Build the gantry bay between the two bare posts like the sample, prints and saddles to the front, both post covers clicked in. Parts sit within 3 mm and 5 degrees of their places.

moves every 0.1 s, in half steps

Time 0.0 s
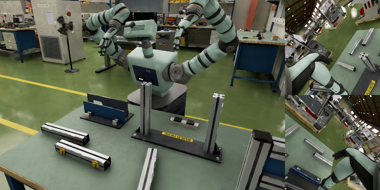C524 R459547486500600500438500422081t513490603i518589604m503590605e421523555 L537531441500600500562500579081t513510603i518411604m503410605e602534484

R500498504 L500496504
R501490505e504490505 L501490505e500488507
R503474506499500502500e514464520 L504474509497500501500e505466524
R504456509497500501500e521442528 L507456511e509442533
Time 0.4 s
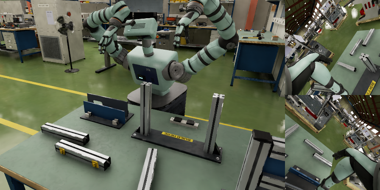C524 R460543486499600500438499422081t513490603i518589604m503590605e423519557 L537527441500600499562501579081t513510603i518411604m503410605e602530487

R505444512497500501500e522434529 L506446513e504428533
R502440508e523436525 L502442508e498424531
R497450501e518444517 L497450501e497432521
R495460497e514450513 L495460497e501440514
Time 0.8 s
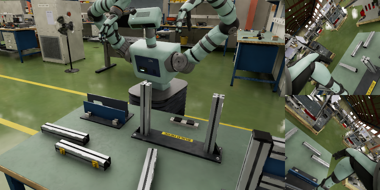C524 R460531488499600499438499422081t513490603i518589604m503590605e428505563 L538515443500600499562501579081t513510603i518411604m503410605e603514495

R497462498e514450513 L497460498e502442513
R497462501e514452513 L498458499e500444512
R499464502501500498500e513454510 L497462501e499446509
R496476500e509460505 L496476500500500500500e504452505
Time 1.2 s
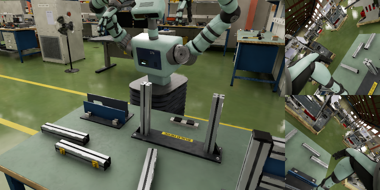C524 R460523487500600500438500422081t513490603i518589604m503590605e432493566 L537507442500600499562501579081t513510603i518411604m503410605e603502498

R495492497e502478501 L497492498e503472499
R497500498e499496497 L497500498
Re499504497
L498494503500500500500
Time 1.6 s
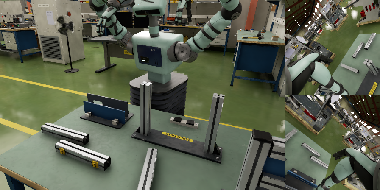C524 R459524486500600500438500422081t513490603i518589604m503590605e432490566 L536508441500600500562500579081t513510603i518411604m503410605e604498498

hold
L503494506
L508500502
L518512490
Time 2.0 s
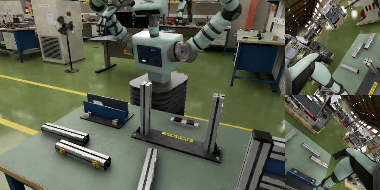C524 R459523486500600500438500422081t513490603i518589604m503590605e432490567 L538508440500600500562500579081t513510603i518411604m503410605e604499497

L531532472501504498500e522536466
L541554454500506496500e530560448
L541576445499508495500e532580438
L528594444499514495500e526596427
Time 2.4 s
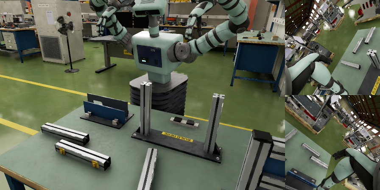C524 R459524486500600500438500422081t513490603i518589604m503590605e432491566 L545520431502600500565499576081t513510603i518411604m503410605e611512487

L504604449495518493500e511608421
L477608456493522492500e493612422
L452604467492526490500e473612424
L435588481489526491500e459602432
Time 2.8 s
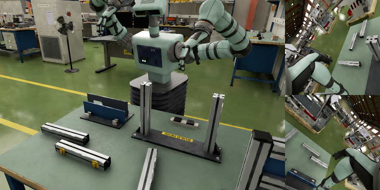C524 R459524486500600500438500422081t513490603i518589604m503590605e432490567 L539547419508599494579497562081t513510603i518411604m503410605e610536470

Re499502497 L425568493487526495500e446592441
L429548503488522497500e447574455
L445530507491516499500e454550468
L468512507494510499500e473532482
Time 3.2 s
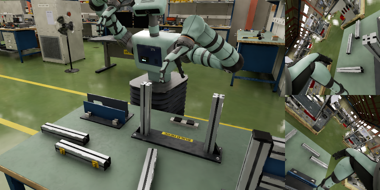C524 R459524486500600500438500422081t513490603i518589604m503590605e432490567 L525557419509598485587500550081t513510603i518411604m503410605e599551460

L488504505
hold
hold
hold
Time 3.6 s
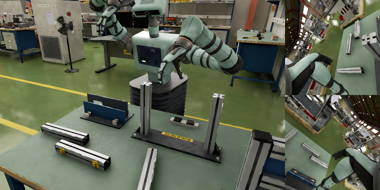C524 R459523486500600500438500422081t513490603i518589604m503590605e432491567 L524558419509598484587500549081t513510603i518411604m503410605e598553459

hold
hold
L500494504
hold
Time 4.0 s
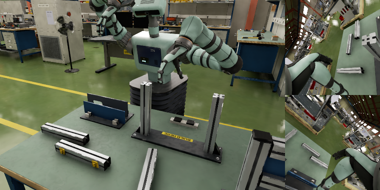C524 R459523486500600500438500422081t513490603i518589604m503590605e432491567 L524557419509598484587500549081t513510603i518411604m503410605e598553459

L501494505
hold
hold
hold
L492516490497506498500t500496501i500504501m500504500
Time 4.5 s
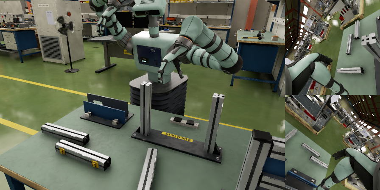C524 R459523486500600500438500422081t513490603i518589604m503590605e432491567 L525557419509598484587500549081t513510603i518411604m503410605e598553459

L484536477490514497500t500490501i500510501m500510500
L476554465487520495500t500489501i500513501m500512500
L473566459483524493500t500497500i500504500m500499500
L472572456481526493500t500486501i500507501m500503500
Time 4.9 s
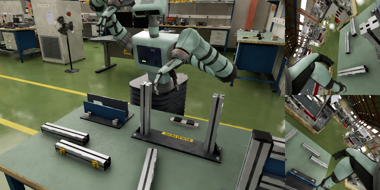C524 R459523486500600500438500422081t513490603i518589604m503590605e432491567 L520569411510596474593500536067t513500605i518423606m503420605e593564457

L473574454480526495500t500499500i500501500m500503500
L473574454480526495500t500498500i500502500e458574505
L472572453480528495500i500498499m500501500e454570508
L472574453479528497500t501481499i500510500m500506500
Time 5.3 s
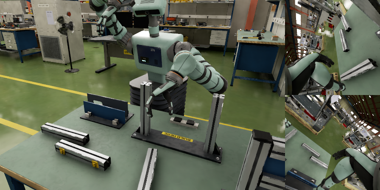C524 R459523486500600500438500422081t513490603i518589604m503590605e432490567 L514584401507592461598500518060t513497605i518425606m504422605e584579458

L472576453478526499500t500501500i500500499m500502500
L473574454479526500500t500492500i500507500m500505500
L473574454479526500500t499508499i500496500m500500499
L473572454478526501500m500499500
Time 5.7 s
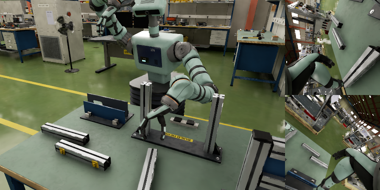C524 R459523486500600500438500422081t513490603i518589604m503590605e432490567 L507603388497584446600500495049t513490605i518430606m504427605e576589460

L475570455480526502500
L482564467485520503500t500503500
L489556480489512503500
L494540490
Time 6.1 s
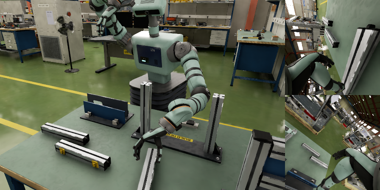C524 R459523486500600500438500422081t513490603i518589604m503590605e432490567 L503617380488578438598500480058t512496604i518426606m504425605e568593462

L498524499497502501500
L501510503
hold
hold
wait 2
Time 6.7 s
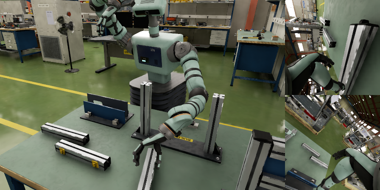C524 R459523486500600500438500422081t513490603i518589604m503590605e432490567 L502623379486577437598501479058t512496605i518426606m504425605e567595462

L499494502
hold
hold
L501516505
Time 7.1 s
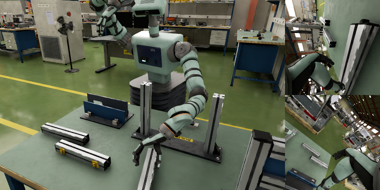C524 R459523486500600500438500422081t513490603i518589604m503590605e432490567 L502623379486576437598501479058t512496605i518426606m504425605e567594462

L504536509t500498500i500501500m500503500
L504544509t500496500i500503500m500505500
L501542505t500496500m500505500
L500534504t500496500i500504500
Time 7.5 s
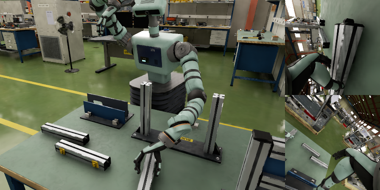C524 R459523486500600500438500422081t513490603i518589604m503590605e432490567 L503633380486577437598501479051t512493605i518428606m504430605e566598464

L500522504t500498500i500501500
Lt501489499i500506499m500504499
L501498503t500499500i500501500m500501500
L501496503t500491499i500507499m500504499
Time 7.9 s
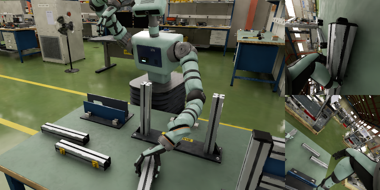C524 R459523486500600500438500422081t513490603i518589604m503590605e432490567 L503636380486577437598501479042t513487604i518432605m504432605e565599465

Lt501484497i500512499m500508499
Lt502474494i500518497m500511498
Lt502476493
L500492504t502474492i499517496m500510498
L500476504i499517496m500510498
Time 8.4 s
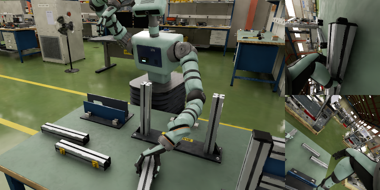C524 R459523486500600500438500422081t513490603i518589604m503590605e432490567 L503636380486577437598501479034t513483604i518436605m504436605e565599465

L499460502
L501458503
L501464505
L500476504
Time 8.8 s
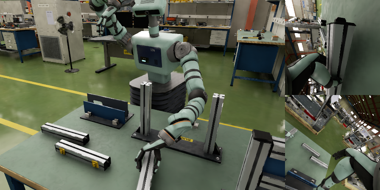C524 R459523486500600500438500422081t513490603i518589604m503590605e432490567 L503629380486577437598500479034t514483604i518436605m503436605e567597464

hold
hold
hold
L505466515498492499500
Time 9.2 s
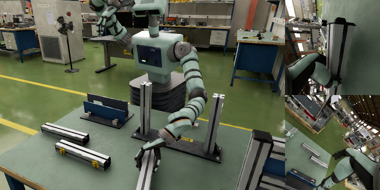C524 R459523486500600500438500422081t513490603i518589604m503590605e432490567 L503628380486577437598501479034t514483604i518436605m503436605e567597464

L513436526498484499500
L518416533500478500500e536498505
L519402539500476500500e534494501
L521396540500474500500
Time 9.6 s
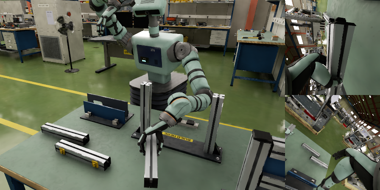C524 R459523486500600500438500422081t513490603i518589604m503590605e432490567 L506612386496576436600500494034t514483604i518436605m503436605e576596465

L521394540500472500500
L522394538500472500500
L522394538500472500500t500475492
L522394541500472500500e502462480
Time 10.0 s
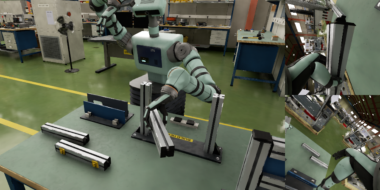C524 R459523486500600500438500422081t513490603i518589604m503590605e432490567 L512590394510576436599500515034t514483604i518436605m503436605e582589462

L522394541500470500500
L523396544500468500500
L526400547498466499500
L527412548498464499500
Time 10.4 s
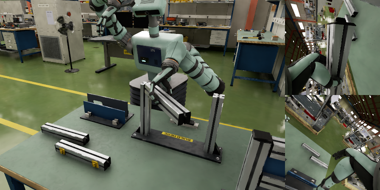C524 R459523486500600500438500422081t513490603i518589604m503590605e432490567 L517569404525576440592500538034t513483604i518436605m503436605e583578457

L528428551500464500500
L530452552500462500500
L530476552500462500500
L530490552500462500500
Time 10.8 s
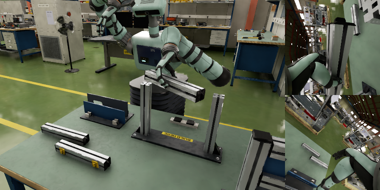C524 R459523486500600500438500422081t513490603i518589604m503590605e432490567 L524560415540576449578501562034t513483604i518436605m503436605e586565455

L528494551501462498500
L528498551501462498500e522414506
L529502549500462500500e521406512
L529504545500466500500e515418514
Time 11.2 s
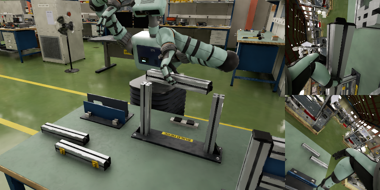C524 R459523486500600500438500422081t513490603i518589604m503590605e432490567 L531561426553575462558500582034t513483604i518436605m503436605e592546457

L526508538502472501500e506442510
Re499500497 L515514525502480501500e500466507
L507516516502490501500e498482503
L502512508501496498500t499475492m501511497
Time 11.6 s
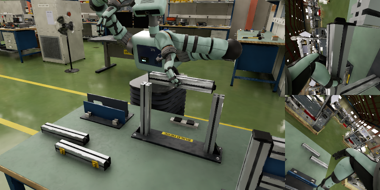C524 R459523486500600500438500422081t513490603i518589604m503590605e432490567 L535565431558576470545500589034t513483604i518436605m503436605e594537459

hold
L500494504500500500500
hold
L500492504
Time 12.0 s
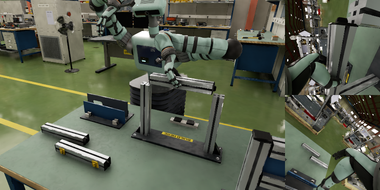C524 R459523486500600500438500422081t513490603i518589604m503590605e432490567 L535566431559576471544500590034t512483604i518437605m504436605e594537459

hold
hold
Lt502474493
hold
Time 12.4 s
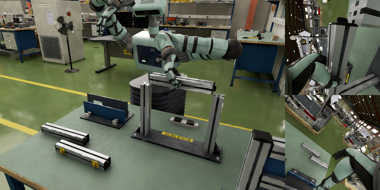C524 R459523486500600500438500422081t513490603i518589604m503590605e432490567 L535566431559576471544500590034t512483604i518437605m504436605e594537459

hold
L499494506
hold
hold
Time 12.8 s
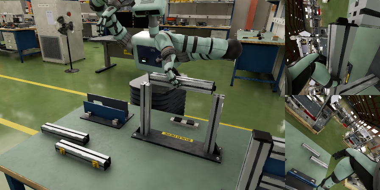C524 R459523486500600500438500422081t513490603i518589604m503590605e432490567 L535566432559576471544500590034t512484605i518437605m504436605e594537459

hold
L500496504499496502500
L500496504497494501500
L498496503497496501500t503474492
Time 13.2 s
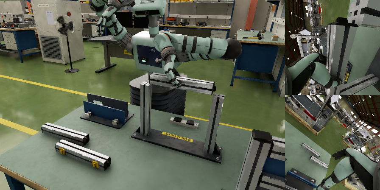C524 R459523486500600500438500422081t513490603i518589604m503590605e432490567 L535566432559576472542501591034t512484605i518437605m504436605e593537459

L498494503497496501500
hold
hold
hold
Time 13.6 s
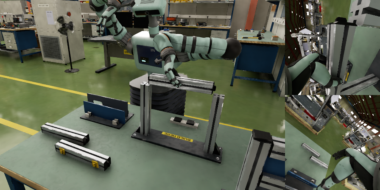C524 R459523486500600500438500422081t513490603i518589604m503590605e432490567 L535566432559576472540502591034t513484605i518437605m504437605e593536459

hold
hold
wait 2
L501494503501504498500
L501494503504506498500
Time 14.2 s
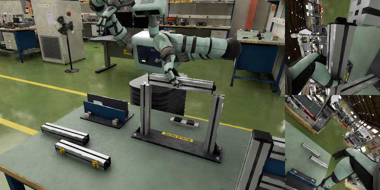C524 R459523486500600500438500422081t513490603i518589604m503590605e432490567 L535566431559575472542501591034t514484605i518437605m504437605e593537459

hold
hold
hold
hold
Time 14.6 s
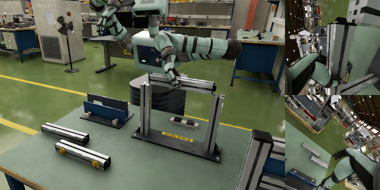C524 R459523486500600500438500422081t513490603i518589604m503590605e432490567 L535566431559575472543500590034t514484605i518437605m504437605e593537459

hold
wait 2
L500496504
L500502504
L500506504
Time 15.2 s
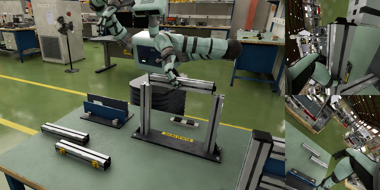C524 R459523486500600500438500422081t513490603i518589604m503590605e432490567 L535567431559575472543500590034t514484605i518437605m504437605e594537459

L498506503501502498500
L498504503
L500504504
L500506504
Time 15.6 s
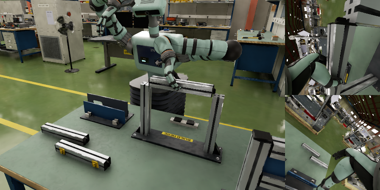C524 R459523486500600500438500422081t513490603i518589604m503590605e432490567 L535569431560575472544499590034t514484605i518437605m504437605e594538459

L500506504
L498506503
L498504503
L498502503
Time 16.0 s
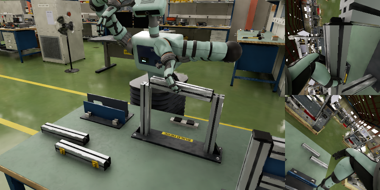C524 R459523486500600500438500422081t513490603i518589604m503590605e432490567 L536572431560575472544499590034t514484605i518437605m504437605e594539458

hold
hold
hold
L500492504498498499500
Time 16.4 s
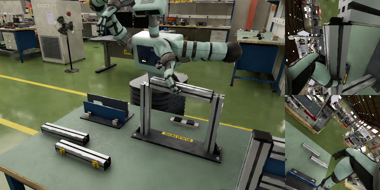C524 R459523486500600500438500422081t513490603i518589604m503590605e432490567 L535572431560575472544499590034t514484605i518437605m504437605e594540458

L501490503
L501492503500498500500
L501496503
hold
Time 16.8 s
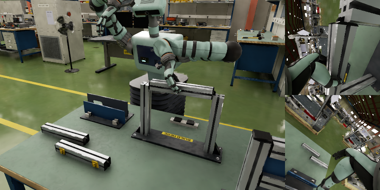C524 R459523486500600500438500422081t513490603i518589604m503590605e432490567 L536572431560575473542499591034t514484605i518437605m504437605e594539458

L498496503
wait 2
L500494504
hold
L500496504t500474492m499511496
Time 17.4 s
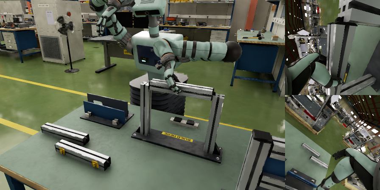C524 R459523486500600500438500422081t513490603i518589604m503590605e432490567 L536572431560575473542499591034t514484605i518437605m504437605e593539458

L500516504
L498540503497500501500
L498562503
L500576504
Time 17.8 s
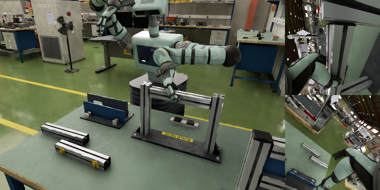C524 R459523486500600500438500422081t513490603i518589604m503590605e432490567 L535584431560575472542500591034t513484605i518437605m503437605e593544458

L500584504
L500588504
L501590503
L499590502
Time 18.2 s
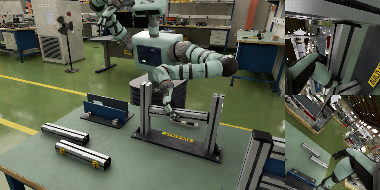C524 R459523486500600500438500422081t513490603i518589604m503590605e432490567 L536605431560575472542500591034t513484605i518437605m503437604e592555456

L500588504
L500586504
L501576503
L501564503
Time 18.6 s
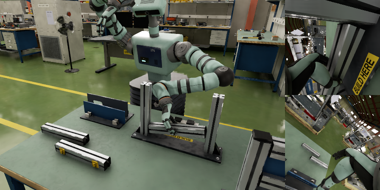C524 R459523486500600500438500422081t513490603i518589604m503590605e432490567 L536624431560575472542500591034t513484605i518438605m503437604e591567457

L498546503
L498532503
L501524503
L501516503
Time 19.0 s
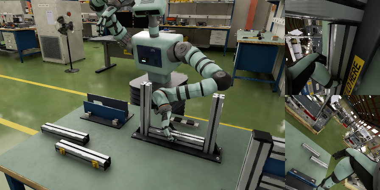C524 R459523486500600500438500422081t513490603i518589604m503590605e432490567 L536632431560575472542500591034t513484605i518437605m503437604e590572458

hold
hold
hold
L498496503
R496498507 Lt500479494i500512497m501507498
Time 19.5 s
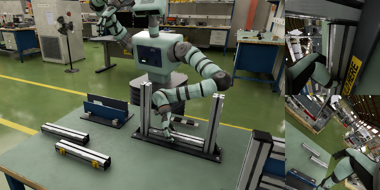C524 R459523486500600500438500422081t513490603i518589604m503590605e432490567 L536633431560575472542500591034t512484605i518437605m503437605e589573458

R480506518 L501496503t500493499i500504500m500503500
R459514531500502500500 L501492503t500501500i500499500m500499500
R440522544 L498468503t500501500i500499500
R430526552500502500500 L498438503t500493499i500503499m500501500e504464493
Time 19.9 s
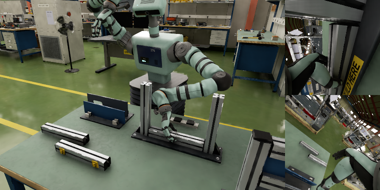C524 R451527492500600500437500422081t513490603i518589604m503590605e425493573 L536630431560575472542500591038t513487605i518436605m503436605e590572458

R426530556500504500500 L496412507t501481496i500510498m500505499e503450490
R425530558 L491398511t502472492i499516496m500508498
R423530557503504499500 L483394518501500503500t502476492i499515496m500508498
R425528553 L475398520502500504500t499510503i500495502m500498501
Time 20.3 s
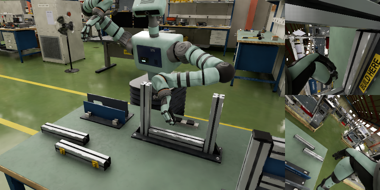C524 R434534504500600500435500424081t513490603i518589604m503590605e413499588 L533610433559576472543501590002t514462598i517451602m503443603e590561456

R454518536 L483436513t498516506i501493503m500501502
L494478506t499507503i500498501m500500501
L502496501t500505502i500498501m500499501
Li500499501m500501500
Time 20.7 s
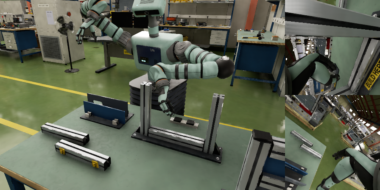C524 R428537508500600500435500424081t513490603i518589604m503590605e410502593 L531602435558577473543500590017t513473604i517445604m503442605e588557455

Lt500504501
hold
Lm500501500
R485504514 L500476504
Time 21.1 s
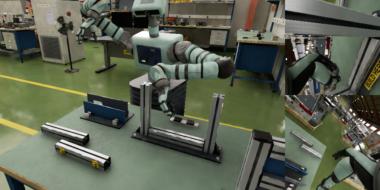C524 R428537508500600500435500424081t513490603i518589604m503590605e411501593 L531602435558577473543500590021t513477605i518443605m503443605e588557455

R462514529500502500500 L500450504
R442522545 L489426510
R426528556500504500500 L477408519501500503500e475436495
R416532560 L467404529501500505500e463418497
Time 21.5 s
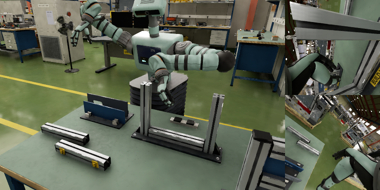C524 R416542516500600500434501425081t513490603i518589604m503590605e406508604 L529588436557577473543500590021t513477605i518444605m503444605e586546454

R416532560499504502500 L457408538503500506500e454408499
R424530555 L451414541503500506500e448408506
R434526549500502500500 L449416544503500506500e445408512
R450520538500502500500 L441432549504500509500e437416517
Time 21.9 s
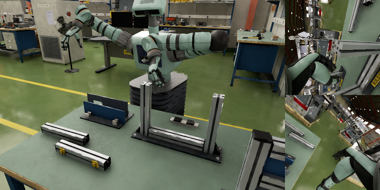C524 R399549528500600500432500426081t513490603i518589604m503590605e404517619 L518569445554580475543500590021t513477605i518444605m503444605e576526456

R467510525 L431446555506500510500e429426519
R484504512502502501500 L426470559506500510500e420452514
R495500504 L424494562505500512500e415464515
L425516561505500512500e410478515
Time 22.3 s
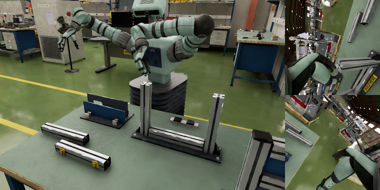C524 R394552531500600500431500427081t513490603i518589604m503590605e405519622 L501563458548585478543500590021t513477605i518444605m503444605e559512460

L428530560505500512500
L431542559505500512500
L432548557505500512500
L433550556506502510500
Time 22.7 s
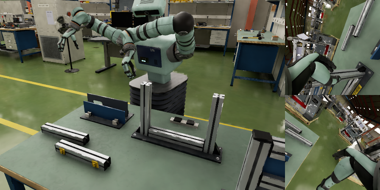C524 R394551532500600500431500427081t513490603i518589604m503590605e405519622 L485572471541589480542501591021t513477605i518444605m503444605e539512464

L433550556507502511500e419540513
L433550556506502513500e422546515
L433550556505502512500e422546522
Re499498497 L433548556505500512500e428548525
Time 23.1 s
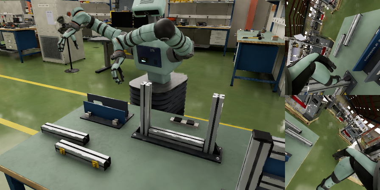C524 R394551531500600500431500427081t513490603i518589604m503590605e405519622 L469584484535592483543500590021t513477605i518444605m503444605e521519469

L433550556506500513500
L434550554505502512500
L434548554505502512500
L445550547506500510500e451562529
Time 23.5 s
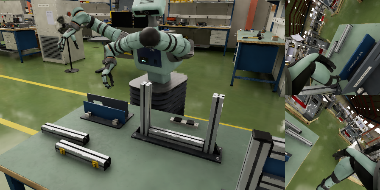C524 R394551531500600500431500427081t513490603i518589604m503590605e405519622 L454595496528595487543500590021t513477605i518444605m503444605e506529477

L458552536504500509500
R504496500 L475546520503502506500
L490534508
L501520503
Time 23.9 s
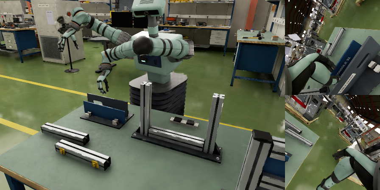C524 R394551532500600500431500427081t513490603i518589604m503590605e405519622 L447606501524596489543500590021t513477605i518444605m503444605e500538481

hold
hold
L503496499
hold
hold
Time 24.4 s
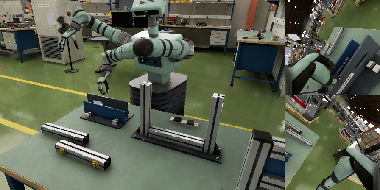C524 R394551532500600500431500427081t513490603i518589604m503590605e405519622 L447607501524597489543500590021t513477605i518444605m503444605e500539481

R504494500 L505498496
R506492501 L506498494
hold
R504496500
hold
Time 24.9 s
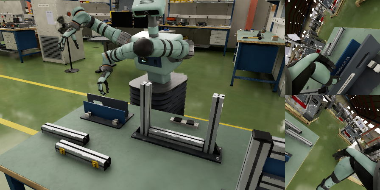C524 R394551532500600500431500427081t513490603i518589604m503590605e405519622 L447607501524597489543500590021t513477605i518444605m503444605e500540480

hold
L503510502
L503526502
L503536499
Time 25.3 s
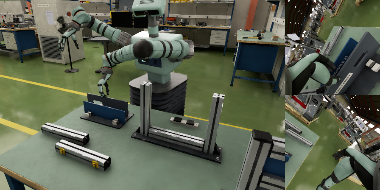C524 R394551532500600500431500427081t513490603i518589604m503590605e405519622 L447611501524596489543500590021t513477605i518444605m503444605e500542480

L503538499
L504532500e498534499
L502520501e501528498
L502510501
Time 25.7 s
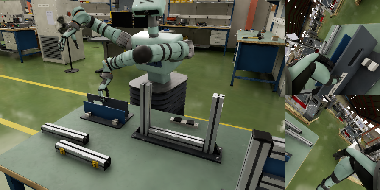C524 R394551532500600500431500427081t513490603i518589604m503590605e405519622 L447617501524596489543500590021t513477605i518444605m503444605e499548480

hold
hold
Lt500499500i500502500m500501500
Lt500495500i500506500m500505500
hold
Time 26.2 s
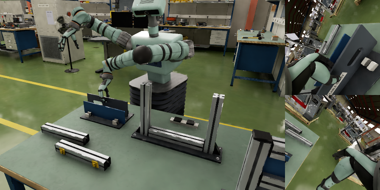C524 R394551532500600500431500427081t513490603i518589604m503590605e405519622 L447618501524597489543500590015t513475605i518447606m503446605e499548480

Lt500495500i500506500m500505500
Lt500495500i500506500m500505500
Lt500495500i500506500m500505500
Lt500495500i500506500m500505500
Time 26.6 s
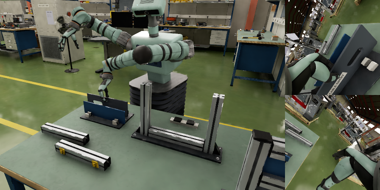C524 R394551532500600500431500427081t513490603i518589604m503590605e405519622 L447618501524597489543500590004t513470605i518453606m503452605e499548480

Lt500500499m500505500
Li500501499m500503500
Lt501485495i499511496m500503498
Lt504467484i498521489m501508495
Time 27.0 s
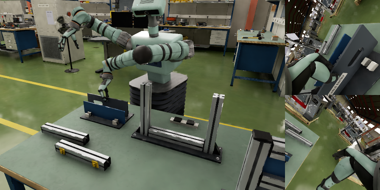C524 R394551532500600500431500427081t513490603i518589604m503590605e405519622 L447618501524597489543500590001t513470605i518457606m503456605e499548480

Lt507455470i497528481m501513492
Lt508456469i497529480m501513492
L503480502i497531480
L503456502m501514491
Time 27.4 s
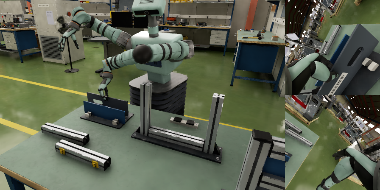C524 R394551531500600500431500427081t513490603i518589604m503590605e405519622 L447615501524597489543500590000t513467604i518456606m503455605e500547480

L503450499i497531479
L503458499
L502472501
hold
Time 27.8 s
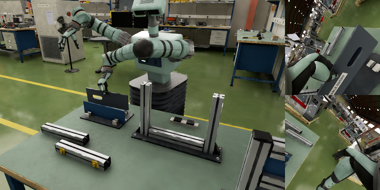C524 R394551532500600500431500427081t513490603i518589604m503590605e405519622 L447609501524597489543500590000t513467604i518456606m502455605e500541480

L502494501
hold
hold
L514480492
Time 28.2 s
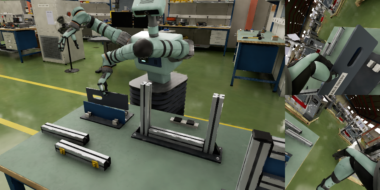C524 R394551532500600500431500427081t513490603i518589604m503590605e405519622 L447608501524597489543500590000t513467604i518456606m502455605e500541480

L530458480
L544440468e539460465
L554426460497500501500e554448460
L560418456e564446458
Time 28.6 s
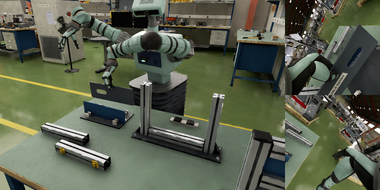C524 R394551531500600500431500427081t513490603i518589604m503590605e405519622 L457595493523597488544501590000t513467604i518456606m502455605e509531473

L560414456e570442464
L560416456498500499500e575446470
L560414456e578450474
L560416456498500499500e581458476
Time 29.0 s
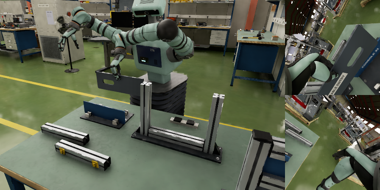C524 R394551532500600500431500427081t513490603i518589604m503590605e405519622 L470577483522597487544502590000t513467604i518456606m502455605e526519466

L561416455e583464481
L562416453498500499500
L565420452
L569426450497500501500
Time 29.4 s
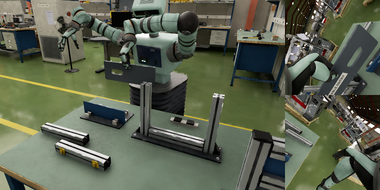C524 R394551532500600500431500427081t513490603i518589604m503590605e405519623 L483560473522597486544503590000t513467604i518456606m502455605e546511462

L572432447
L577442443498500499500e597512489
L580452438
L584464436498500499500
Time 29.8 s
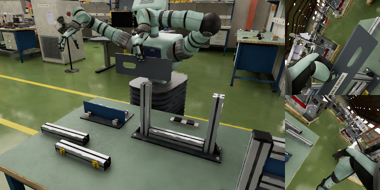C524 R394551531500600500431500427081t513490603i518589604m503590605e405519622 L500549459521597485545504589000t513467604i518456606m502455605e568512460

L587474435496500500500
L588484436t507458470
L588490436
L587494435497500501500
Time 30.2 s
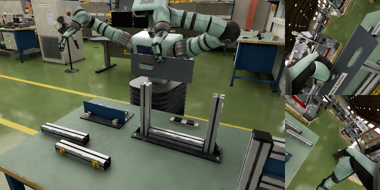C524 R395551531500600500431500427081t513490603i518589604m503590605e405519622 L519546445520596483545506589000t512467604i518456606m502455605e591520463

L586496437
L579498444496500500500
L568500452
L545508466
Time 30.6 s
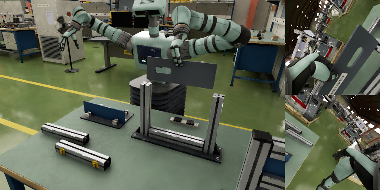C524 R395551531500600500431500427081t513490603i518589604m503590605e405519622 L535547432520596481545508589000t512467604i518456606m502455605e607525472

L522516485
L508514498
L502504501
hold
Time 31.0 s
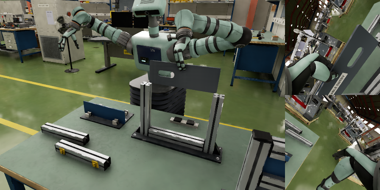C524 R395551531500600500431500427081t513490603i518589604m503590605e405519622 L536550431520596481545508589000t512467604i518456606m502455605e610526474

hold
hold
hold
hold
L500496504
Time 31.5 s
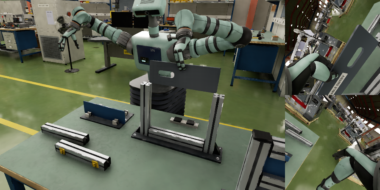C524 R395551531500600500431500427081t513490603i518589604m503590605e405519622 L536550431520596481545508589000t512467604i518456606m502455605e610526474

L499496506
hold
hold
hold
L499500502
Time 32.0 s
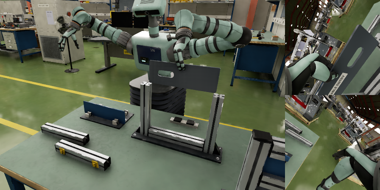C524 R395551531500600500431500427081t513490603i518589604m503590605e405519622 L536550431520596481545508589000t512467604i518456606m502455605e610526474

L499504502499500502500
L498506503
L500506504
L501506503
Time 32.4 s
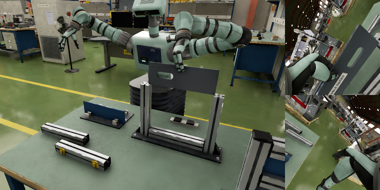C524 R395551531500600500431500427081t513490603i518589604m503590605e405519622 L536552431520596481545509589000t512467604i518456606m502455605e610526474

L501506503
L501508503
L501506503
hold
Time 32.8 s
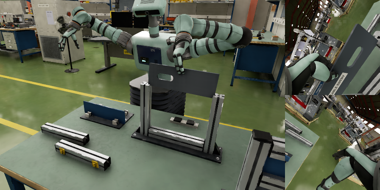C524 R395551531500600500431500427081t513490603i518589604m503590605e405519622 L536554431520596481545509589000t512467604i518456606m502455605e611526475

L498498503
hold
hold
L497516505498500496500
L495540504498500492500
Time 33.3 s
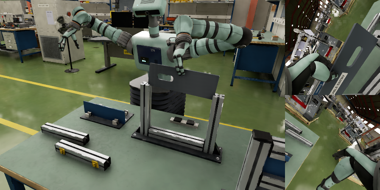C524 R395551531500600500431500427081t513490603i518589604m503590605e405519622 L536555431520596480545509589000t512467604i518456606m502455605e611526474

L494562503499500495500i497532478m502515490
L489576507499500497500
L490598506i497531479m502514492
R499500495500500500500 L496614500
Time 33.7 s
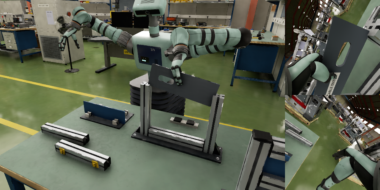C524 R395551533500600500431500427081t513490603i518589604m503590605e405519622 L535568431524595477544510589000t505467603i518456606m503455604e610528473

R502498492 L501616498
L503502495500500500500
hold
hold
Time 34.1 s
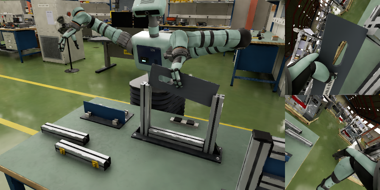C524 R394551531500600500431500427081t513490603i518589604m503590605e404519622 L535569431523595478543510590000t506468603i518457605m503456604e609528473

hold
hold
hold
L503500499
hold
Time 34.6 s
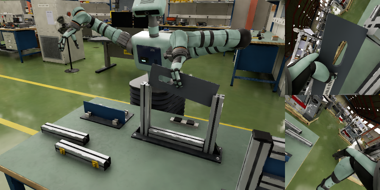C524 R394551532500600500431500427081t513490603i518589604m503590605e405519622 L535568431523595478543510590000t506468603i518457605m503456604e610528473

L503500499
hold
hold
R502498501
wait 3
L502498497498500499500
L502498492498496499500
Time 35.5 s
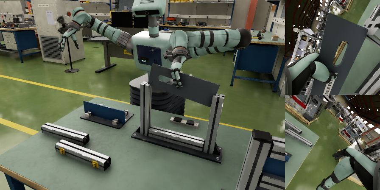C524 R394551532500600500431500427081t513490603i518589604m503590605e405519622 L535568431524595478543511590000t507468604i518457605m503456604e609528473

L502496489499494497500
L501494487499494497500t512457470i497529481
L503496483498494499500
L503498499500500500500
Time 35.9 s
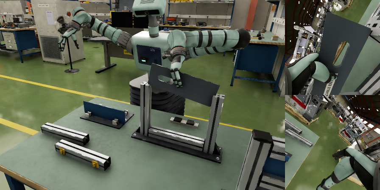C524 R394551532500600500431500427081t513490603i518589604m503590605e405519622 L535568430526594479538510592000t507469604i518459605m503457604e607528471

hold
Lt514457470i497529480m502514492
hold
L504498498
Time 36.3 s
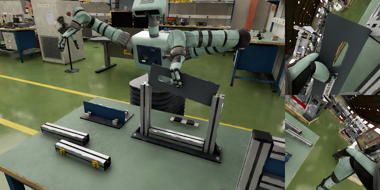C524 R394551531500600500431500427081t513490603i518589604m503590605e405519622 L535568430526594479539510592000t506469604i518458605m503456604e607528471

hold
L504498498498500499500
L504496498
hold
hold
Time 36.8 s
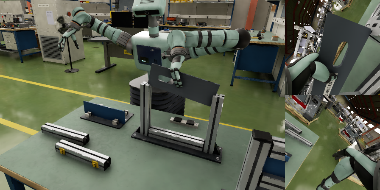C524 R394551532500600500431500427081t513490603i518589604m503590605e405519622 L535568430526594479539510592000t506469604i518458605m503456604e607528471

L504498498498502499500
L503496495492502493500
L503496490486502487500
L503496488484502484500
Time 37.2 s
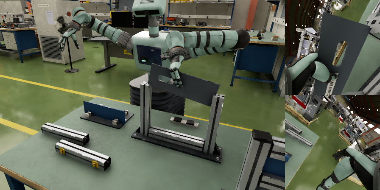C524 R394551532500600500431500427081t513490603i518589604m503590605e405519622 L535568430531591473540513591000t508470604i518460605m503457604e606528470

L502496485482504480500
L501496482482504480500
L500498484485504482500t509453468i497525483m501510493
L500502484487502486500t509451467i497525482
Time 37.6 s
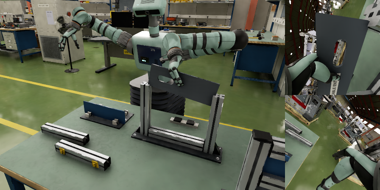C524 R395551532500600500431500427081t513490603i518589604m503590605e405519622 L536567429539585465543516589000t513474605i517462604m504460603e603529467

L500500496504500505500
L499502497506500506500
hold
hold
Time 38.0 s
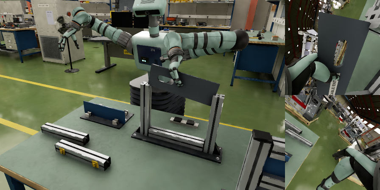C524 R395551532500600500431500427081t513490603i518589604m503590605e405519622 L535567429536588469541515590000t512473605i517462604m505460603e604529468

hold
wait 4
L500498493496498500500
L502496489495494501500
L504494486495492501500
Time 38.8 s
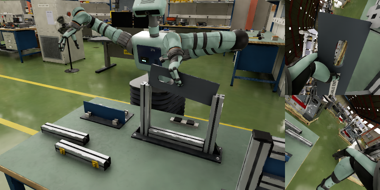C524 R395551532500600500431500427081t513490603i518589604m503590605e405519622 L536567429537587469539516591000t512474605i517462604m505460603e603529467

L504494481495492501500
L505496480496492502500
L502500497500502500500
hold
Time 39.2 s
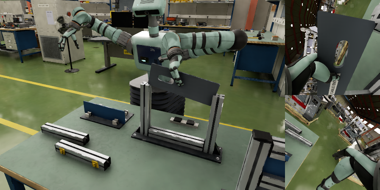C524 R394551532500600500431500427081t513490603i518589604m503590605e405519622 L536566429537588469536517592000t512473605i517462604m505459603e603529467

hold
hold
hold
hold
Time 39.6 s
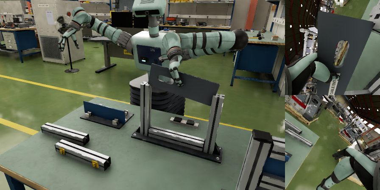C524 R394551532500600500431500427081t513490603i518589604m503590605e405519622 L536567429537588469537516592000t512473605i517462604m505459603e603529467

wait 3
L502498492498498499500
L502496489496494500500
L502494485493492500500
L502494485493494500500
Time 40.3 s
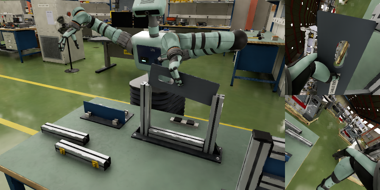C524 R394551532500600500431500427081t513490603i518589604m503590605e405519622 L536566429538587469533518593000t512474605i517463604m505459603e602529466

L502498485496494500500
L501502482
L499504481
L503500495500500500500
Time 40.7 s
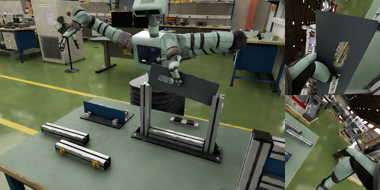C524 R394551532500600500431500427081t513490603i518589604m503590605e405519622 L536566428539587470531519593000t511474605i517463603m505460603e601530465

hold
hold
hold
hold
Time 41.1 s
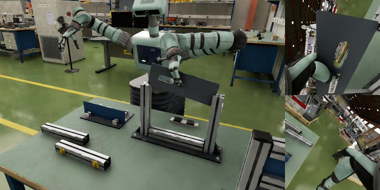C524 R394551532500600500431500427081t513490603i518589604m503590605e405519622 L536566429539587470531518593000t511473605i517463604m505459603e601529465

hold
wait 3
L502498497504504498500
L503498499510510494500
L503498502515514490500
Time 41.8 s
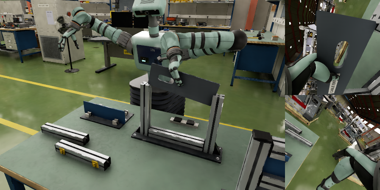C524 R394551532500600500431500427081t513490603i518589604m503590605e405519622 L536566429539588472533515593000t511473605i517462604m505459603e602529466

L505496507516514488500
L504492509513512489500t508453468i497527480m499511493
L502484508508508486500
L500478507500504484500
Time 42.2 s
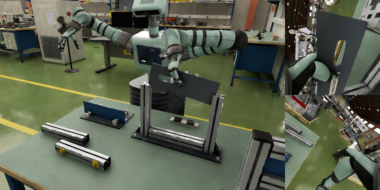C524 R394551531500600500431500427081t513490603i518589604m503590605e405519622 L536565430545587478542501591000t513471605i518459605m505458603e601529466

L499474506495502485500t507455469i497529479
L496472507494500487500
L497472505494500487500
L498476503494500487500
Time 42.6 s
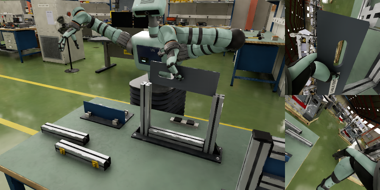C524 R395551531500600500431500427081t513490603i518589604m503590605e405519622 L536560431554580474543500590000t513471605i517460605m504458603e597527464

L498480503496500491500
L498486503498500496500
L501494503
hold
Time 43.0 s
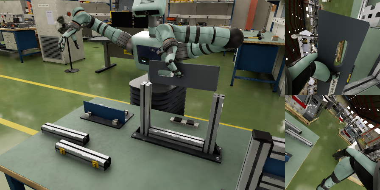C524 R394551531500600500431500427081t513490603i518589604m503590605e405519622 L535558431557578472543500590000t513471605i517460605m504458603e595527463

hold
Lt506455470
hold
hold
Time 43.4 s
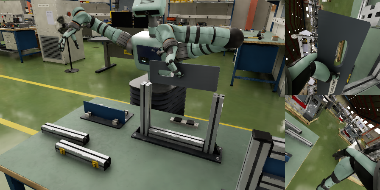C524 R395551531500600500431500427081t513490603i518589604m503590605e405519622 L536558431557578472543500590000t512471605i517460605m504458603e595527463

L500498500496498502500
L501498498494496506500
L501498498494496506500
L500498500497498505500
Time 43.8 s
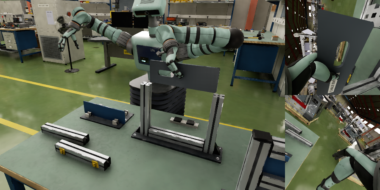C524 R395551531500600500431500427081t513490603i518589604m503590605e405519622 L535558430555578471541505591000t511471605i517460604m504458603e596527463

L500498500498498503500
hold
hold
hold
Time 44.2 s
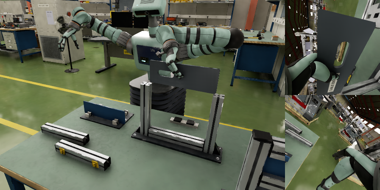C524 R395551531500600500431500427081t513490603i518589604m503590605e405519622 L535558430554579471540506591000t511471605i517460604m504457603e596527463

hold
hold
hold
hold
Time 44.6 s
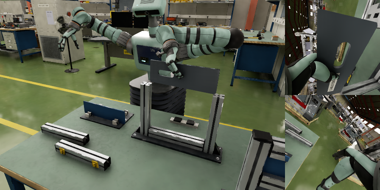C524 R395551531500600500431500427081t513490603i518589604m503590605e405519622 L535558430554579471540506591000t511471605i517460604m504457603e596527463

hold
hold
L501490503495494501500t507456470i497529478m500513492
L500484504491488504500
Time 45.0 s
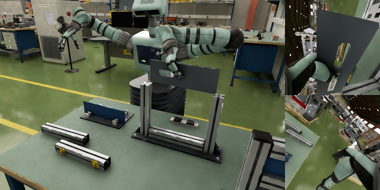C524 R395551531500600500431500427081t513490603i518589604m503590605e405519622 L535558430554579471539507592000t511471605i517460604m504457604e595527463

L500484504490488506500
L500486504491492504500
L501490503495496501500
Lt509456471i497528479m501515491
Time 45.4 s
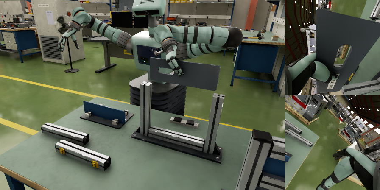C524 R394551531500600500431500427081t513490603i518589604m503590605e405519622 L535556430554578470532514594000t509471605i517461604m504456604e594526462

hold
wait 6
L502498504
hold
hold
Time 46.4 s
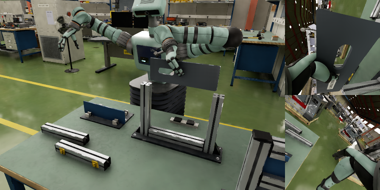C524 R395551531500600500431500427081t513490603i518589604m503590605e405519622 L535556430554578470532514594000t509471605i517461604m504457604e594526462

hold
L501496503496494502500
L501496503492490507500
L501496503490490506500t510456471i497528478m501515490
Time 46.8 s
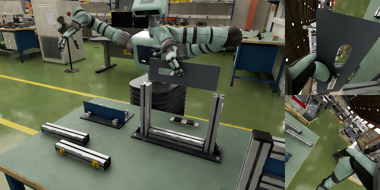C524 R394551531500600500431500427081t513490603i518589604m503590605e405519622 L535556430553579469527519594000t509471605i517461604m504457604e593526462

L501496503494492503500
L501496503496496502500
hold
hold
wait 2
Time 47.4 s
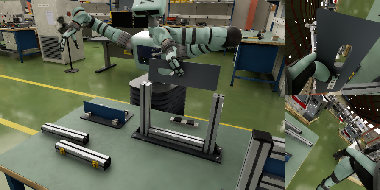C524 R394551531500600500431500427081t513490603i518589604m503590605e405519622 L535556430553579469524521595000t509471605i517461604m504457603e593525462

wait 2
L501498503
L501502503
L501506503
L501508503503500499500
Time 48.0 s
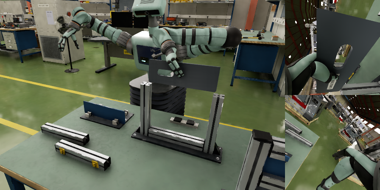C524 R395551531500600500431500427081t513490603i518589604m503590605e405519622 L535558430553579469524521595000t509471605i517461604m504457603e593525462

L502508501
L502508501
L501506503
L501506503
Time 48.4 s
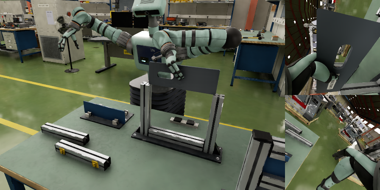C524 R395551531500600500431500427081t513490603i518589604m503590605e405519622 L535560430553579470524520595000t509471605i517461604m504457603e593526462

L501508503t511456471i497528478
L501508503
L501506503
L501502503
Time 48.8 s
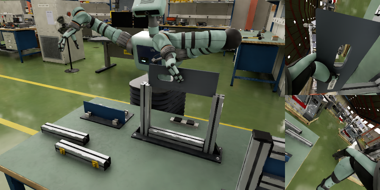C524 R395551531500600500431500427081t513490603i518589604m503590605e405519622 L535563430553579470524520595000t510471605i517461604m504457603e592527461

hold
hold
L501516503
L501540503501502498500
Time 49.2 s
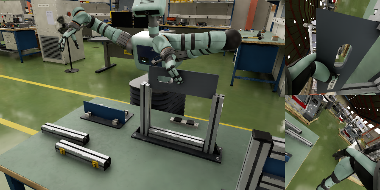C524 R395551531500600500431500427081t513490603i518589604m503590605e405519623 L535566430553579470524520595000t510471605i517461604m504457603e592528461

L501558503
L502572501
L502580501
L501582503
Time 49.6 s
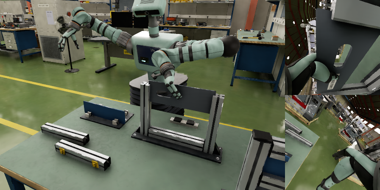C524 R394551531500600500431500427081t513490603i518589604m503590605e405519622 L535581430554579469525520595000t510471605i517461604m504457603e591534458

L502584504
L502582504500500500500
L501582503
L501580503
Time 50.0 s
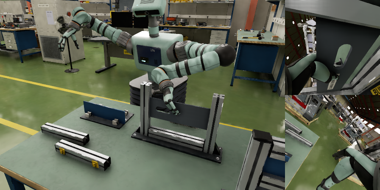C524 R395551531500600500431500427081t513490603i518589604m503590605e405519623 L535603430554578470525519595000t510471605i517461604m504457603e587542455

L501568503
L501554503
L501540503
L501528503i497529478m501516490
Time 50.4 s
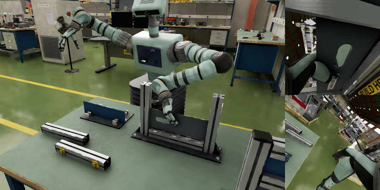C524 R395551531500600500431500427081t513490603i518589604m503590605e405519623 L535615430554579470525519595000t510471605i517461604m504457603e584550453

L501520503
L501514503
L501506503
hold
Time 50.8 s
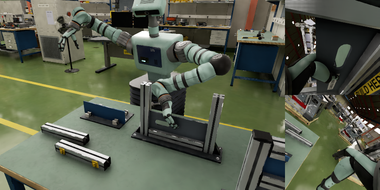C524 R395551531500600500431500427081t513490603i518589604m503590605e405519623 L535618430554579469525520595000t510471605i517461604m504457603e583552453

hold
hold
L502496501
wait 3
L501498503t506470487i498519488m501510494
Lt501494499i500504498m500502499
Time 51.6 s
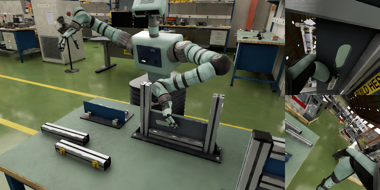C524 R394551531500600500431500427081t513490603i518589604m503590605e405519623 L535618430554579469525520595001t509472605i517462604m502457603e583552453

Lt500501500i500499500m500499500
Li500498500
Lt501501499i500498500m500498500
Lt501501499i500498500m500498500
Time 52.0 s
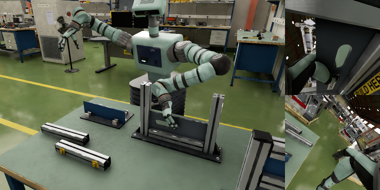C524 R394551531500600500431500427081t513490603i518589604m503590605e405519623 L535618430554579470525519595005t509475605i518459604m503455604e583552453

Lt502505499i500490500m500491500
Lt503508499i500484501m501485501
Lt502509500i500483501m501485501
Lt501505500i500488501m501492501
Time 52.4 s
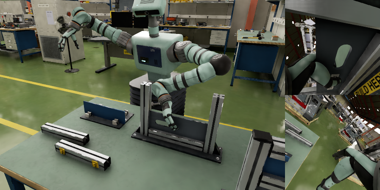C524 R394551531500600500431500427081t513490603i518589604m503590605e405519623 L535618430554579470525519595029t512483604i518442605m503440605e583552453

hold
Lt501500500
L502486501
L502462501
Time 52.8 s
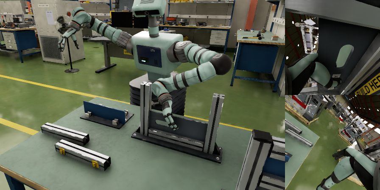C524 R394551531500600500431500427081t513490603i518589604m503590605e405519622 L535617430554579470525519595032t513483604i518439605m504439605e583552453

L501434505501502503500
L497410512503504506500
L492398518506508513500
L485398526511512520500
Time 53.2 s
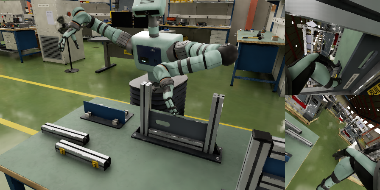C524 R394551531500600500431500427081t513490603i518589604m503590605e405519623 L534597433546584470528518594032t513483604i518439605m504439605e590542456

L482402531515514525500
L482406531517516526500
L482410531520518525500
L482412531521518524500
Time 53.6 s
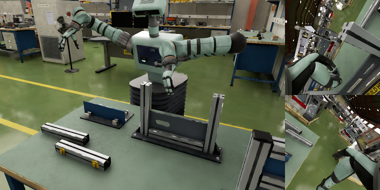C524 R395551531500600500431500427081t513490603i518589604m503590605e405519622 L529577440525594478538511592032t513483604i518439605m504439605e600532464

L482414531521518524500
L480414530523520525500
L481418528522518522500
L486428524520516517500
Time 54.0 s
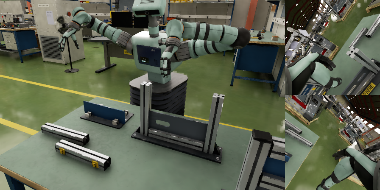C524 R395551531500600500431500427081t513490603i518589604m503590605e405519622 L524561446509599490548505588032t513483604i518439605m504439605e607527471

L486442520518514513500
L489458515513510510500
L495472509508506507500
L499486506
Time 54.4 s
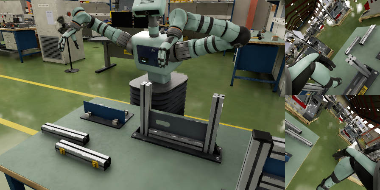C524 R394551531500600500431500427081t513490603i518589604m503590605e405519622 L521552449501600499555500584032t513483604i518439605m504439605e607525472

hold
hold
L502498501
hold
hold
L502496501
hold
L502498501
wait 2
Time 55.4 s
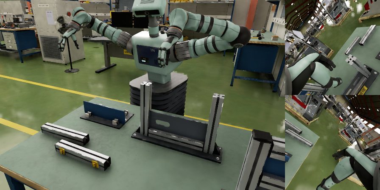C524 R395551531500600500431500427081t513490603i518589604m503590605e405519622 L521551449500600500555500584032t513483604i518439605m504439605e607525472

hold
B500500504
B500501512
B500502522
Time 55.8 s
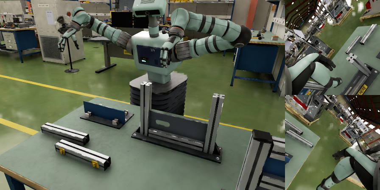C524 R396551528500600500433500426081t513490603i518589604m503590605e404519620 L525551449501600500553500585032t513483604i518439605m504439605e609525473

B500503532
B500503541
B500504549
B500504556
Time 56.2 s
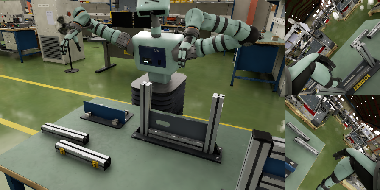C524 R405551509500600500444500417081t513490603i518589604m503590605e401519604 L544551449500600500541500591032t513483604i518439605m504439605e623525483

B500505563
B500505569
B500506573
B500506576
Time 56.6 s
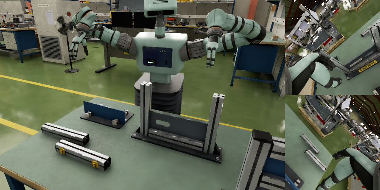C524 R426551483500600500463500407081t513490603i518589604m503590605e401519575 L574551454501600500520500598032t513483604i518439605m504439605e643525503

B500506578
B500506578
B501506577
B501506575
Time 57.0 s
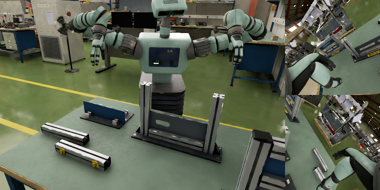C524 R454551459500600500486500401081t513490603i518589604m503590605e408519543 L605551466500600500496500600032t513483604i518439605m504439605e660525531

B500506572
B500506567
B500505562
B500504555
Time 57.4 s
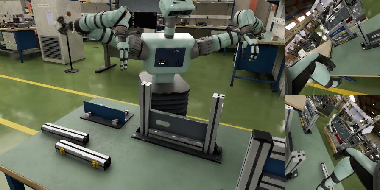C524 R483551445500600500507500400081t513490603i518589604m503590605e421519517 L629552483500600500476500597032t513483604i518439605m504439605e670525558

B500504547
B500503539
B500502530
B500501520
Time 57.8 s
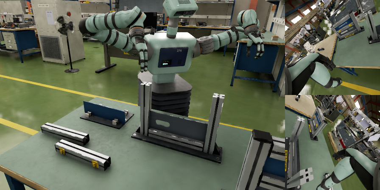C524 R499551440500600500518500402081t513490603i518589604m503590605e431519503 L640552493500600500465500594032t513483604i518439605m504439605e673525575

L497496501 B500501510
hold
hold
hold
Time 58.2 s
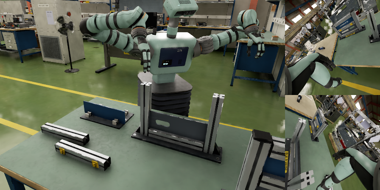C524 R500551440500600500519500402081t513490603i518589604m503590605e432519501 L641551494500600500464500593032t513483604i518439605m504439605e673525577

hold
hold
R481516493502506501500t500503501i500497501m500497500
R460538481504512500500t500509501i500491501m500491500
R444554472506516501500t500512501i500489501m500488500
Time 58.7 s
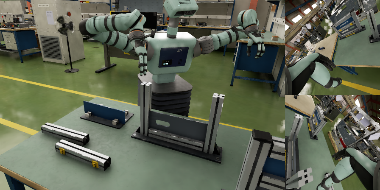C524 R496555437500600502514502401080t513493604i518585605m503586605e431521502 L641551494500600500464500593032t513483604i518439605m504439605e673525577

R433562468506518501500t500511500i500490500m500489500
R428566465507520500500t500512501i500494501m500497500
R428568465509520501500t500501500i500500499m500499500
R430568466509520501500t500508500i500496500m500497500
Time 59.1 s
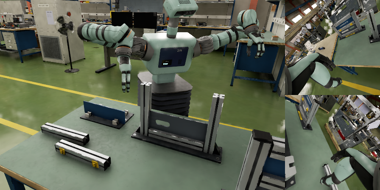C524 R481571430500600508500508400058t513506605i518575606m503577605e428525503 L641551494500600500464500593032t513483604i518439605m504439605e673525577

R430568466507520500500t501522497i500486499m500491499
R429568463507520500500t500501500i500497500m500498500
R429568463506520501500t500491500i500504500
R430568466506520501500
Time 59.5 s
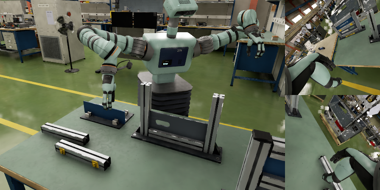C524 R465587421502599515484515402048t513511605i518570606m503573605e428528501 L641551494501600500464500593032t513483604i518439605m504439605e673525577

R430568466505522499500
R431566464505520499500e519510467
R429566463505520499500
R429564463505520499500
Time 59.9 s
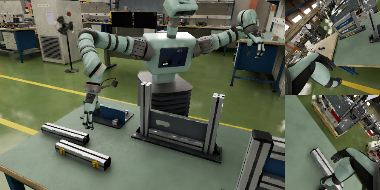C524 R449602413507598520470521407057t513504605i518574606m503574605e432531494 L641551494501600500464500593032t513483604i518439605m504439605e673526577

R434566466506520497500
R446564473505516499500
R461560480503512499500
R479546488
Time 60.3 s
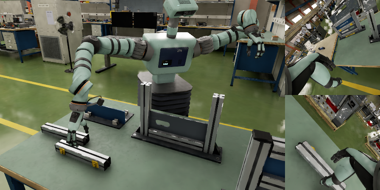C524 R437617407511597524459526413057t513504605i518574606m503574605e437539486 L641551494501600500464500593032t513483604i518439605m504439605e673526577

R493532496
R500514500
hold
hold
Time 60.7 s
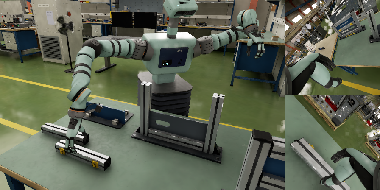C524 R435622406511597523458526413057t513504605i518574606m503574605e438542484 L641551494501600500464500593032t513483604i518439605m504439605e673526577

R501496503500502500500
hold
R503508502
R503528502
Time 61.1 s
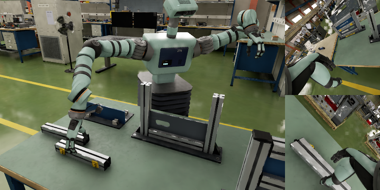C524 R436623406511597523457526413057t513504605i518574606m503574605e438543484 L641551494501600500464500593032t513483604i518439605m504439605e673526577

R503542502t500503500i500496500m500495500
R501546503
R501540503t500504500i500496500
R501528503t500499500i500501500m500499500
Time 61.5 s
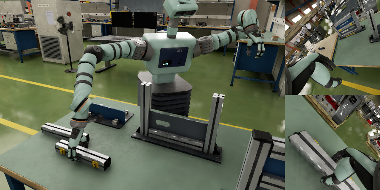C524 R436634406511597523457526413050t513507605i518570606m503570605e440548482 L641551494501600500464500593032t513483604i518439605m504439605e673526577

R501516503t500507500i500496500m500497500
Rt500501500i500499500m500499500
Rt500505500i500497500m500498500
Rt500514498i500491499m500494499
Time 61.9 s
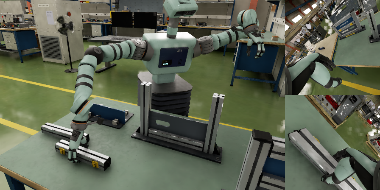C524 R436636406511597523457526413044t513511605i518568606m504568605e440550481 L641551494501600500464500593032t513483604i518439605m504439605e673526577

Rt501522495i500485497m500491498
Rt500498500i500499500m500496500
Rt500507499i500494499
Rt501519496i499487498m500495499
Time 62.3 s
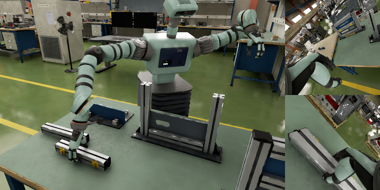C524 R436636406511597523457526413038t513513604i518564605m504564605e440550481 L641551494501600500464500593032t513483604i518439605m504439605e673526577

Rt502530492i499482496m500492498
R501492503
R501478503t503529491i500481495m500490497
R501462503
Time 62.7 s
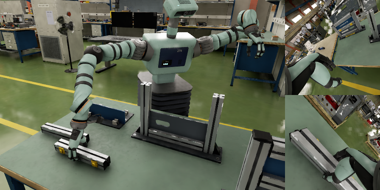C524 R436634406511597523457526413035t513516604i517564605m503565605e440549482 L641551494501600500464500593032t513483604i518439605m504439605e673526577

R501458503
R501462503
hold
R502490501
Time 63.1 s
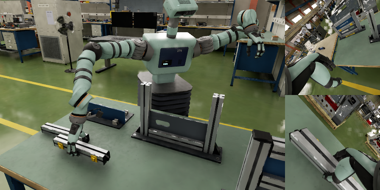C524 R436628406511597523457526413035t513516604i518564605m503565605e439545483 L641551494501600500464500593032t513483604i518439605m504439605e673526577

R502494501
hold
R502490504
R512476507500510500500
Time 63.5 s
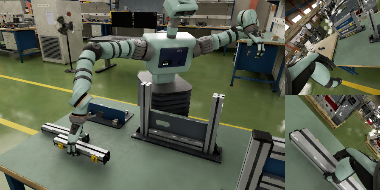C524 R436628406512597523456526414035t513516604i518564605m503565605e439545483 L641551494501600500464500593032t513483604i518439605m504439605e673526577

R523460509500520500500
R531446511499526502500
R537438512499532502500
R539434513500536500500e510462503
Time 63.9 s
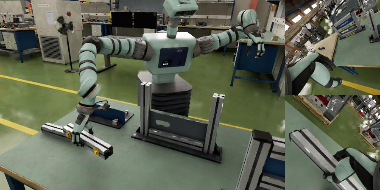C524 R443617408516597519438525425035t513516604i518564605m503565605e438538485 L641551494501600500464500593032t513483604i518439605m504439605e673526577

R539434513500536500500e513464498
R541434513500536500500e514470496
R541434513500536500500e515474495
R541432513500536500500e516472496
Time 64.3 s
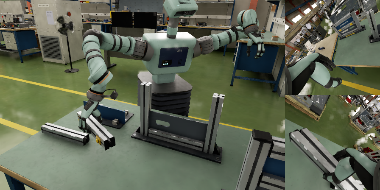C524 R452603410521597514420525445035t513516604i518564605m503565605e440531486 L641551494501600500464500593032t513483604i518439605m504439605e673526577

R540432514500536500500e521470492
R540432514502536501500
R540434514502536501500
R541434513500534500500
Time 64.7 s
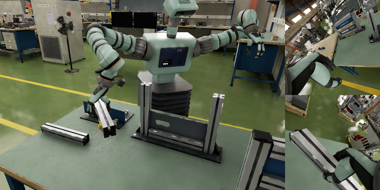C524 R461590413523597507408524469035t513516604i518564605m503565605e444524485 L641551494501600500464500593032t513483604i518439605m504439605e673525577

R541434513500536500500
R541434513502536501500
R543434514502536501500
R543434514500536500500
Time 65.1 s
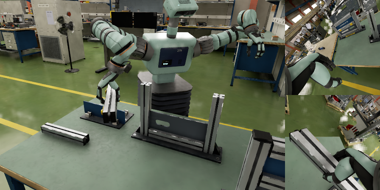C524 R470576415524597501403524496035t513516604i518564605m503565605e450518483 L641551494501600500464500593032t513483604i518439605m504439605e673525577

R541436513500536500500
R540438514502536501500
R540442514502536501500
R541448513500534500500
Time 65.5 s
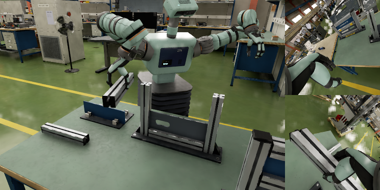C524 R479564417523597494406524523035t513516604i518564605m503565605e458512482 L641551494501600500464500593032t513483604i518439605m504439605e673525577

R541452513500534500500
R540456514502536501500
R540460514502536501500
R540468514500536500500
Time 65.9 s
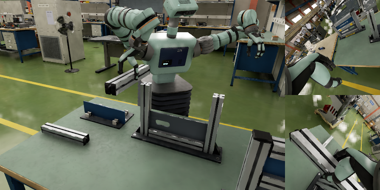C524 R488556419520597489415523548035t513516604i518564605m503565605e467508480 L641551494501600500464500593032t513483604i518439605m504439605e673525577

R540472514500536500500
R540476514500536500500
R539482513500534500500
R539490513502534501500
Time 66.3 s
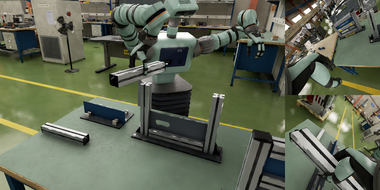C524 R497552421516597484432522569035t513516604i518564605m503565605e474506479 L641551494501600500464500593032t513483604i518439605m504439605e673525577

R539494513502536501500
R539496513500536500500t502527492i499480495m501489497
R539498516500536500500
R539500516500536500500
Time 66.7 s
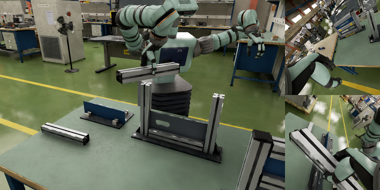C524 R506552423510598481453522586035t513516604i518564605m504565605e479508476 L641551494500600500464500593032t513483604i518439605m504439605e673525577

R539502513500536500500
R539504513501534498500
R539504513501534498500
R538506515500536500500
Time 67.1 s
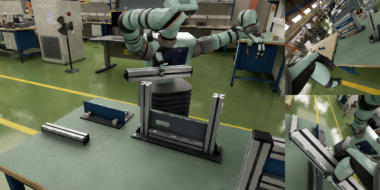C524 R515554425505598479478521595035t513516604i518564605m504565605e482511474 L641551494500600500464500593032t513483604i518439605m504439605e673525577

R538506515500536500500
R539508513501536498500
R539510513501536498500
R539510513501536498500
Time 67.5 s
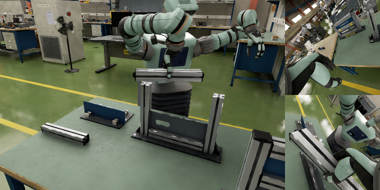C524 R524557428499598479505521598035t513516604i518564605m504565605e483517471 L641551494500600500464500593032t513483604i518439605m504439605e673525577

R539510513500536500500
R538512515500536500500
R538512515501536498500
R534512513501532498500
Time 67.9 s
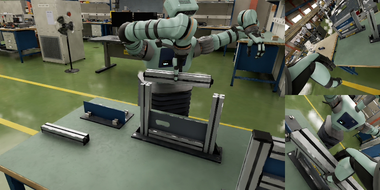C524 R533561430493598481532520593035t513516604i518564605m504565605e483522469 L641551494500600500464500593032t513483604i518439605m504439605e673525577

R527514509501526498500
R517520507500518500500
R508520507500510500500
R501510505
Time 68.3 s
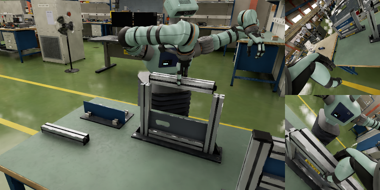C524 R536566431491598482542520588035t513516604i518564605m504565605e482527467 L641552494500600500464500593032t513483604i518439605m504439605e673525577

hold
R498496503
hold
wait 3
R495494504
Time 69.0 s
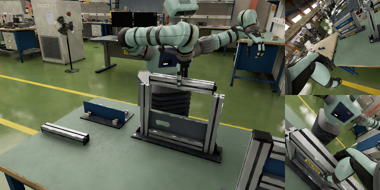C524 R536566431491598482542520588035t513516604i518564605m504565605e482527467 L641551494500600500464500593032t513483604i518439605m504439605e673525577

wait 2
R498496503
hold
R498498503t503527492m500488496
R498502503
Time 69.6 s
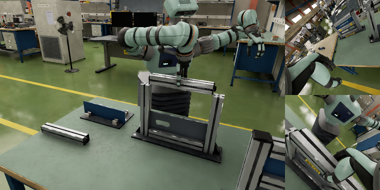C524 R536566431491598482542520588035t513516604i518564605m504565605e481527467 L641551494500600500464500593032t513483604i518439605m504439605e673525577

R498504503
R498506503501500498500
R497506505
R497506505
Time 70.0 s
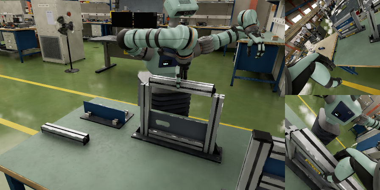C524 R536569431492598483542519589035t514516604i518564605m504564605e481529467 L641551494500600500464500593032t513483604i518439605m504439605e673525577

R498506503
R498506503
R498506503
R496506502
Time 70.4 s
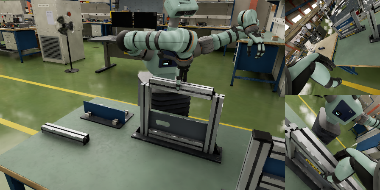C524 R536571431492598483542519589035t513516604i518564605m504564605e480530466 L641552494500600500464500593032t513483604i518439605m504439605e673525577

R498502503
R498498503
hold
hold
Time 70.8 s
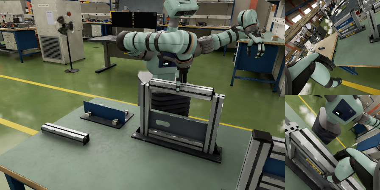C524 R536572431492598483542519589035t513516604i518564605m504564605e480531466 L641551494500600500464500593032t513483604i518439605m504439605e673525577

R498518503498500499500
R498544503
R499566502499500497500
R499580502
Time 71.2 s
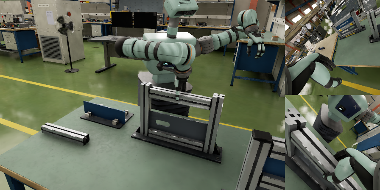C524 R536584431493598482542519589035t513516604i518564605m504564605e478536465 L641551494500600500464500593032t513483604i518439605m504439605e673525577

R498580503
R498570503
R498552503
R498534503
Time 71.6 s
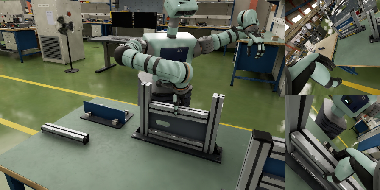C524 R536599431493598482542519589035t513516604i518564605m504564605e477545464 L641551494500600500464500593032t513483604i518439605m504439605e673525577

R498522503
R498516503
R499506502
hold
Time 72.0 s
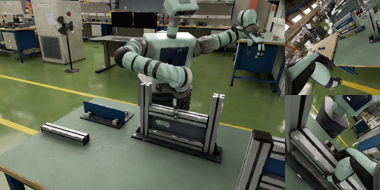C524 R536603431493598482542519589035t513516604i518564605m504564605e477547464 L641551494500600500464500593032t513483604i518439605m504439605e673525577

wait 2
R499500502t501514497i500490498m500494498
Rt499500500i500499500m500499500
Rt500499500i500501500m500501500
Rt500499500i500502500m500502500
Rt500499500i500502500m500503500
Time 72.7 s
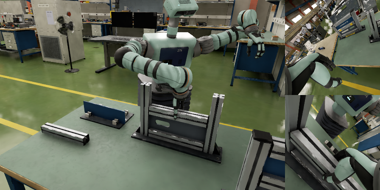C524 R536603431493598482542519589039t513513604i518566605m504566605e478548464 L641551494500600500464500593032t513483604i518439605m504439605e673525577

Rt500498500i500503500m500503500
Rt500494500i500505500m500505500
Rt500495500m500503500
Rt500497500i500501500m500501500
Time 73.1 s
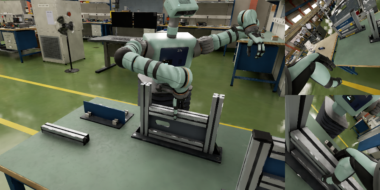C524 R536603431493598482542519588048t513509605i518570605m504570605e478548464 L641551494500600500464500593032t513483604i518439605m504439605e673525577

hold
R496482502
R496456502t500501500
R499428502504500498500
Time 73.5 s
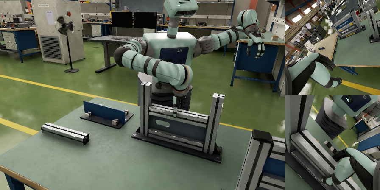C524 R536599431493598482542519588049t513509604i518570605m504570605e477545464 L641552494500600500464500593032t513483604i518439605m504439605e673525577

R499406502509500496500
R499394502512500495500
R497392501515500495500
R497398501516500493500
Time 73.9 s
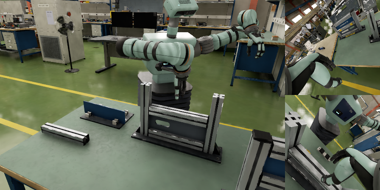C524 R536577431497599491543510590048t513509604i518570605m504570605e480535465 L641551494500600500464500593032t513483604i518439605m504439605e673525577

R499410502513500494500
R497430501509500496500
R497450501508500498500
R498470503
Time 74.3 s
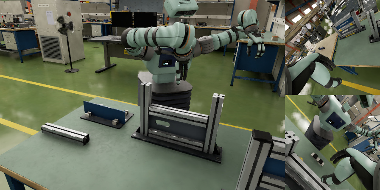C524 R536561431501600499543501590048t513509604i518570605m504570605e486527467 L641551494500600500464500593032t513483604i518439605m504439605e673525577

R498488503
hold
hold
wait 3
R497500505
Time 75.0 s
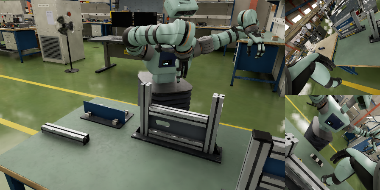C524 R536560431500600499543500590048t513509604i518570605m504570605e487526467 L641551494500600500464500593032t513483604i518439605m504439605e673525577

hold
hold
hold
B499501496
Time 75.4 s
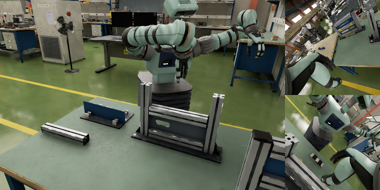C524 R536560431500600499543500590048t513509604i518570605m504570605e487527467 L641551494500600500464500593032t513483604i518439605m504439605e673525577

B495503484
B490506468
B486509453
B482511443
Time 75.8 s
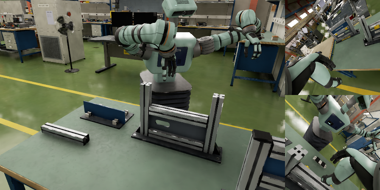C524 R521560438500600499553500585048t513509604i518570605m504570605e478526477 L633551489500600500475500597032t513483604i518439605m504439605e674525570

B480512436
B480513434
B482512438
B484510446
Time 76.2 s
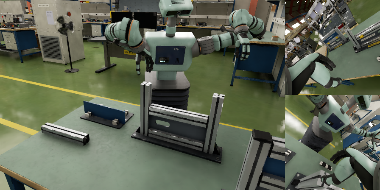C524 R500560452500600499567500574048t513509604i518570605m504570605e463527500 L619551483501600500492500600032t513483604i518439605m504439605e673525553

B487508458
B492505474
B497502490
hold
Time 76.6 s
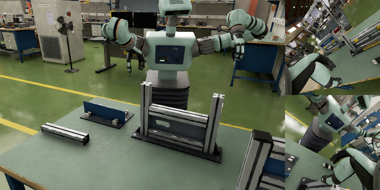C524 R491560460500600499573500568048t513509604i518570605m504570605e458527511 L611551481500600500501500600032t513483604i518439605m504439605e671525545

hold
hold
hold
hold
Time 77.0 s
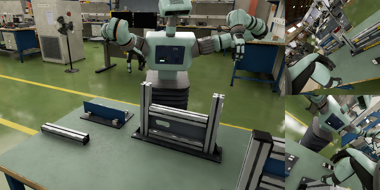C524 R491560460500600499573500568048t513509604i518570605m504570605e458527511 L611551480500600500501500600032t513483604i518439605m504439605e671525546

hold
hold
R498500503500498500500
R494502506500490500500t499506500i500494500m499494500
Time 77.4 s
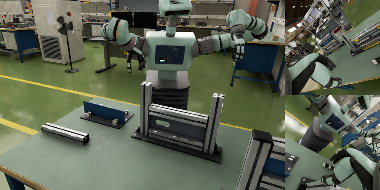C524 R490561460500600499572500569047t513509605i518569605m504570605e458527511 L611552480500600500501500600032t513483604i518439605m504439605e671525546

R490506508500482500500t499512500i500488500m499489500
R489508510500478500500t500512500i500488500m500488500
R489508510500476500500t500503499i499498499m500499500
R489508510500476500500t501512497i499492498m500496499
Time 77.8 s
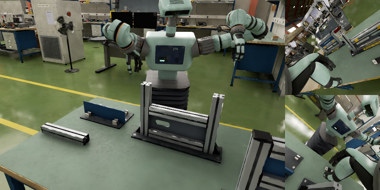C524 R488563461501600500559500581027t513520604i518559605m503560605e460525511 L612551480500600500501500600032t513483604i518439605m504439605e671525546

R488508512500476500500t500503500i500498500m500497500
R486512513500470500500t501506499i500495499
R484514512500466500500t500496502i500501501m500500501
R483514513499464502500t500503500i500497500m500499500
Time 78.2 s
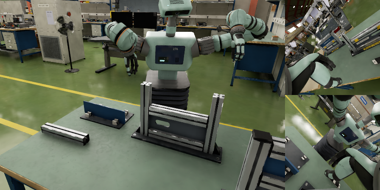C524 R485566463501600500538500592020t513524604i517555605m503557605e462524510 L611551480500600500501500600032t513483604i518439605m504439605e671525546

R483514513499464502500t501513496i500492498m500495498
R483512513500464500500t500499500i500501500m500499500e518486501
R483514513500464500500e517484503
R483514513500464500500e510490503
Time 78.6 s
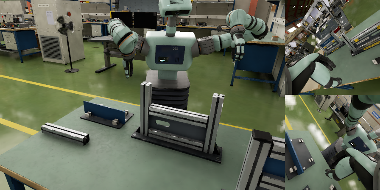C524 R481569465500600500511500599017t513525604i518555605m503555605e465520511 L612552480500600500501500600032t513483604i518439605m504439605e671525546

R483514513500464500500
R483514513500464500500
R483514513500464500500t500499500
R481514512500464500500
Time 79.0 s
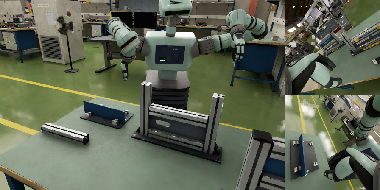C524 R478573467501600500483500599020t513523604i518556605m503556605e464518512 L611551480500600500501500600032t513483604i518439605m504439605e671525546

R481514512500464500500
R484512512500464500500
R484512512497464501500
R483514513497464501500
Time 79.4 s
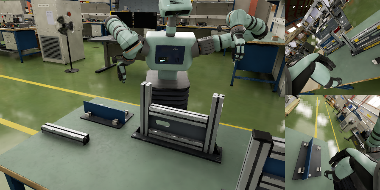C524 R474577469501600500456501590020t513523604i518556605m503556605e461516514 L612551480500600500501500600032t513483604i518439605m504439605e671525546

R481514512500464500500
R482514510500464500500
R482514510500464500500
R482512510500464500500
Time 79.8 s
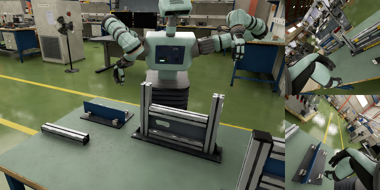C524 R470580471501600500433500574020t513523604i518556605m503556605e457515516 L612551480500600500501500600032t513483604i518439605m504439605e671525546

R484512512500464500500e479504508
R484514512500464500500e477508507
R481514512500464500500e478504510
R481514512500464500500
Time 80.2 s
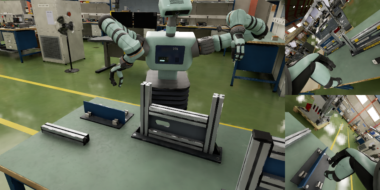C524 R467584472500600500417500556020t513523604i518556605m503556605e452515519 L611551480500600500501500600032t513483604i518439605m504439605e671525546

R482512510500464500500
R482512510500464500500
R484514512500464500500
R484514512500464500500
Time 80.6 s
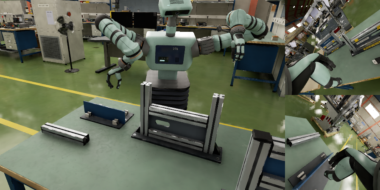C524 R463588475500600501404500527020t513523604i518556605m503556605e447515523 L611551480500600500501500600032t513483604i518439605m504439605e671525546

R482512510500466500500
R482512510500464500500
R482514510498464499500
R484514512498464499500
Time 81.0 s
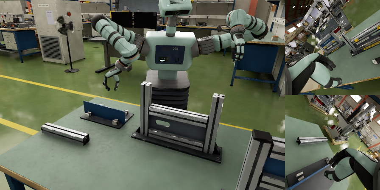C524 R460591476500600500400500499020t513523604i518556605m503556605e441515528 L611551480500600500501500600032t513483604i518439605m504439605e671525546

R483512513500464500500
R481512512500466500500
R482514510500466500500
R482514510500464500500
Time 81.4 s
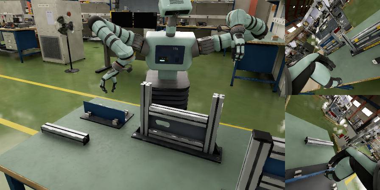C524 R456595479500600500404500472020t513523604i518556605m503556605e435516534 L611551480500600500501500600032t513483604i518439605m504439605e671525546

R484512512500464500500
R484512512500464500500
R482514510500464500500
R482514510498464499500
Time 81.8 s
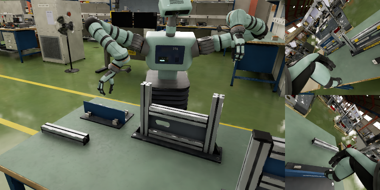C524 R452598480500600500416500446020t513523604i518556605m503556605e428519541 L611551480500600500501500600032t513483604i518439605m504439605e671525546

R484514512498464499500
R484514512500464500500
R485512510500468500500
R492506507500480500500
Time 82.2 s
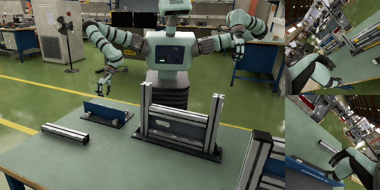C524 R449602482500600500432500427020t513523604i518556605m503556605e422522550 L611551480500600500501500600032t513483604i518439605m504439605e671525546

R495500504
hold
hold
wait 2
R500496500
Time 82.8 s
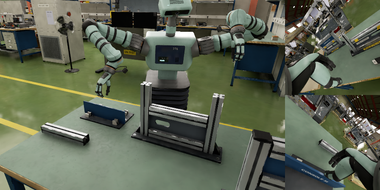C524 R449602482500600500433500426020t513523604i518556605m503556605e422523551 L611551480500600500501500600032t513483604i518439605m504439605e671525545

R500494500
hold
hold
hold
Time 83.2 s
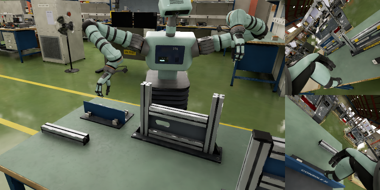C524 R449601482500600500433500426020t513523604i518556605m503556605e422523551 L611551480500600500501500600032t513483604i518439605m504439605e671525545

R494506506500484500500
R488514509500470500500
R485522510498468499500e478528534
R487530511498472499500
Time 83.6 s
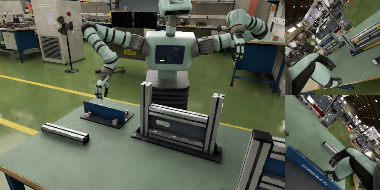C524 R446606483500600500449500414020t513523604i518556605m503556605e418526556 L611551480500600500501500600032t513483604i518439605m504439605e671525546

R492532507500482500500
R496528502500492500500
R499514502
hold
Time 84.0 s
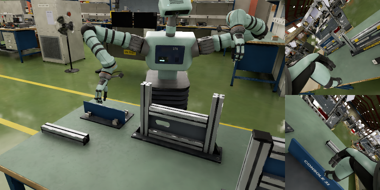C524 R445611484500600500454500411020t513523604i518556605m503556605e417529557 L611551480500600500501500600032t513483604i518439605m504439605e671525545

R501498503
hold
R501500503
R502514501
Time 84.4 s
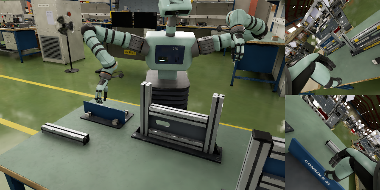C524 R445612484500600500454500411020t513523604i518556605m503556605e417529556 L611551480501600500501500600032t513483604i518439605m504439605e671525546

R501530498
R501538498
R502538501
R501530503
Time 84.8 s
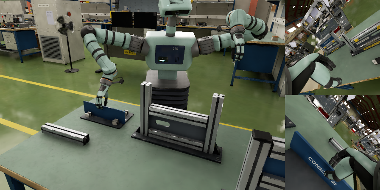C524 R446621483500600500454500411020t513523604i518556605m503556605e418532552 L611551480501600500501500600032t513483604i518439605m504439605e671525545

R501518503
R501508503e498512496
hold
hold
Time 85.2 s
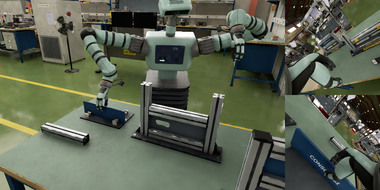C524 R446623484500600500454500411020t513523604i518556605m503556605e418534551 L611551480501600500501500600032t513483604i518439605m504439605e671525546

Rt500502500i500498500m500497500
Rt500504500i500496500m500495500
Rt500504500m500495500
Rt500504500i500496500m500495500
Rt500504500i500496500m500495500
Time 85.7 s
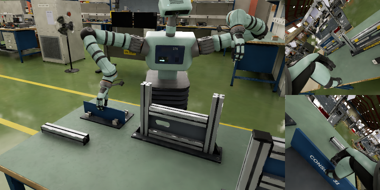C524 R446623483500600500454500411012t513527604i518552605m503550605e418534551 L611551480501600500501500600032t513483604i518439605m504439605e671525546

Ri500496500m500495500
Rt500504500i500496500m500495500
Rt500504500i500496500m500495500
Rt500499500i500495500m500499499
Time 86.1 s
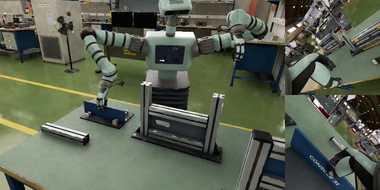C524 R446623483500600500454500411004t513530605i518547605m503546606e418534551 L611551480501600500501500600032t513483604i518439605m504439605e671525546

Ri500495500m500500499
Rt501510497i500496498m500495498
Rt503529487i499486492m501489495
Rt506541474i498477484m501485491
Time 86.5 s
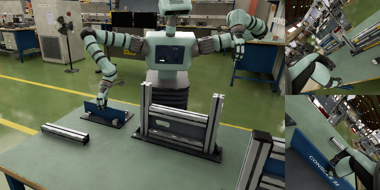C524 R446623484500600500454500411001t513531604i517544605m503544605e418534551 L611551480501600500501500600032t513483604i518439605m504439605e671525545

Rt507542470i498473482m501483490
R501492503
R501472503
R501452503t506540471m501482489
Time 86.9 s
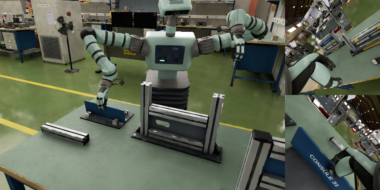C524 R446621484500600500454500411000t514533604i518544605m504544606e418533552 L611551480501600500501500600032t513483604i518439605m504439605e671525546

R499450502
R500462500
R502478501
hold
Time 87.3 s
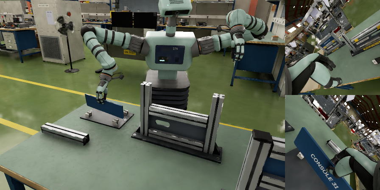C524 R446613484500600500454500411000t514533604i518545605m503543605e417531556 L611551480501600500501500600032t513483604i518439605m504439605e671525546

hold
hold
R508472498
R517444491500498500500
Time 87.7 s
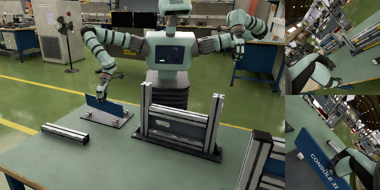C524 R446611483500600500454500411000t514533604i518545605m503543605e417530556 L611551480501600500501500600032t513483604i518439605m504439605e671525546

R523420488
R529408487
R532402484
R533400482499498502500e514468492
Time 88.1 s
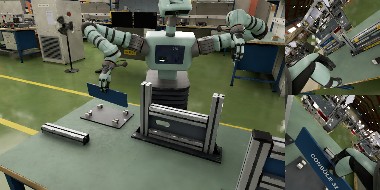C524 R452592480500600500455500411000t514533604i518545605m503543605e419525557 L611551480501600500501500600032t513483604i518439605m504439605e671525546

R531400483e518464490
R531400483498498499500t504540472
R531402486
R532402484499498502500
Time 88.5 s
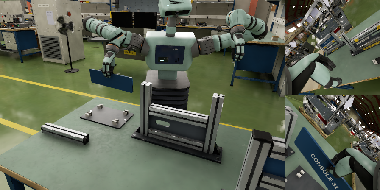C524 R459571476500600499456499410000t514533604i518545605m503543605e422518556 L611551480501600500501500600032t513483604i518439605m504439605e671525545

R534402481
R538406478
R546412476498498499500
R557420471497496501500
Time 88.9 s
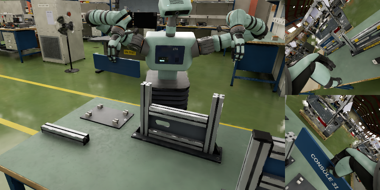C524 R468551470499600499457499410000t514533604i518545605m503543605e429510550 L611551480501600500501500600032t513483604i518439605m504439605e671525545

R568438463e558458453
R578460458497496501500e565464445
R585482454497494501500
R586500453497496501500m502483488
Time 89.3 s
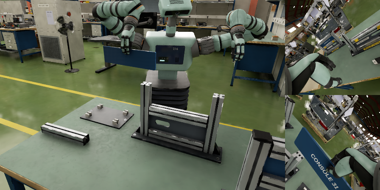C524 R485542461498600498461497408000t514533604i518545605m503543605e443502538 L611551480501600500501500600032t513483604i518439605m504439605e671525545

R587508451496496502500
R587510451495496501500
R586512453496494500500
R586512453
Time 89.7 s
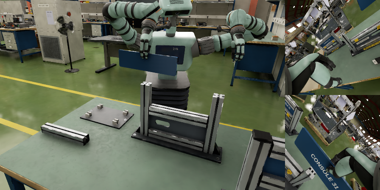C524 R504544449497600496464495407000t514533604i518545605m503543605e459502525 L612552480501600500501500600032t513483604i518439605m504439605e671525546

R584514452497496501500
R584516452496494500500
R583516453496494500500t503539473
R580516454496496500500
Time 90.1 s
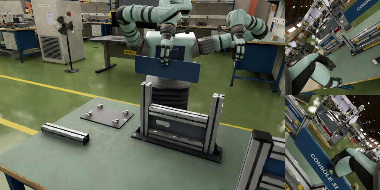C524 R524548438497600495467494406000t514533604i518545605m503543605e478506515 L612552480501600500501500600032t513483604i518439605m504439605e671525546

R569516461496496500500
R555518470
R531520483497498501500
R508522493
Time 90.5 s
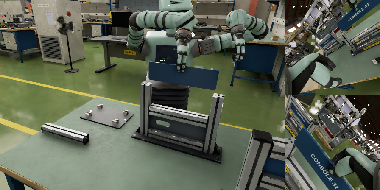C524 R537553431496600494469493405000t514532604i518545605m503543605e493513511 L612552480500600500501500600032t513483604i518439605m504439605e671525545

R498512499
hold
hold
hold
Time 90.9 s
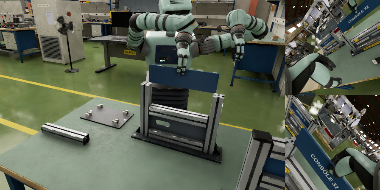C524 R537555430497600493469492405000t514532604i518545605m503543605e493514510 L611551480500600500501500600032t513483604i518439605m504439605e671525546

hold
hold
Rm502482487
hold
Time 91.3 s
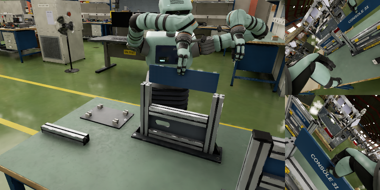C524 R537555430497600493469492405000t514532604i518545605m503543605e493514510 L612552480500600500501500600032t513483604i518439605m504439605e671525546

R498496503
hold
hold
R497496505
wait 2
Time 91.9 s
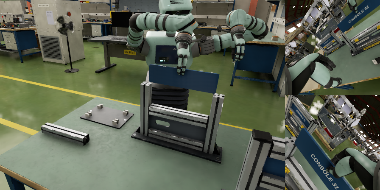C524 R537555431497600493469492405000t514532604i518545605m503543605e492514510 L612551480500600500501500600032t513483604i518439605m504439605e671525546

hold
R496496502498498499500
R496498502499498497500
R496498502499498497500
hold
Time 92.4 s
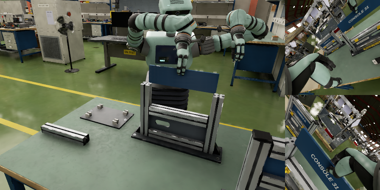C524 R537555430498600492470492405000t514532604i518545605m503543605e491514510 L612552480500600500501500600032t513483604i518439605m504439605e671525546

hold
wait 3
Rt502539474m502482487
hold
hold
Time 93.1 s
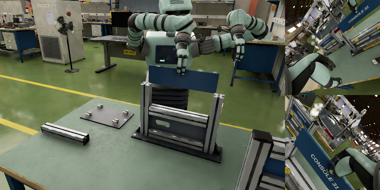C524 R537555430498600492470492405000t514532604i518544605m503543605e491514510 L612552480500600500501500600032t513483604i518439605m504439605e671525546

R498498503
R498502503
R498506503
R498508503
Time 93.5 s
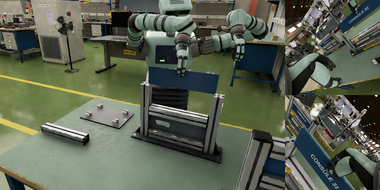C524 R537556430498600492470492405000t514532604i518544605m503543605e491514510 L612552480500600500501500600032t513483604i518439605m504439605e671525546

R498508503
R498506503
R498506503
R498504503
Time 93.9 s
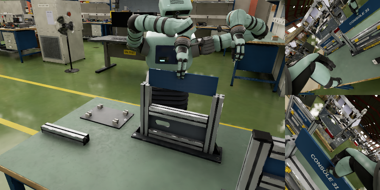C524 R537558430498600492470492405000t514532604i518544605m503543605e491515509 L612552480500600500501500600032t513483604i518439605m504439605e671525546

hold
hold
hold
R495516504
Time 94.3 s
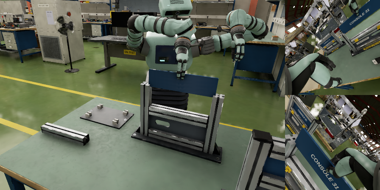C524 R537560430498600492470492405000t514532604i518544605m503543605e490515509 L612551480500600500501500600032t513483604i518439605m504439605e671525546

R495538504500502500500
R498556503
R498566503
R497566505
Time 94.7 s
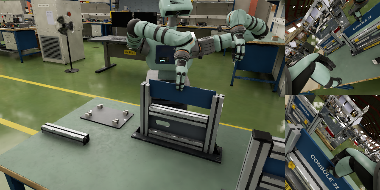C524 R537573430498600493469492405000t514532604i518544605m503543605e489520507 L612552480500600500501500600032t513483604i518439605m504439605e671525546

R495556504
R498540503
R498528503
R498520503
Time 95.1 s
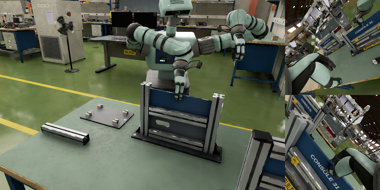C524 R537582430498600492470492405000t514532604i518544605m503543605e489525505 L612552480500600500501500600032t513483604i518439605m504439605e671525546

R497516505
hold
R498500503
R499500502
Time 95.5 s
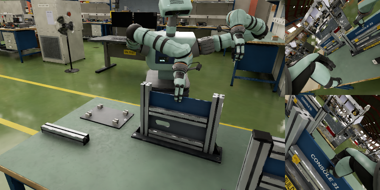C524 R536584431498600492469492405000t513532604i518544605m503543605e489526505 L611551481500600500501500600032t513483604i518439605m504439605e671525545

hold
R499496502
Rt502539474m502481486
hold
hold
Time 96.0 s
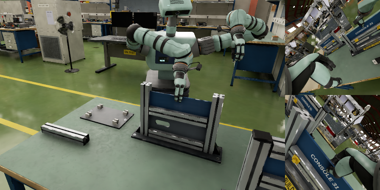C524 R537584430498600493469492405000t513532604i518544605m503543605e489526505 L612552480500600500501500600032t513483604i518439605m504439605e671525545

R498496503
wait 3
Rt502538475i498474483m502482487
Rt499520491i499487493m501491494
Rt500499500i501500500m500499500
Ri500501500m500501500
Rt500499500i500501500m500501500
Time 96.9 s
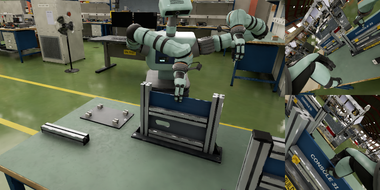C524 R537584430498600492470492405002t514530604i518546605m503544605e489526505 L612551480500600500501500600032t513483604i518439605m504439605e671525546

Rt500499500i499502500m500502500
Rt500498500i500503500m500503500
Rt499495500i500506500m500508500
Rt499497500m500506500
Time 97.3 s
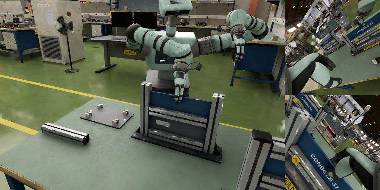C524 R537584430498600493470492405011t513526604i518551605m503550605e489526505 L612551480500600500501500600032t513483604i518439605m504439605e671525546

Ri500503500
hold
R494480503t500494500i500506500m500506500
R488456505t500489500i500511500m500512500
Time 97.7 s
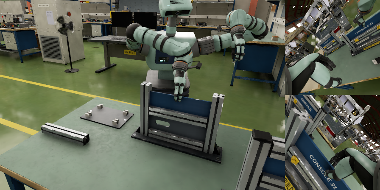C524 R536581430498600492470492405020t513523604i518556605m503555605e489525505 L612552480500600500501500600032t513483604i518439605m504439605e671525546

R465444508t500484500i500516500m500516500
R429442510501502498500t500483500i500517500m500517500
R408446511
R401452511503502499500
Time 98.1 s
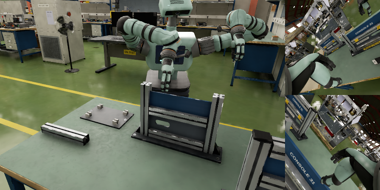C524 R521570432499600493469493405055t513505604i518574605m503573605e477517509 L611551480500600500501500600032t513483604i518439605m504439605e671525546

R398458512
R396464511502504501500
R394470510
R393478512503502499500
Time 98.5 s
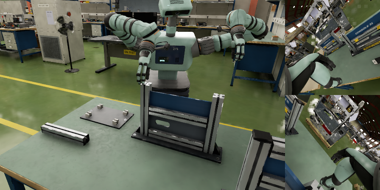C524 R500563434498600494467493406058t513504604i518575605m503574605e460513516 L612551480500600500501500600032t513483604i518439605m504439605e671525546

R392490514503502499500
R392502511503502499500
R394514510503502499500
R396528511
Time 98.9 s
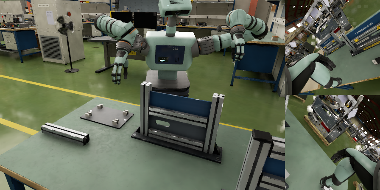C524 R477564436499600496466496406058t513504604i518575605m503574605e445515524 L611551480500600500501500600032t513483604i518439605m504439605e671525546

R401540511502502501500
R406548510502504501500
R411554510
R413560510501502498500
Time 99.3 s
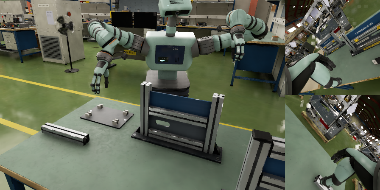C524 R453577438499600497464497407058t513504604i518575605m503574605e435522530 L611551480500600500501500600032t513483604i518439605m504439605e671525546

R416562509
R418564510502502501500
R418566510502502501500
R418566510
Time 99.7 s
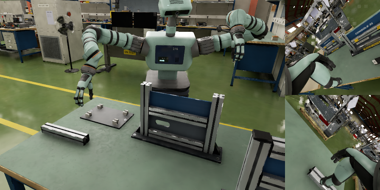C524 R437590440500600498463498407058t513504604i518575605m503574605e429530533 L611551480500600500501500600032t513483604i518439605m504439605e671525546

R418566510500502500500
R418564510
R418564510500502500500
R421564509500502500500
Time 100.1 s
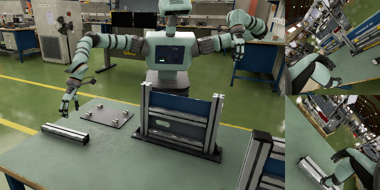C524 R416607442500600499462499408058t513504604i518575605m503574605e425539535 L611551480500600500501500600032t513483604i518439605m504439605e671525546

R430564508502502501500
R445562507502502501500
R465550505
R485538505
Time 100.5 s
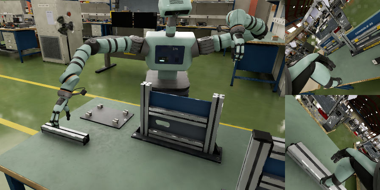C524 R405621443500600500461500408058t513504604i518575605m503574605e426548532 L611551480501600500501500600032t513483604i518439605m504439605e671525546

R498522503
hold
hold
hold
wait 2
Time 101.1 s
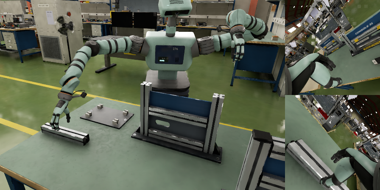C524 R405623443500600500461500408058t513504604i518575605m503574605e426550532 L611551480501600500501500600032t513483604i518439605m504439605e671525546

R504496500
hold
hold
R502498504
R502516504
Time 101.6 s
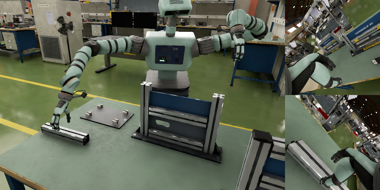C524 R406623442500600500461500408058t513504604i518575605m503574605e426550532 L611551480501600500501500600032t513483604i518439605m504439605e671525546

R502534504t500504500i500496500m500497500
R502542501t500505500i500494500m500495500
R502544501t500503500i500499500m500499500
R501534503t500509500i500495500m500498500
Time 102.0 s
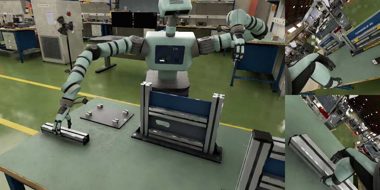C524 R406632442500600500461500408050t513508604i518571605m503571605e428556530 L611551480501600500501500600032t513483604i518439605m504439605e671525546

R502522504t500502500i500499500m500498500
Rt500508500i500494500m500496500
Rt500498500i500501500m500499500
R501496503i500501500
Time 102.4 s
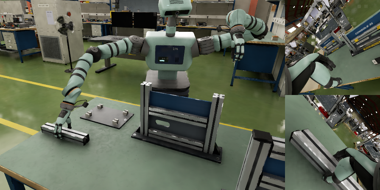C524 R406636443500600500461500408042t513513605i518567605m503569605e428559529 L611551480501600500501500600032t513483604i518439605m504439605e671525546

Rt500504500i500495500m500495500
Rt500504500i500495500
Rt500505500i500495500m500495500
Rt500499500i500499500m500495500
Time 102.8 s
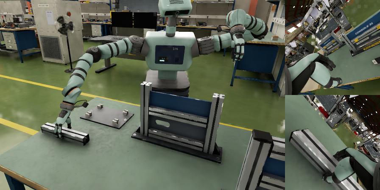C524 R406636442500600500461500408038t513514605i518564605m503564606e428559529 L611551480501600500501500600032t513483604i518439605m504439605e671525546

Rt500504500i500497500m500498500
Rt501515497i500491498m500496498
Rt502525494i499485497m500493498
Rt502528492i499483496m501491497
R503486502t502528492i499482496m501490498
R503468502m501490497
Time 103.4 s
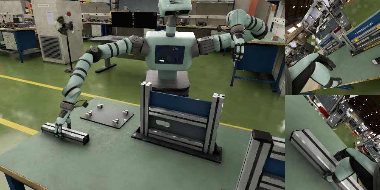C524 R406635443500600500461500408034t513516604i517563605m504563605e428558529 L611551480501600500501500600032t513483604i518439605m504439605e671525546

R501458503i500482495
R500458504m500490497
R502470504
R502484504
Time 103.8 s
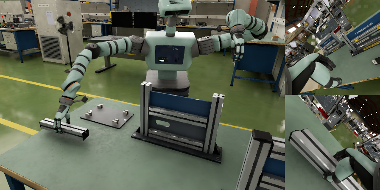C524 R406628443500600500461500408034t513516605i518562605m504563605e427554531 L611551480501600500501500600032t513483604i518439605m504439605e671525546

hold
hold
hold
R525474501
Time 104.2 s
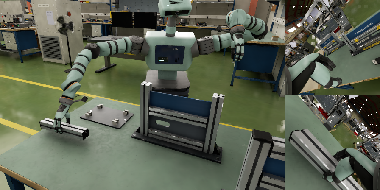C524 R406628442500600500461500408034t513516605i518562605m504563605e427554531 L611551480501600500501500600032t513483604i518439605m504439605e671525546

R549456499
R567442497500502500500
R576436496
R584432496e512452491
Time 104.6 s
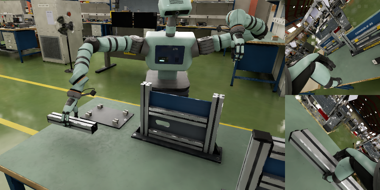C524 R419618441500600500460500408034t513516605i518562605m503563605e427544531 L611551480501600500501500600032t513483604i518439605m504439605e671525546

R585430494e516456488
R585428494e519458488
R585428497
R585430497500502500500
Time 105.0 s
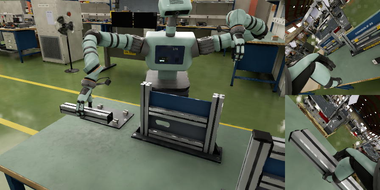C524 R438604440500600500460500408034t513516605i518562605m503563605e430534530 L611551480501600500501500600032t513483604i518439605m504439605e671525546

R585430494
R585430494
R584430496
R584430496
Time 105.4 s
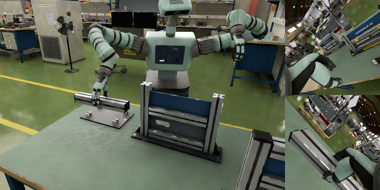C524 R456589438500600500459500409034t513516605i518562605m503563605e436526526 L611551480501600500501500600032t513483604i518439605m504439605e671525546

R584430496
R584430496t504528491
R582432495500502500500
R582432495
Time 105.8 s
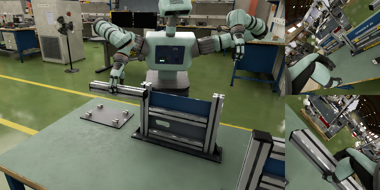C524 R475575436500600500458500409034t514516605i518562605m503563605e446519522 L611551480501600500501500600032t513483604i518439605m504439605e671525546

R585432494
R586434495
R588438496
R591448495500502500500
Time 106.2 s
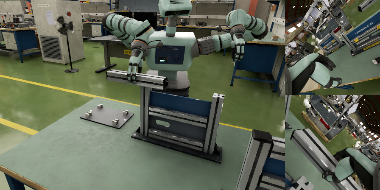C524 R492563434500600500458500409034t515516605i518563605m503563605e460512517 L611551480501600500501500600032t513483604i518439605m504439605e671525546

R594458494
R599474493
R601488494t501527491
R599504493
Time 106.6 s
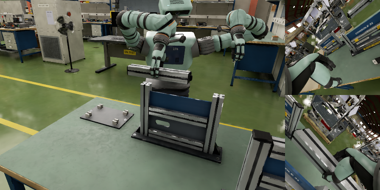C524 R516556432499600501457500410034t514516605i518563605m503563605e479511512 L612552480501600500501500600032t513483604i518439605m504439605e671525546

R594518494
R581524496500502500500
R564522498
R537522501498500499500
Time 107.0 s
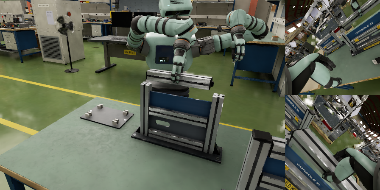C524 R535562430499600501456501410034t514516604i518562605m503563605e496517509 L612552480500600500501500600032t513483604i518439605m504439605e671525546

R512520503
R501510503
hold
hold
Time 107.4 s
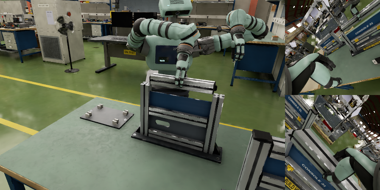C524 R537566430499600501456500410034t514516604i518562605m503563605e498519508 L611551480501600500501500600032t513483604i518439605m504439605e671525545

hold
hold
hold
hold
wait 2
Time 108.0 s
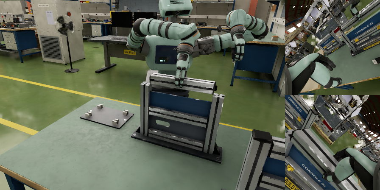C524 R537565430500600501457500410034t514516604i518562605m503563605e498519508 L612552480500600500501500600032t513483604i518439605m504439605e671525546

R494496506
R493496508
R494494506
hold
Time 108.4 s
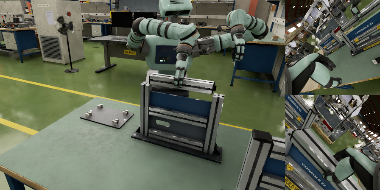C524 R537566430500600501456500410034t514516604i518562605m503563605e497519508 L612552480500600500501500600032t513483604i518439605m504439605e671525546

Rt500527491
hold
R498498503
R498502503500496500500
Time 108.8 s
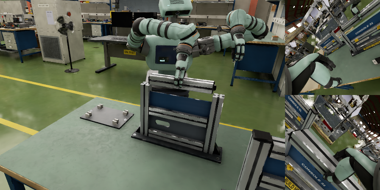C524 R537566430500600501456500410034t512516604i518562605m503563605e497519508 L612552480500600500501500600032t513483604i518439605m504439605e671525546

R497504505
R497504505499498502500
R498506503t503527492
R498506503
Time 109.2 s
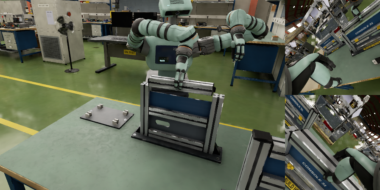C524 R537568430499600500458500409034t512516604i518562605m503563605e496519508 L612552480500600500501500600032t513483604i518439605m504439605e671525546

R498506503
R497506505
R497506505
R497510505
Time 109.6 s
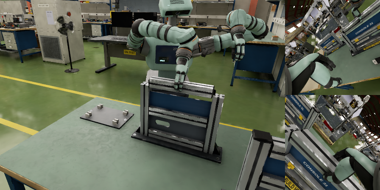C524 R537570430499600500458500409034t513516604i518562605m504563605e496520508 L612551480500600500501500600032t513483604i518439605m504439605e671525546

R496492502
R496490502
hold
hold
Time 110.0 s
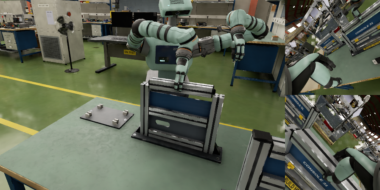C524 R537570430499600501458500409034t513516604i518562605m503563605e496520508 L612552480500600500501500600032t513483604i518439605m504439605e671525545

hold
hold
hold
R497496505
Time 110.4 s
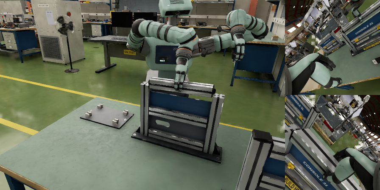C524 R537570430499600500458500409034t513516604i518562605m503563605e496520508 L612551480500600500501500600032t513483604i518439605m504439605e671525546

R497500505
R497504505
R497504505
R497502505
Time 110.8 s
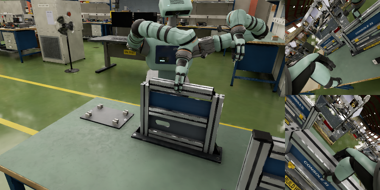C524 R537571430499600500458500409034t514516604i518562605m503563605e495521507 L612552480500600500501500600032t513483604i518439605m504439605e671525546

hold
hold
R497508505499498497500
R497522505500498496500
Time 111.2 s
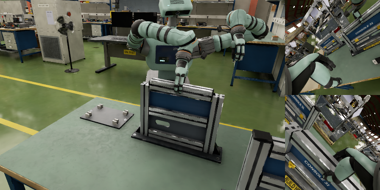C524 R537573431499600500459500409034t514516604i518562605m503563605e495521507 L612552480500600500501500600032t513483604i518439605m504439605e671525546

R497524505
R497520505
R497510505
R497500505498500499500
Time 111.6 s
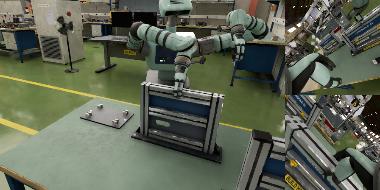C524 R537578431500600501459501409034t514516604i518562605m503563605e494523506 L612552480500600500501500600032t513483604i518439605m504439605e671525546

hold
hold
R498494503
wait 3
R498498503t501524494i499485497m500492498
Rt500510498i500494499m500497499
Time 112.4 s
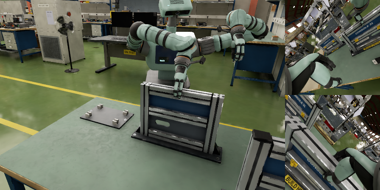C524 R537578431501600500459500409034t514516604i518562605m503563605e493523506 L612551480500600500501500600032t513483604i518439605m504439605e671525546

Rt500499500i500501500m500501500
Rt500499500m500501500
Rt500498500i500501500m500501500
Rt500498500i500502500m500502500
Rt500496500i500504500m500504500
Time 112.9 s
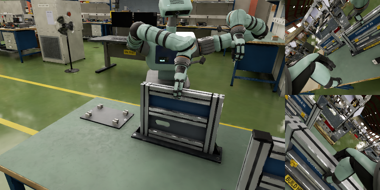C524 R537578431501600500459500409040t514513604i518565605m503565605e494523506 L612552480500600500501500600032t513483604i518439605m504439605e671525545

Rt499494500i500506500m500505500
Rt499496500i500504500m500503500
Rt499499500i500501500
R498494503 L496498502t500502500i500498500m500498500
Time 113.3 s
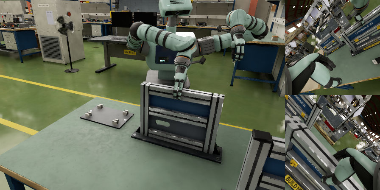C524 R537578431501600500459500409048t513508604i518570605m503569605e494523506 L612552480500600500501500600032t513483604i518439605m504439605e671525545

R498476503 L483512502500502500500t500507500i500492500m500492500
R497452505 L465532500500506500500t500511500i500489500m500489500
R487432511 L448550498500510500500
R474420517500498500500 L435564497500514500500t500505500
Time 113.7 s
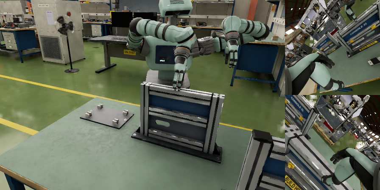C524 R535567432501600500459500409048t513509604i518569605m503569605e493519508 L603561480501600500507500600052t513493604i518428605m504428605e670526540

R451430532500494500500 L428570497500514500500
R432450546500494500500 L427572499499514502500
R420470553502494501500 L425572498499514502500
R417482556502492501500 L428572497500514500500
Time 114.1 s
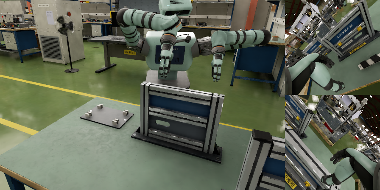C524 R520557441500600499464500407048t513509604i518569605m503569605e476508514 L587578478500600500517500598054t513494604i518427605m504428605e664532525

R414488556502492501500 L429570495498514499500
R414490556502494501500 L428572497497514501500
R414490556503494499500 L428572497499514502500
R414490556503492499500 L429572498500514500500
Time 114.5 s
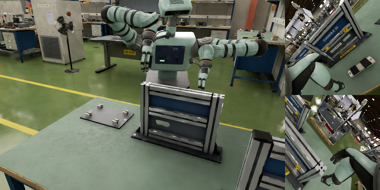C524 R502555453501600500469500405048t513509604i518569605m503569605e455504525 L571594477500600500528500596054t513494604i518427605m504428605e654544510

R414490556502492501500 L430572496500512500500
R416490557502494501500 L429572495499514502500
R416490557502494501500 L430572496499514502500
R416488557502492501500 L433572496500514500500e440560472
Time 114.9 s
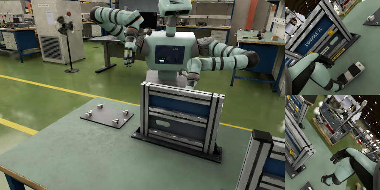C524 R483554465500600500475500403048t513509604i518569605m503569605e438506540 L555611476500600501538499593054t513494604i518427605m504428605e641558500

R417488556502492501500 L445568495498510499500e448554481
R418490554502494501500 L460564497497508501500e463552492
R431492547502494501500 L478550499
R445492539502494501500 L494534499
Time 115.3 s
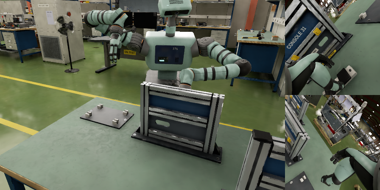C524 R466552476501600500480500402048t513509604i518569605m503569605e425512556 L547624476500600500542500591054t513494604i518427605m504428605e632568497

R457492530 L502518501
R467494525502498501500
R480494514
R494496506
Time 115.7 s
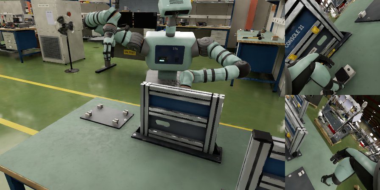C524 R460551480500600500482500402048t513509604i518569605m503569605e421516564 L547626476500600500542500591054t513494604i518427605m504428605e632570498

hold
L502498501
hold
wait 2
R504496500
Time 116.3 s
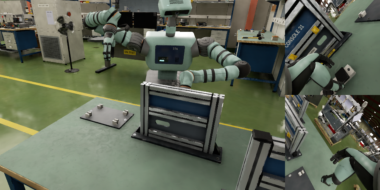C524 R460551480500600501481501402048t513509604i518569605m503569605e421516564 L547626476500600500542500591054t513494604i518427605m504428605e631570498

R506496501
hold
hold
hold
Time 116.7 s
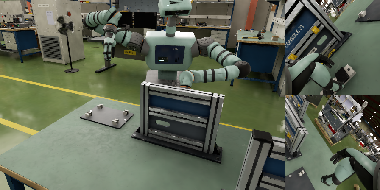C524 R461551480500600501482501402048t513509604i518569605m503569605e421516563 L547626476500600500542500591054t513494604i518427605m504428605e631570498

R502496501 L502516501
L502536501t500496500i500502500m500503500
L502534501500502500500m500501500
L502524501t500491500i500505500m500502500
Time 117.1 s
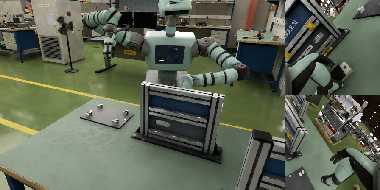C524 R461551480500600501481501402048t513509604i518569605m503569605e421516563 L547633475500600500543500590049t513491604i518429605m504429605e631574499

L502512501t500499500i500501500m500500501
Lt500495500i500503500m500503500
Lt500503500i500500499m500501500
Lt500498500i500503500m500502500
Lt500496500i500505500m500505500
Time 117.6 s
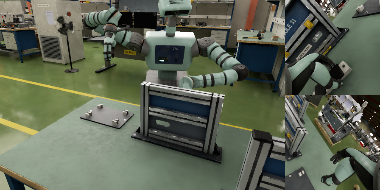C524 R461551480500600501481501402048t513509604i518569605m503569605e421516563 L547634475500600500543500590044t513488604i518432605m504431605e631576499

hold
Lt500496500i500505500m500505500
Lt500501500i500499500m500505500
Lt500498500i500501500m500501500
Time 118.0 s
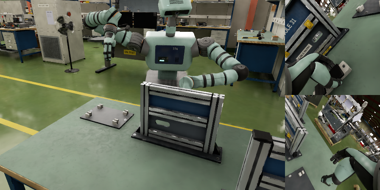C524 R461551480500600501481501402048t513509604i518569605m503569605e421516563 L547634475500600500543500590038t513486605i518436605m504436605e631576499

Lt500491498i500505499m500501499
Lt501485498i500508499m500502499
L501496503i500508499m500504499
L501482503t501486498i500509499m500505499
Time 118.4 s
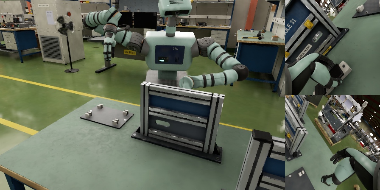C524 R461551480500600501481501402048t513509604i518569605m503569605e421516563 L547634475500600500543500590036t513484604i518436605m504435605e631576499

L502468501m500506499
L502470501i499510498
L501476503t501487497
L501484503
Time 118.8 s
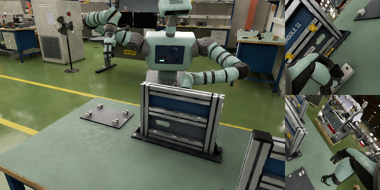C524 R461551480500600501481501402048t513509604i518569605m503569605e421516563 L547629475500600500543500590035t513484605i518437605m504436605e632572498

hold
hold
L502498501
L500494500
L493472496
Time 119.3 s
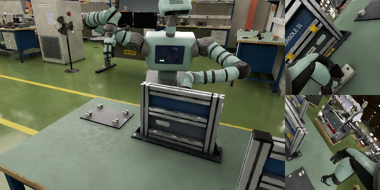C524 R461551480500600501481501402048t513509604i518569605m503569605e421516563 L547628475500600500543500590035t513485604i517437605m504436605e632572498

L483448493
L477426489e477450480
L471410483
L469404482
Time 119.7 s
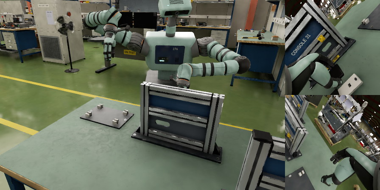C524 R461551480500600501481501402048t513509604i518569605m503569605e421516563 L542613472500600500543500590035t513485604i517437605m504436605e627562494

L469402482
L469402482
L469402482
L469402482
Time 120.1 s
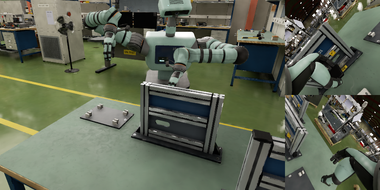C524 R460551480500600501481501402048t513509604i518569605m503569605e421516563 L536595468501600500543500590035t513485604i517437605m504436605e620549492

L468404479
L464408479498500499500
L459410476
L448418470
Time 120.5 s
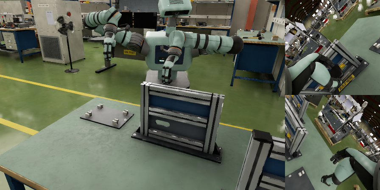C524 R461551480500600501481501402048t513509604i518569605m503569605e421516563 L528574463501600500543500590035t513485604i517437605m504436605e610536491

L441432463
L431456455
L424478451
L430494457
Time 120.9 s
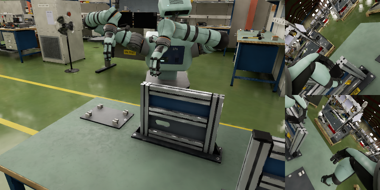C524 R460551480500600501481501402048t513509604i518569605m503569605e421516563 L511562452502600500543499590035t513485604i517437605m504436605e591532493

L446504466497500501500
L468514479
L489520491
L499514497497500501500
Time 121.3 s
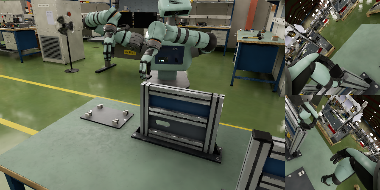C524 R460551480500600501481501402048t513509604i518569605m503569605e421516563 L502565447502600500543499590035t513485604i517437605m504436605e580535495

hold
hold
hold
L502500504
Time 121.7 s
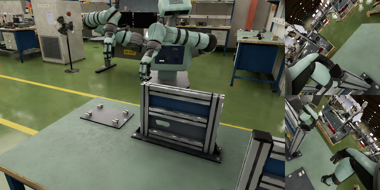C524 R460551480500600501481501402048t513509604i518569605m503569605e421516563 L502565447502600499543500590035t513485604i517437605m504436605e580535495

L503504502499500502500
L503508502
L503508502501500503500
L503508502
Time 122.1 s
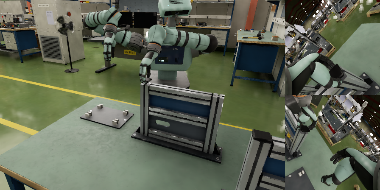C524 R460551480500600501481501402048t513509604i518569605m503569605e421516563 L502567447501600499543500590035t513485604i517437605m504436605e581537494

L502508504
L502508504
L503508502
hold
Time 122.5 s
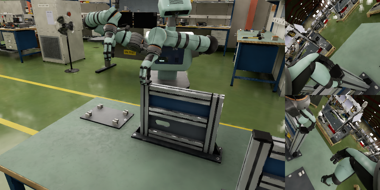C524 R460551480500600501481501402048t513509604i518569605m503569605e421516563 L502570447500600499543500590035t513485604i517437605m504437605e582538494

hold
Lt500489498i500506499m500503499
Lt500496500i500502500m500501500
Lt500501500i500499500m500499500
Lt500501500i500499500m500499500
Lt500502500i500498500m500498500
Lt500502500i500498500m500497500
Lt500504500i500497500m500497500
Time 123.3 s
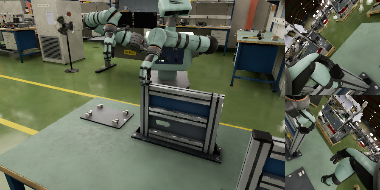C524 R460551480500600501481501402048t513509604i518569605m503569605e421516563 L502570447500600499543500590041t512488605i517434605m504433605e582538494

Lt500503500
Li500498500
Lm500499500
hold
L501490503
L501482503
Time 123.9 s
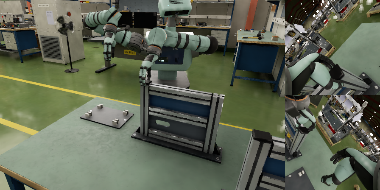C524 R460551480500600501481501402048t513509604i518569605m503569605e421516563 L502570447500600499543500590046t512490605i518432605m503431605e582538494

L503478502
L505476503
L505478507
L507482511
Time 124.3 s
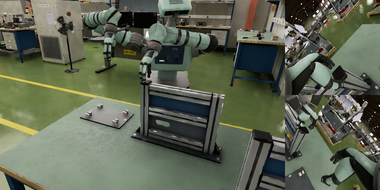C524 R460551480500600501481501402048t513509604i518569605m503569605e421516563 L502565447500600499543500590046t512490605i518432605m503431605e581536494

L510490518
L514496524
L514502527502500501500
L513508526
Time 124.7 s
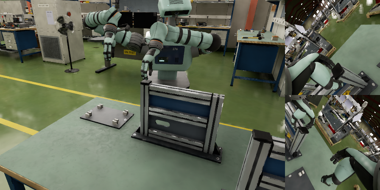C524 R460551480500600501481501402048t513509604i518569605m503569605e421516563 L504565452500600499543500590046t512490605i518432605m503431605e586535493

L509512517
L505512507
L503514502
L503516502
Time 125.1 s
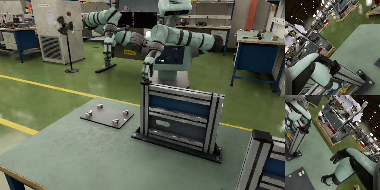C524 R460551480500600501481501402048t513509604i518569605m503569605e421516563 L505567454500600499543501590046t512490605i518432605m503431605e587536493

L502522501
L503526499
L503526499
L501526498
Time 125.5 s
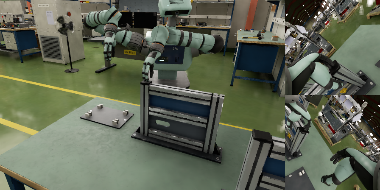C524 R461551480500600500481500402048t513509604i518569605m503569605e421516563 L505568454498600497543503590047t512490605i518431605m503431604e588537492

hold
Li501500501m500501502
L502520501m500500502
L503498502504500498500i501499502
L511474504501500498500m500500502
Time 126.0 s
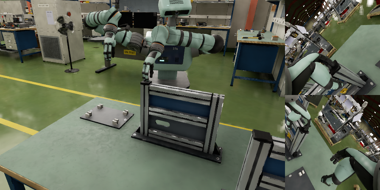C524 R461551480500600501481501402048t513509604i518569605m503569605e421516563 L505568454498600497543503590046t512490605i518431606m504431605e588537492

L546466513
L582478527502500501500i499501499
L597510529m500500499
L596540526503500499500t500504500i500496499m500496499
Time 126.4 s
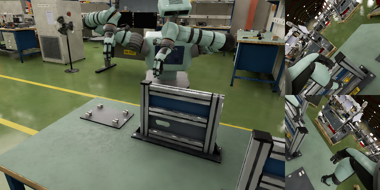C524 R460551480500600501482501402048t513509604i518569605m503569605e421516563 L517564456498600497543504590046t512490605i518432606m504431606e604535491

L587558521
L581566520504500498500
L578570520i500499500
L578572520
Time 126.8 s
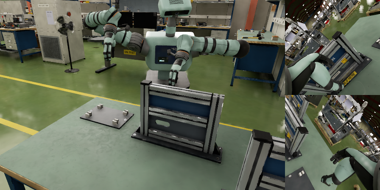C524 R460551480500600501481501402048t513509604i518569605m503569605e421516563 L537580462498600498543502590054t512494605i518428605m503427605e623543493

L578572520
L576572521502500497500
L571578518
L564584517
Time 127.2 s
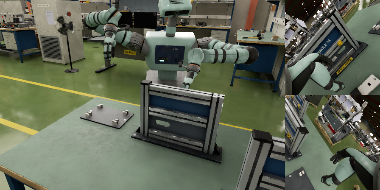C524 R461551480500600501482501402048t513509604i518569605m503569605e421516563 L554597466500600499543501590054t512494605i518428605m503427605e639553498

L552588514503500499500
L540592512
L525586508
L513576505
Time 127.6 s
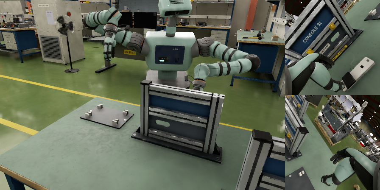C524 R461551480500600501481501402048t513509604i518569605m503569605e421516563 L563617468500600500543500590054t512494605i518428605m503427605e646565504

L505556503
L502536501
L502516501
hold
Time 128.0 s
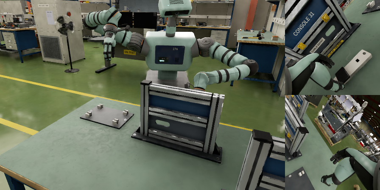C524 R461551480500600501481501402048t513509604i518569605m503569605e421516563 L564626468500600500543500590054t512494605i518428605m503427605e646571505

hold
hold
hold
L499518502
L499536502500498500500t500497500i500503500m500503500e493520500
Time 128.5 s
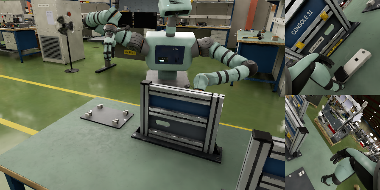C524 R461551480500600501481501402048t513509604i518569605m503569605e421516563 L563630468500600500543500590054t512494605i518428605m503427605e646572506

L501534503m500501500e493518500
L502526501t501492500i500505500m500503500
L501512503t500499500i500501500m500501500
Lt500495500i500504500m500503500
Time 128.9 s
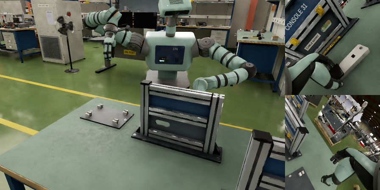C524 R461551480500600501481501402048t513509604i518569605m503569605e421516563 L563634468500600500542500591046t513489605i518432605m503430605e645575506

Lt500502500i500499500m500501500
Lt500498500i500503500m500503500
Lt500496500i500505500m500505500
Lm500505500
Lt500496500i500505500m500505500
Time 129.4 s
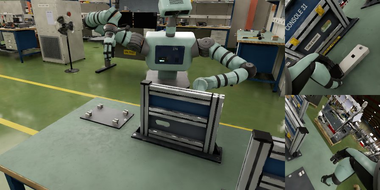C524 R461551480500600501481501402048t513509604i518569605m503569605e421516563 L563634468500600500542500591038t513486605i518436605m504435606e645575506

Lt500501500i500499500m500505500
Lt500498500i500502500m500501500
Lt500492499i500505499m500502499
Lt501486498i499509499m500503499
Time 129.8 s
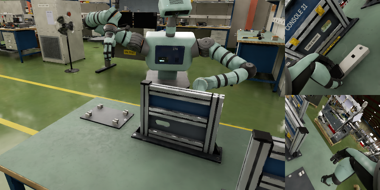C524 R461551480500600501481501402048t513509604i518569605m503569605e421516563 L563634468500600500542500591037t513486605i518437605m503436606e645575506

L502496501t501485497i499509498m500504498
L502482501t501485497i500510498m500506498
L501470503i500510498
L501470503
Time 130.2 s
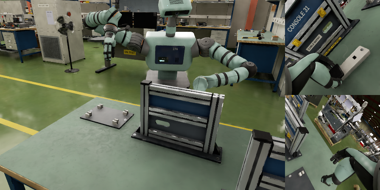C524 R461551480500600501481501402048t513509604i518569605m503569605e421516563 L563631468500600500542500591035t513485605i518437605m503437605e645573506

L502476501
L500486500
L499494502
hold
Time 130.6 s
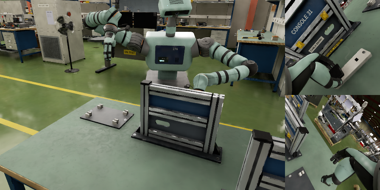C524 R461551480500600501481501402048t513509604i518569605m503569605e421516563 L563629468500600500542500591035t513485605i518437605m503437605e646571505

hold
L502472492
L504444481
L504424473
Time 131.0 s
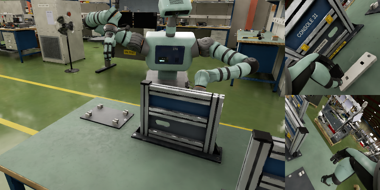C524 R461551480500600501481501402048t513509604i518569605m503569605e421516563 L564621465500600500542500591035t513485605i518437605m503437605e646568505

L505410468
L506404466
L507404465
L505402464
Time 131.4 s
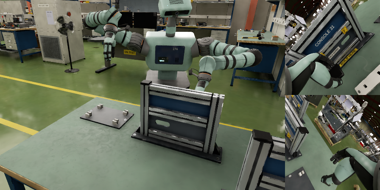C524 R461551480500600501481501402048t513509604i518569605m503569605e421516563 L565600457500600500542500591035t513485605i518437605m503437605e646556503

L507402465
L507402465
L506404462
L506406457
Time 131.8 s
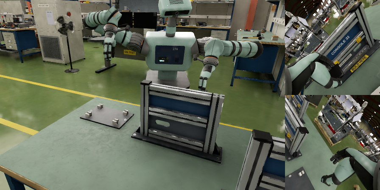C524 R461551480500600501481501402048t513509604i518569605m503569605e421516563 L566579448500600500542500591035t513485605i518437605m503437605e644545502

L508412451
L509420441
L511432430499500502500
L512454417
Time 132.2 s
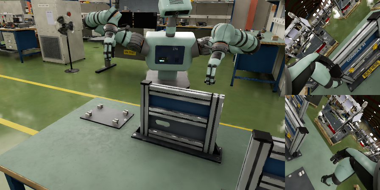C524 R461551480500600501481501402048t513509604i518569605m503569605e421516563 L568563433499600501543500590035t513485605i518437605m503437605e636539499

L513478410
L512496419
L511504434
L507514460
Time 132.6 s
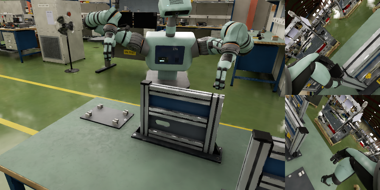C524 R461551480500600501481501402048t513509604i518569605m503569605e421516563 L570563416499600501543499590035t513485605i518437605m503437605e624539494

L505520484
L504514498
hold
hold
hold
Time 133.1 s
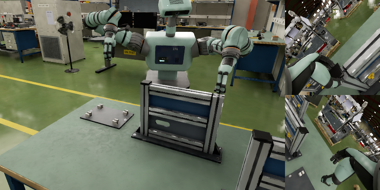C524 R461551480500600501481501402048t513509604i518569605m503569605e421516563 L570565415499600500542500591035t513485605i518437605m503437605e623541493

L502500501
L502506501
L501508503
L501508503497498501500
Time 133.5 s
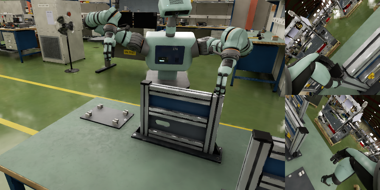C524 R461551480500600501481501402048t513509604i518569605m503569605e421516563 L570567415499600500542500591035t513485605i518437605m503437605e623542493

L502508504
L502508504
L501508503
L501508503
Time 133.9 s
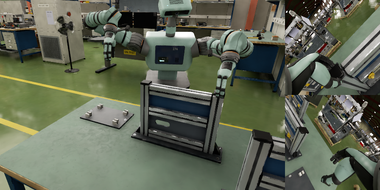C524 R461551480500600501481501402048t513509604i518569605m503569605e421516563 L570569415499600499542501591035t513485604i518437605m503437605e625543493

hold
hold
Lt500488498i500508499m500504500
Lt500496500i500503500m500502500
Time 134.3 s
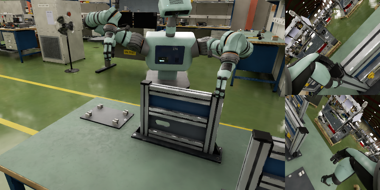C524 R461551480500600501481501402048t513509604i518569605m503569605e421516563 L570570415499600499542501591035t513485604i518437605m503437605e625544493

Lt500501500i500499500m500499500
Lt500501500i500499500
Lt500502500i500498500m500498500
Lt500502500i500498500m500498500
Lt500504500i500497500m500496500
Lt500503500i500497500m500497500
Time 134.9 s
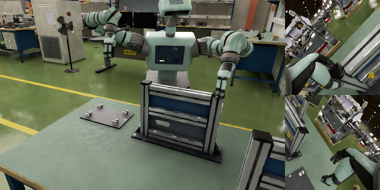C524 R461551480500600501481501402048t513509604i518569605m503569605e421516563 L570570415499600499542501591044t513489605i518433606m503432605e625544493

hold
hold
hold
L501490503
L501482503
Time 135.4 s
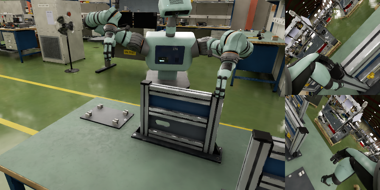C524 R461551480500600501481501402048t513509604i518569605m503569605e421516563 L570569415499600499542501591046t513490605i518432606m503431605e625543493

L501478503
L502476504e491484499
L503478506
L506482510
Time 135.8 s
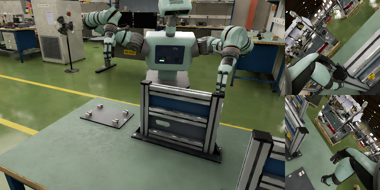C524 R461551480500600501481501402048t513509604i518569605m503569605e421516563 L570565415499600499542501591046t513490605i518432606m503431605e624540494

L509490519
L513496526
L513502529501500498500
L513508526
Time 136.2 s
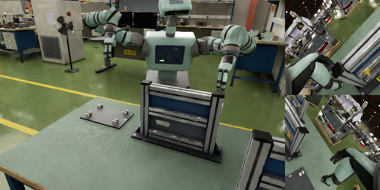C524 R461551480500600501481501402048t513509604i518569605m503569605e421516563 L572565420500600499542501591046t513490605i518432606m503431605e630540495

L506512517
L502514508
L501514503
L502516501
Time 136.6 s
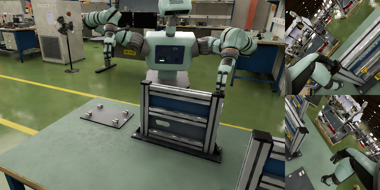C524 R461551480500600501481501402048t513509604i518569605m503569605e421516563 L573567422499600498541502591046t513490605i518432605m503432605e632541496

L502522501
L502528501i500499500
L503528499
hold
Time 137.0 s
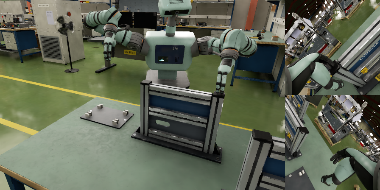C524 R461551480500600500482500402048t513509604i518569605m503569605e421516563 L573568422499600497541504591047t513490605i518431605m503430604e633543496

hold
L502500501505500499500
L506474506503500499500i500500501m501501502
L526452527500500500500
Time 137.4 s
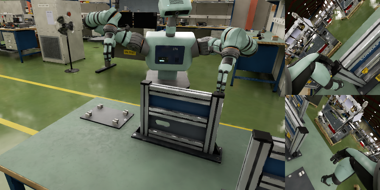C524 R460552479500600501481501402048t513509604i518569605m503569605e421516563 L574565422498600497541503591047t513490605i518431606m504431606e633542497

L548438553498500499500m500501500
L561444570m500500499
L565454571t500502500i500498500m500497499
L559464558t500508500i500492500m500491500
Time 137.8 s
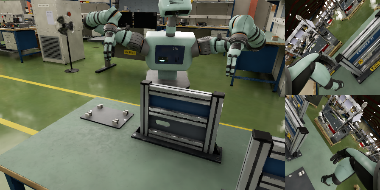C524 R461551480500600500481500402048t513509604i518569605m503569605e421516563 L587554436499600495541505591049t513492605i518430606m504430605e647536506

L547472546t500507500
L535480535m500495500
L523484525
L513488514
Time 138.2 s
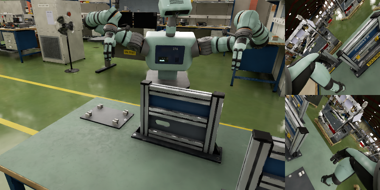C524 R461551480500600501481501402048t513509604i518569605m503569605e421516563 L593551442499600496541504591062t513498605i518423606m504423605e655534513

hold
hold
hold
hold
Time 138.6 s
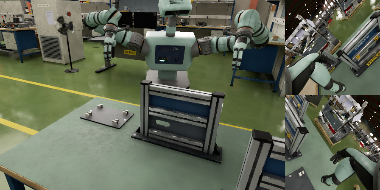C524 R461551480500600501481501402048t513509604i518569605m503569605e421516563 L594551443499600497541504591062t513498605i518423606m504423605e655533513

hold
hold
hold
hold
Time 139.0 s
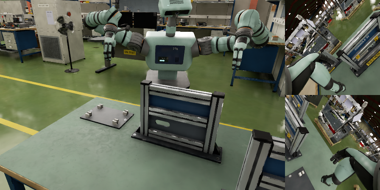C524 R461551480500600501481501402048t513509604i518569605m503569605e421516563 L594551443499600497541504591062t513498605i518423606m504423605e655533513

hold
hold
hold
hold
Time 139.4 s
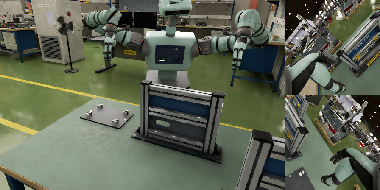C524 R461551480500600501481501402048t513509604i518569605m503569605e421516563 L594551443499600497541504591062t513498605i518423606m504423605e655533513

done
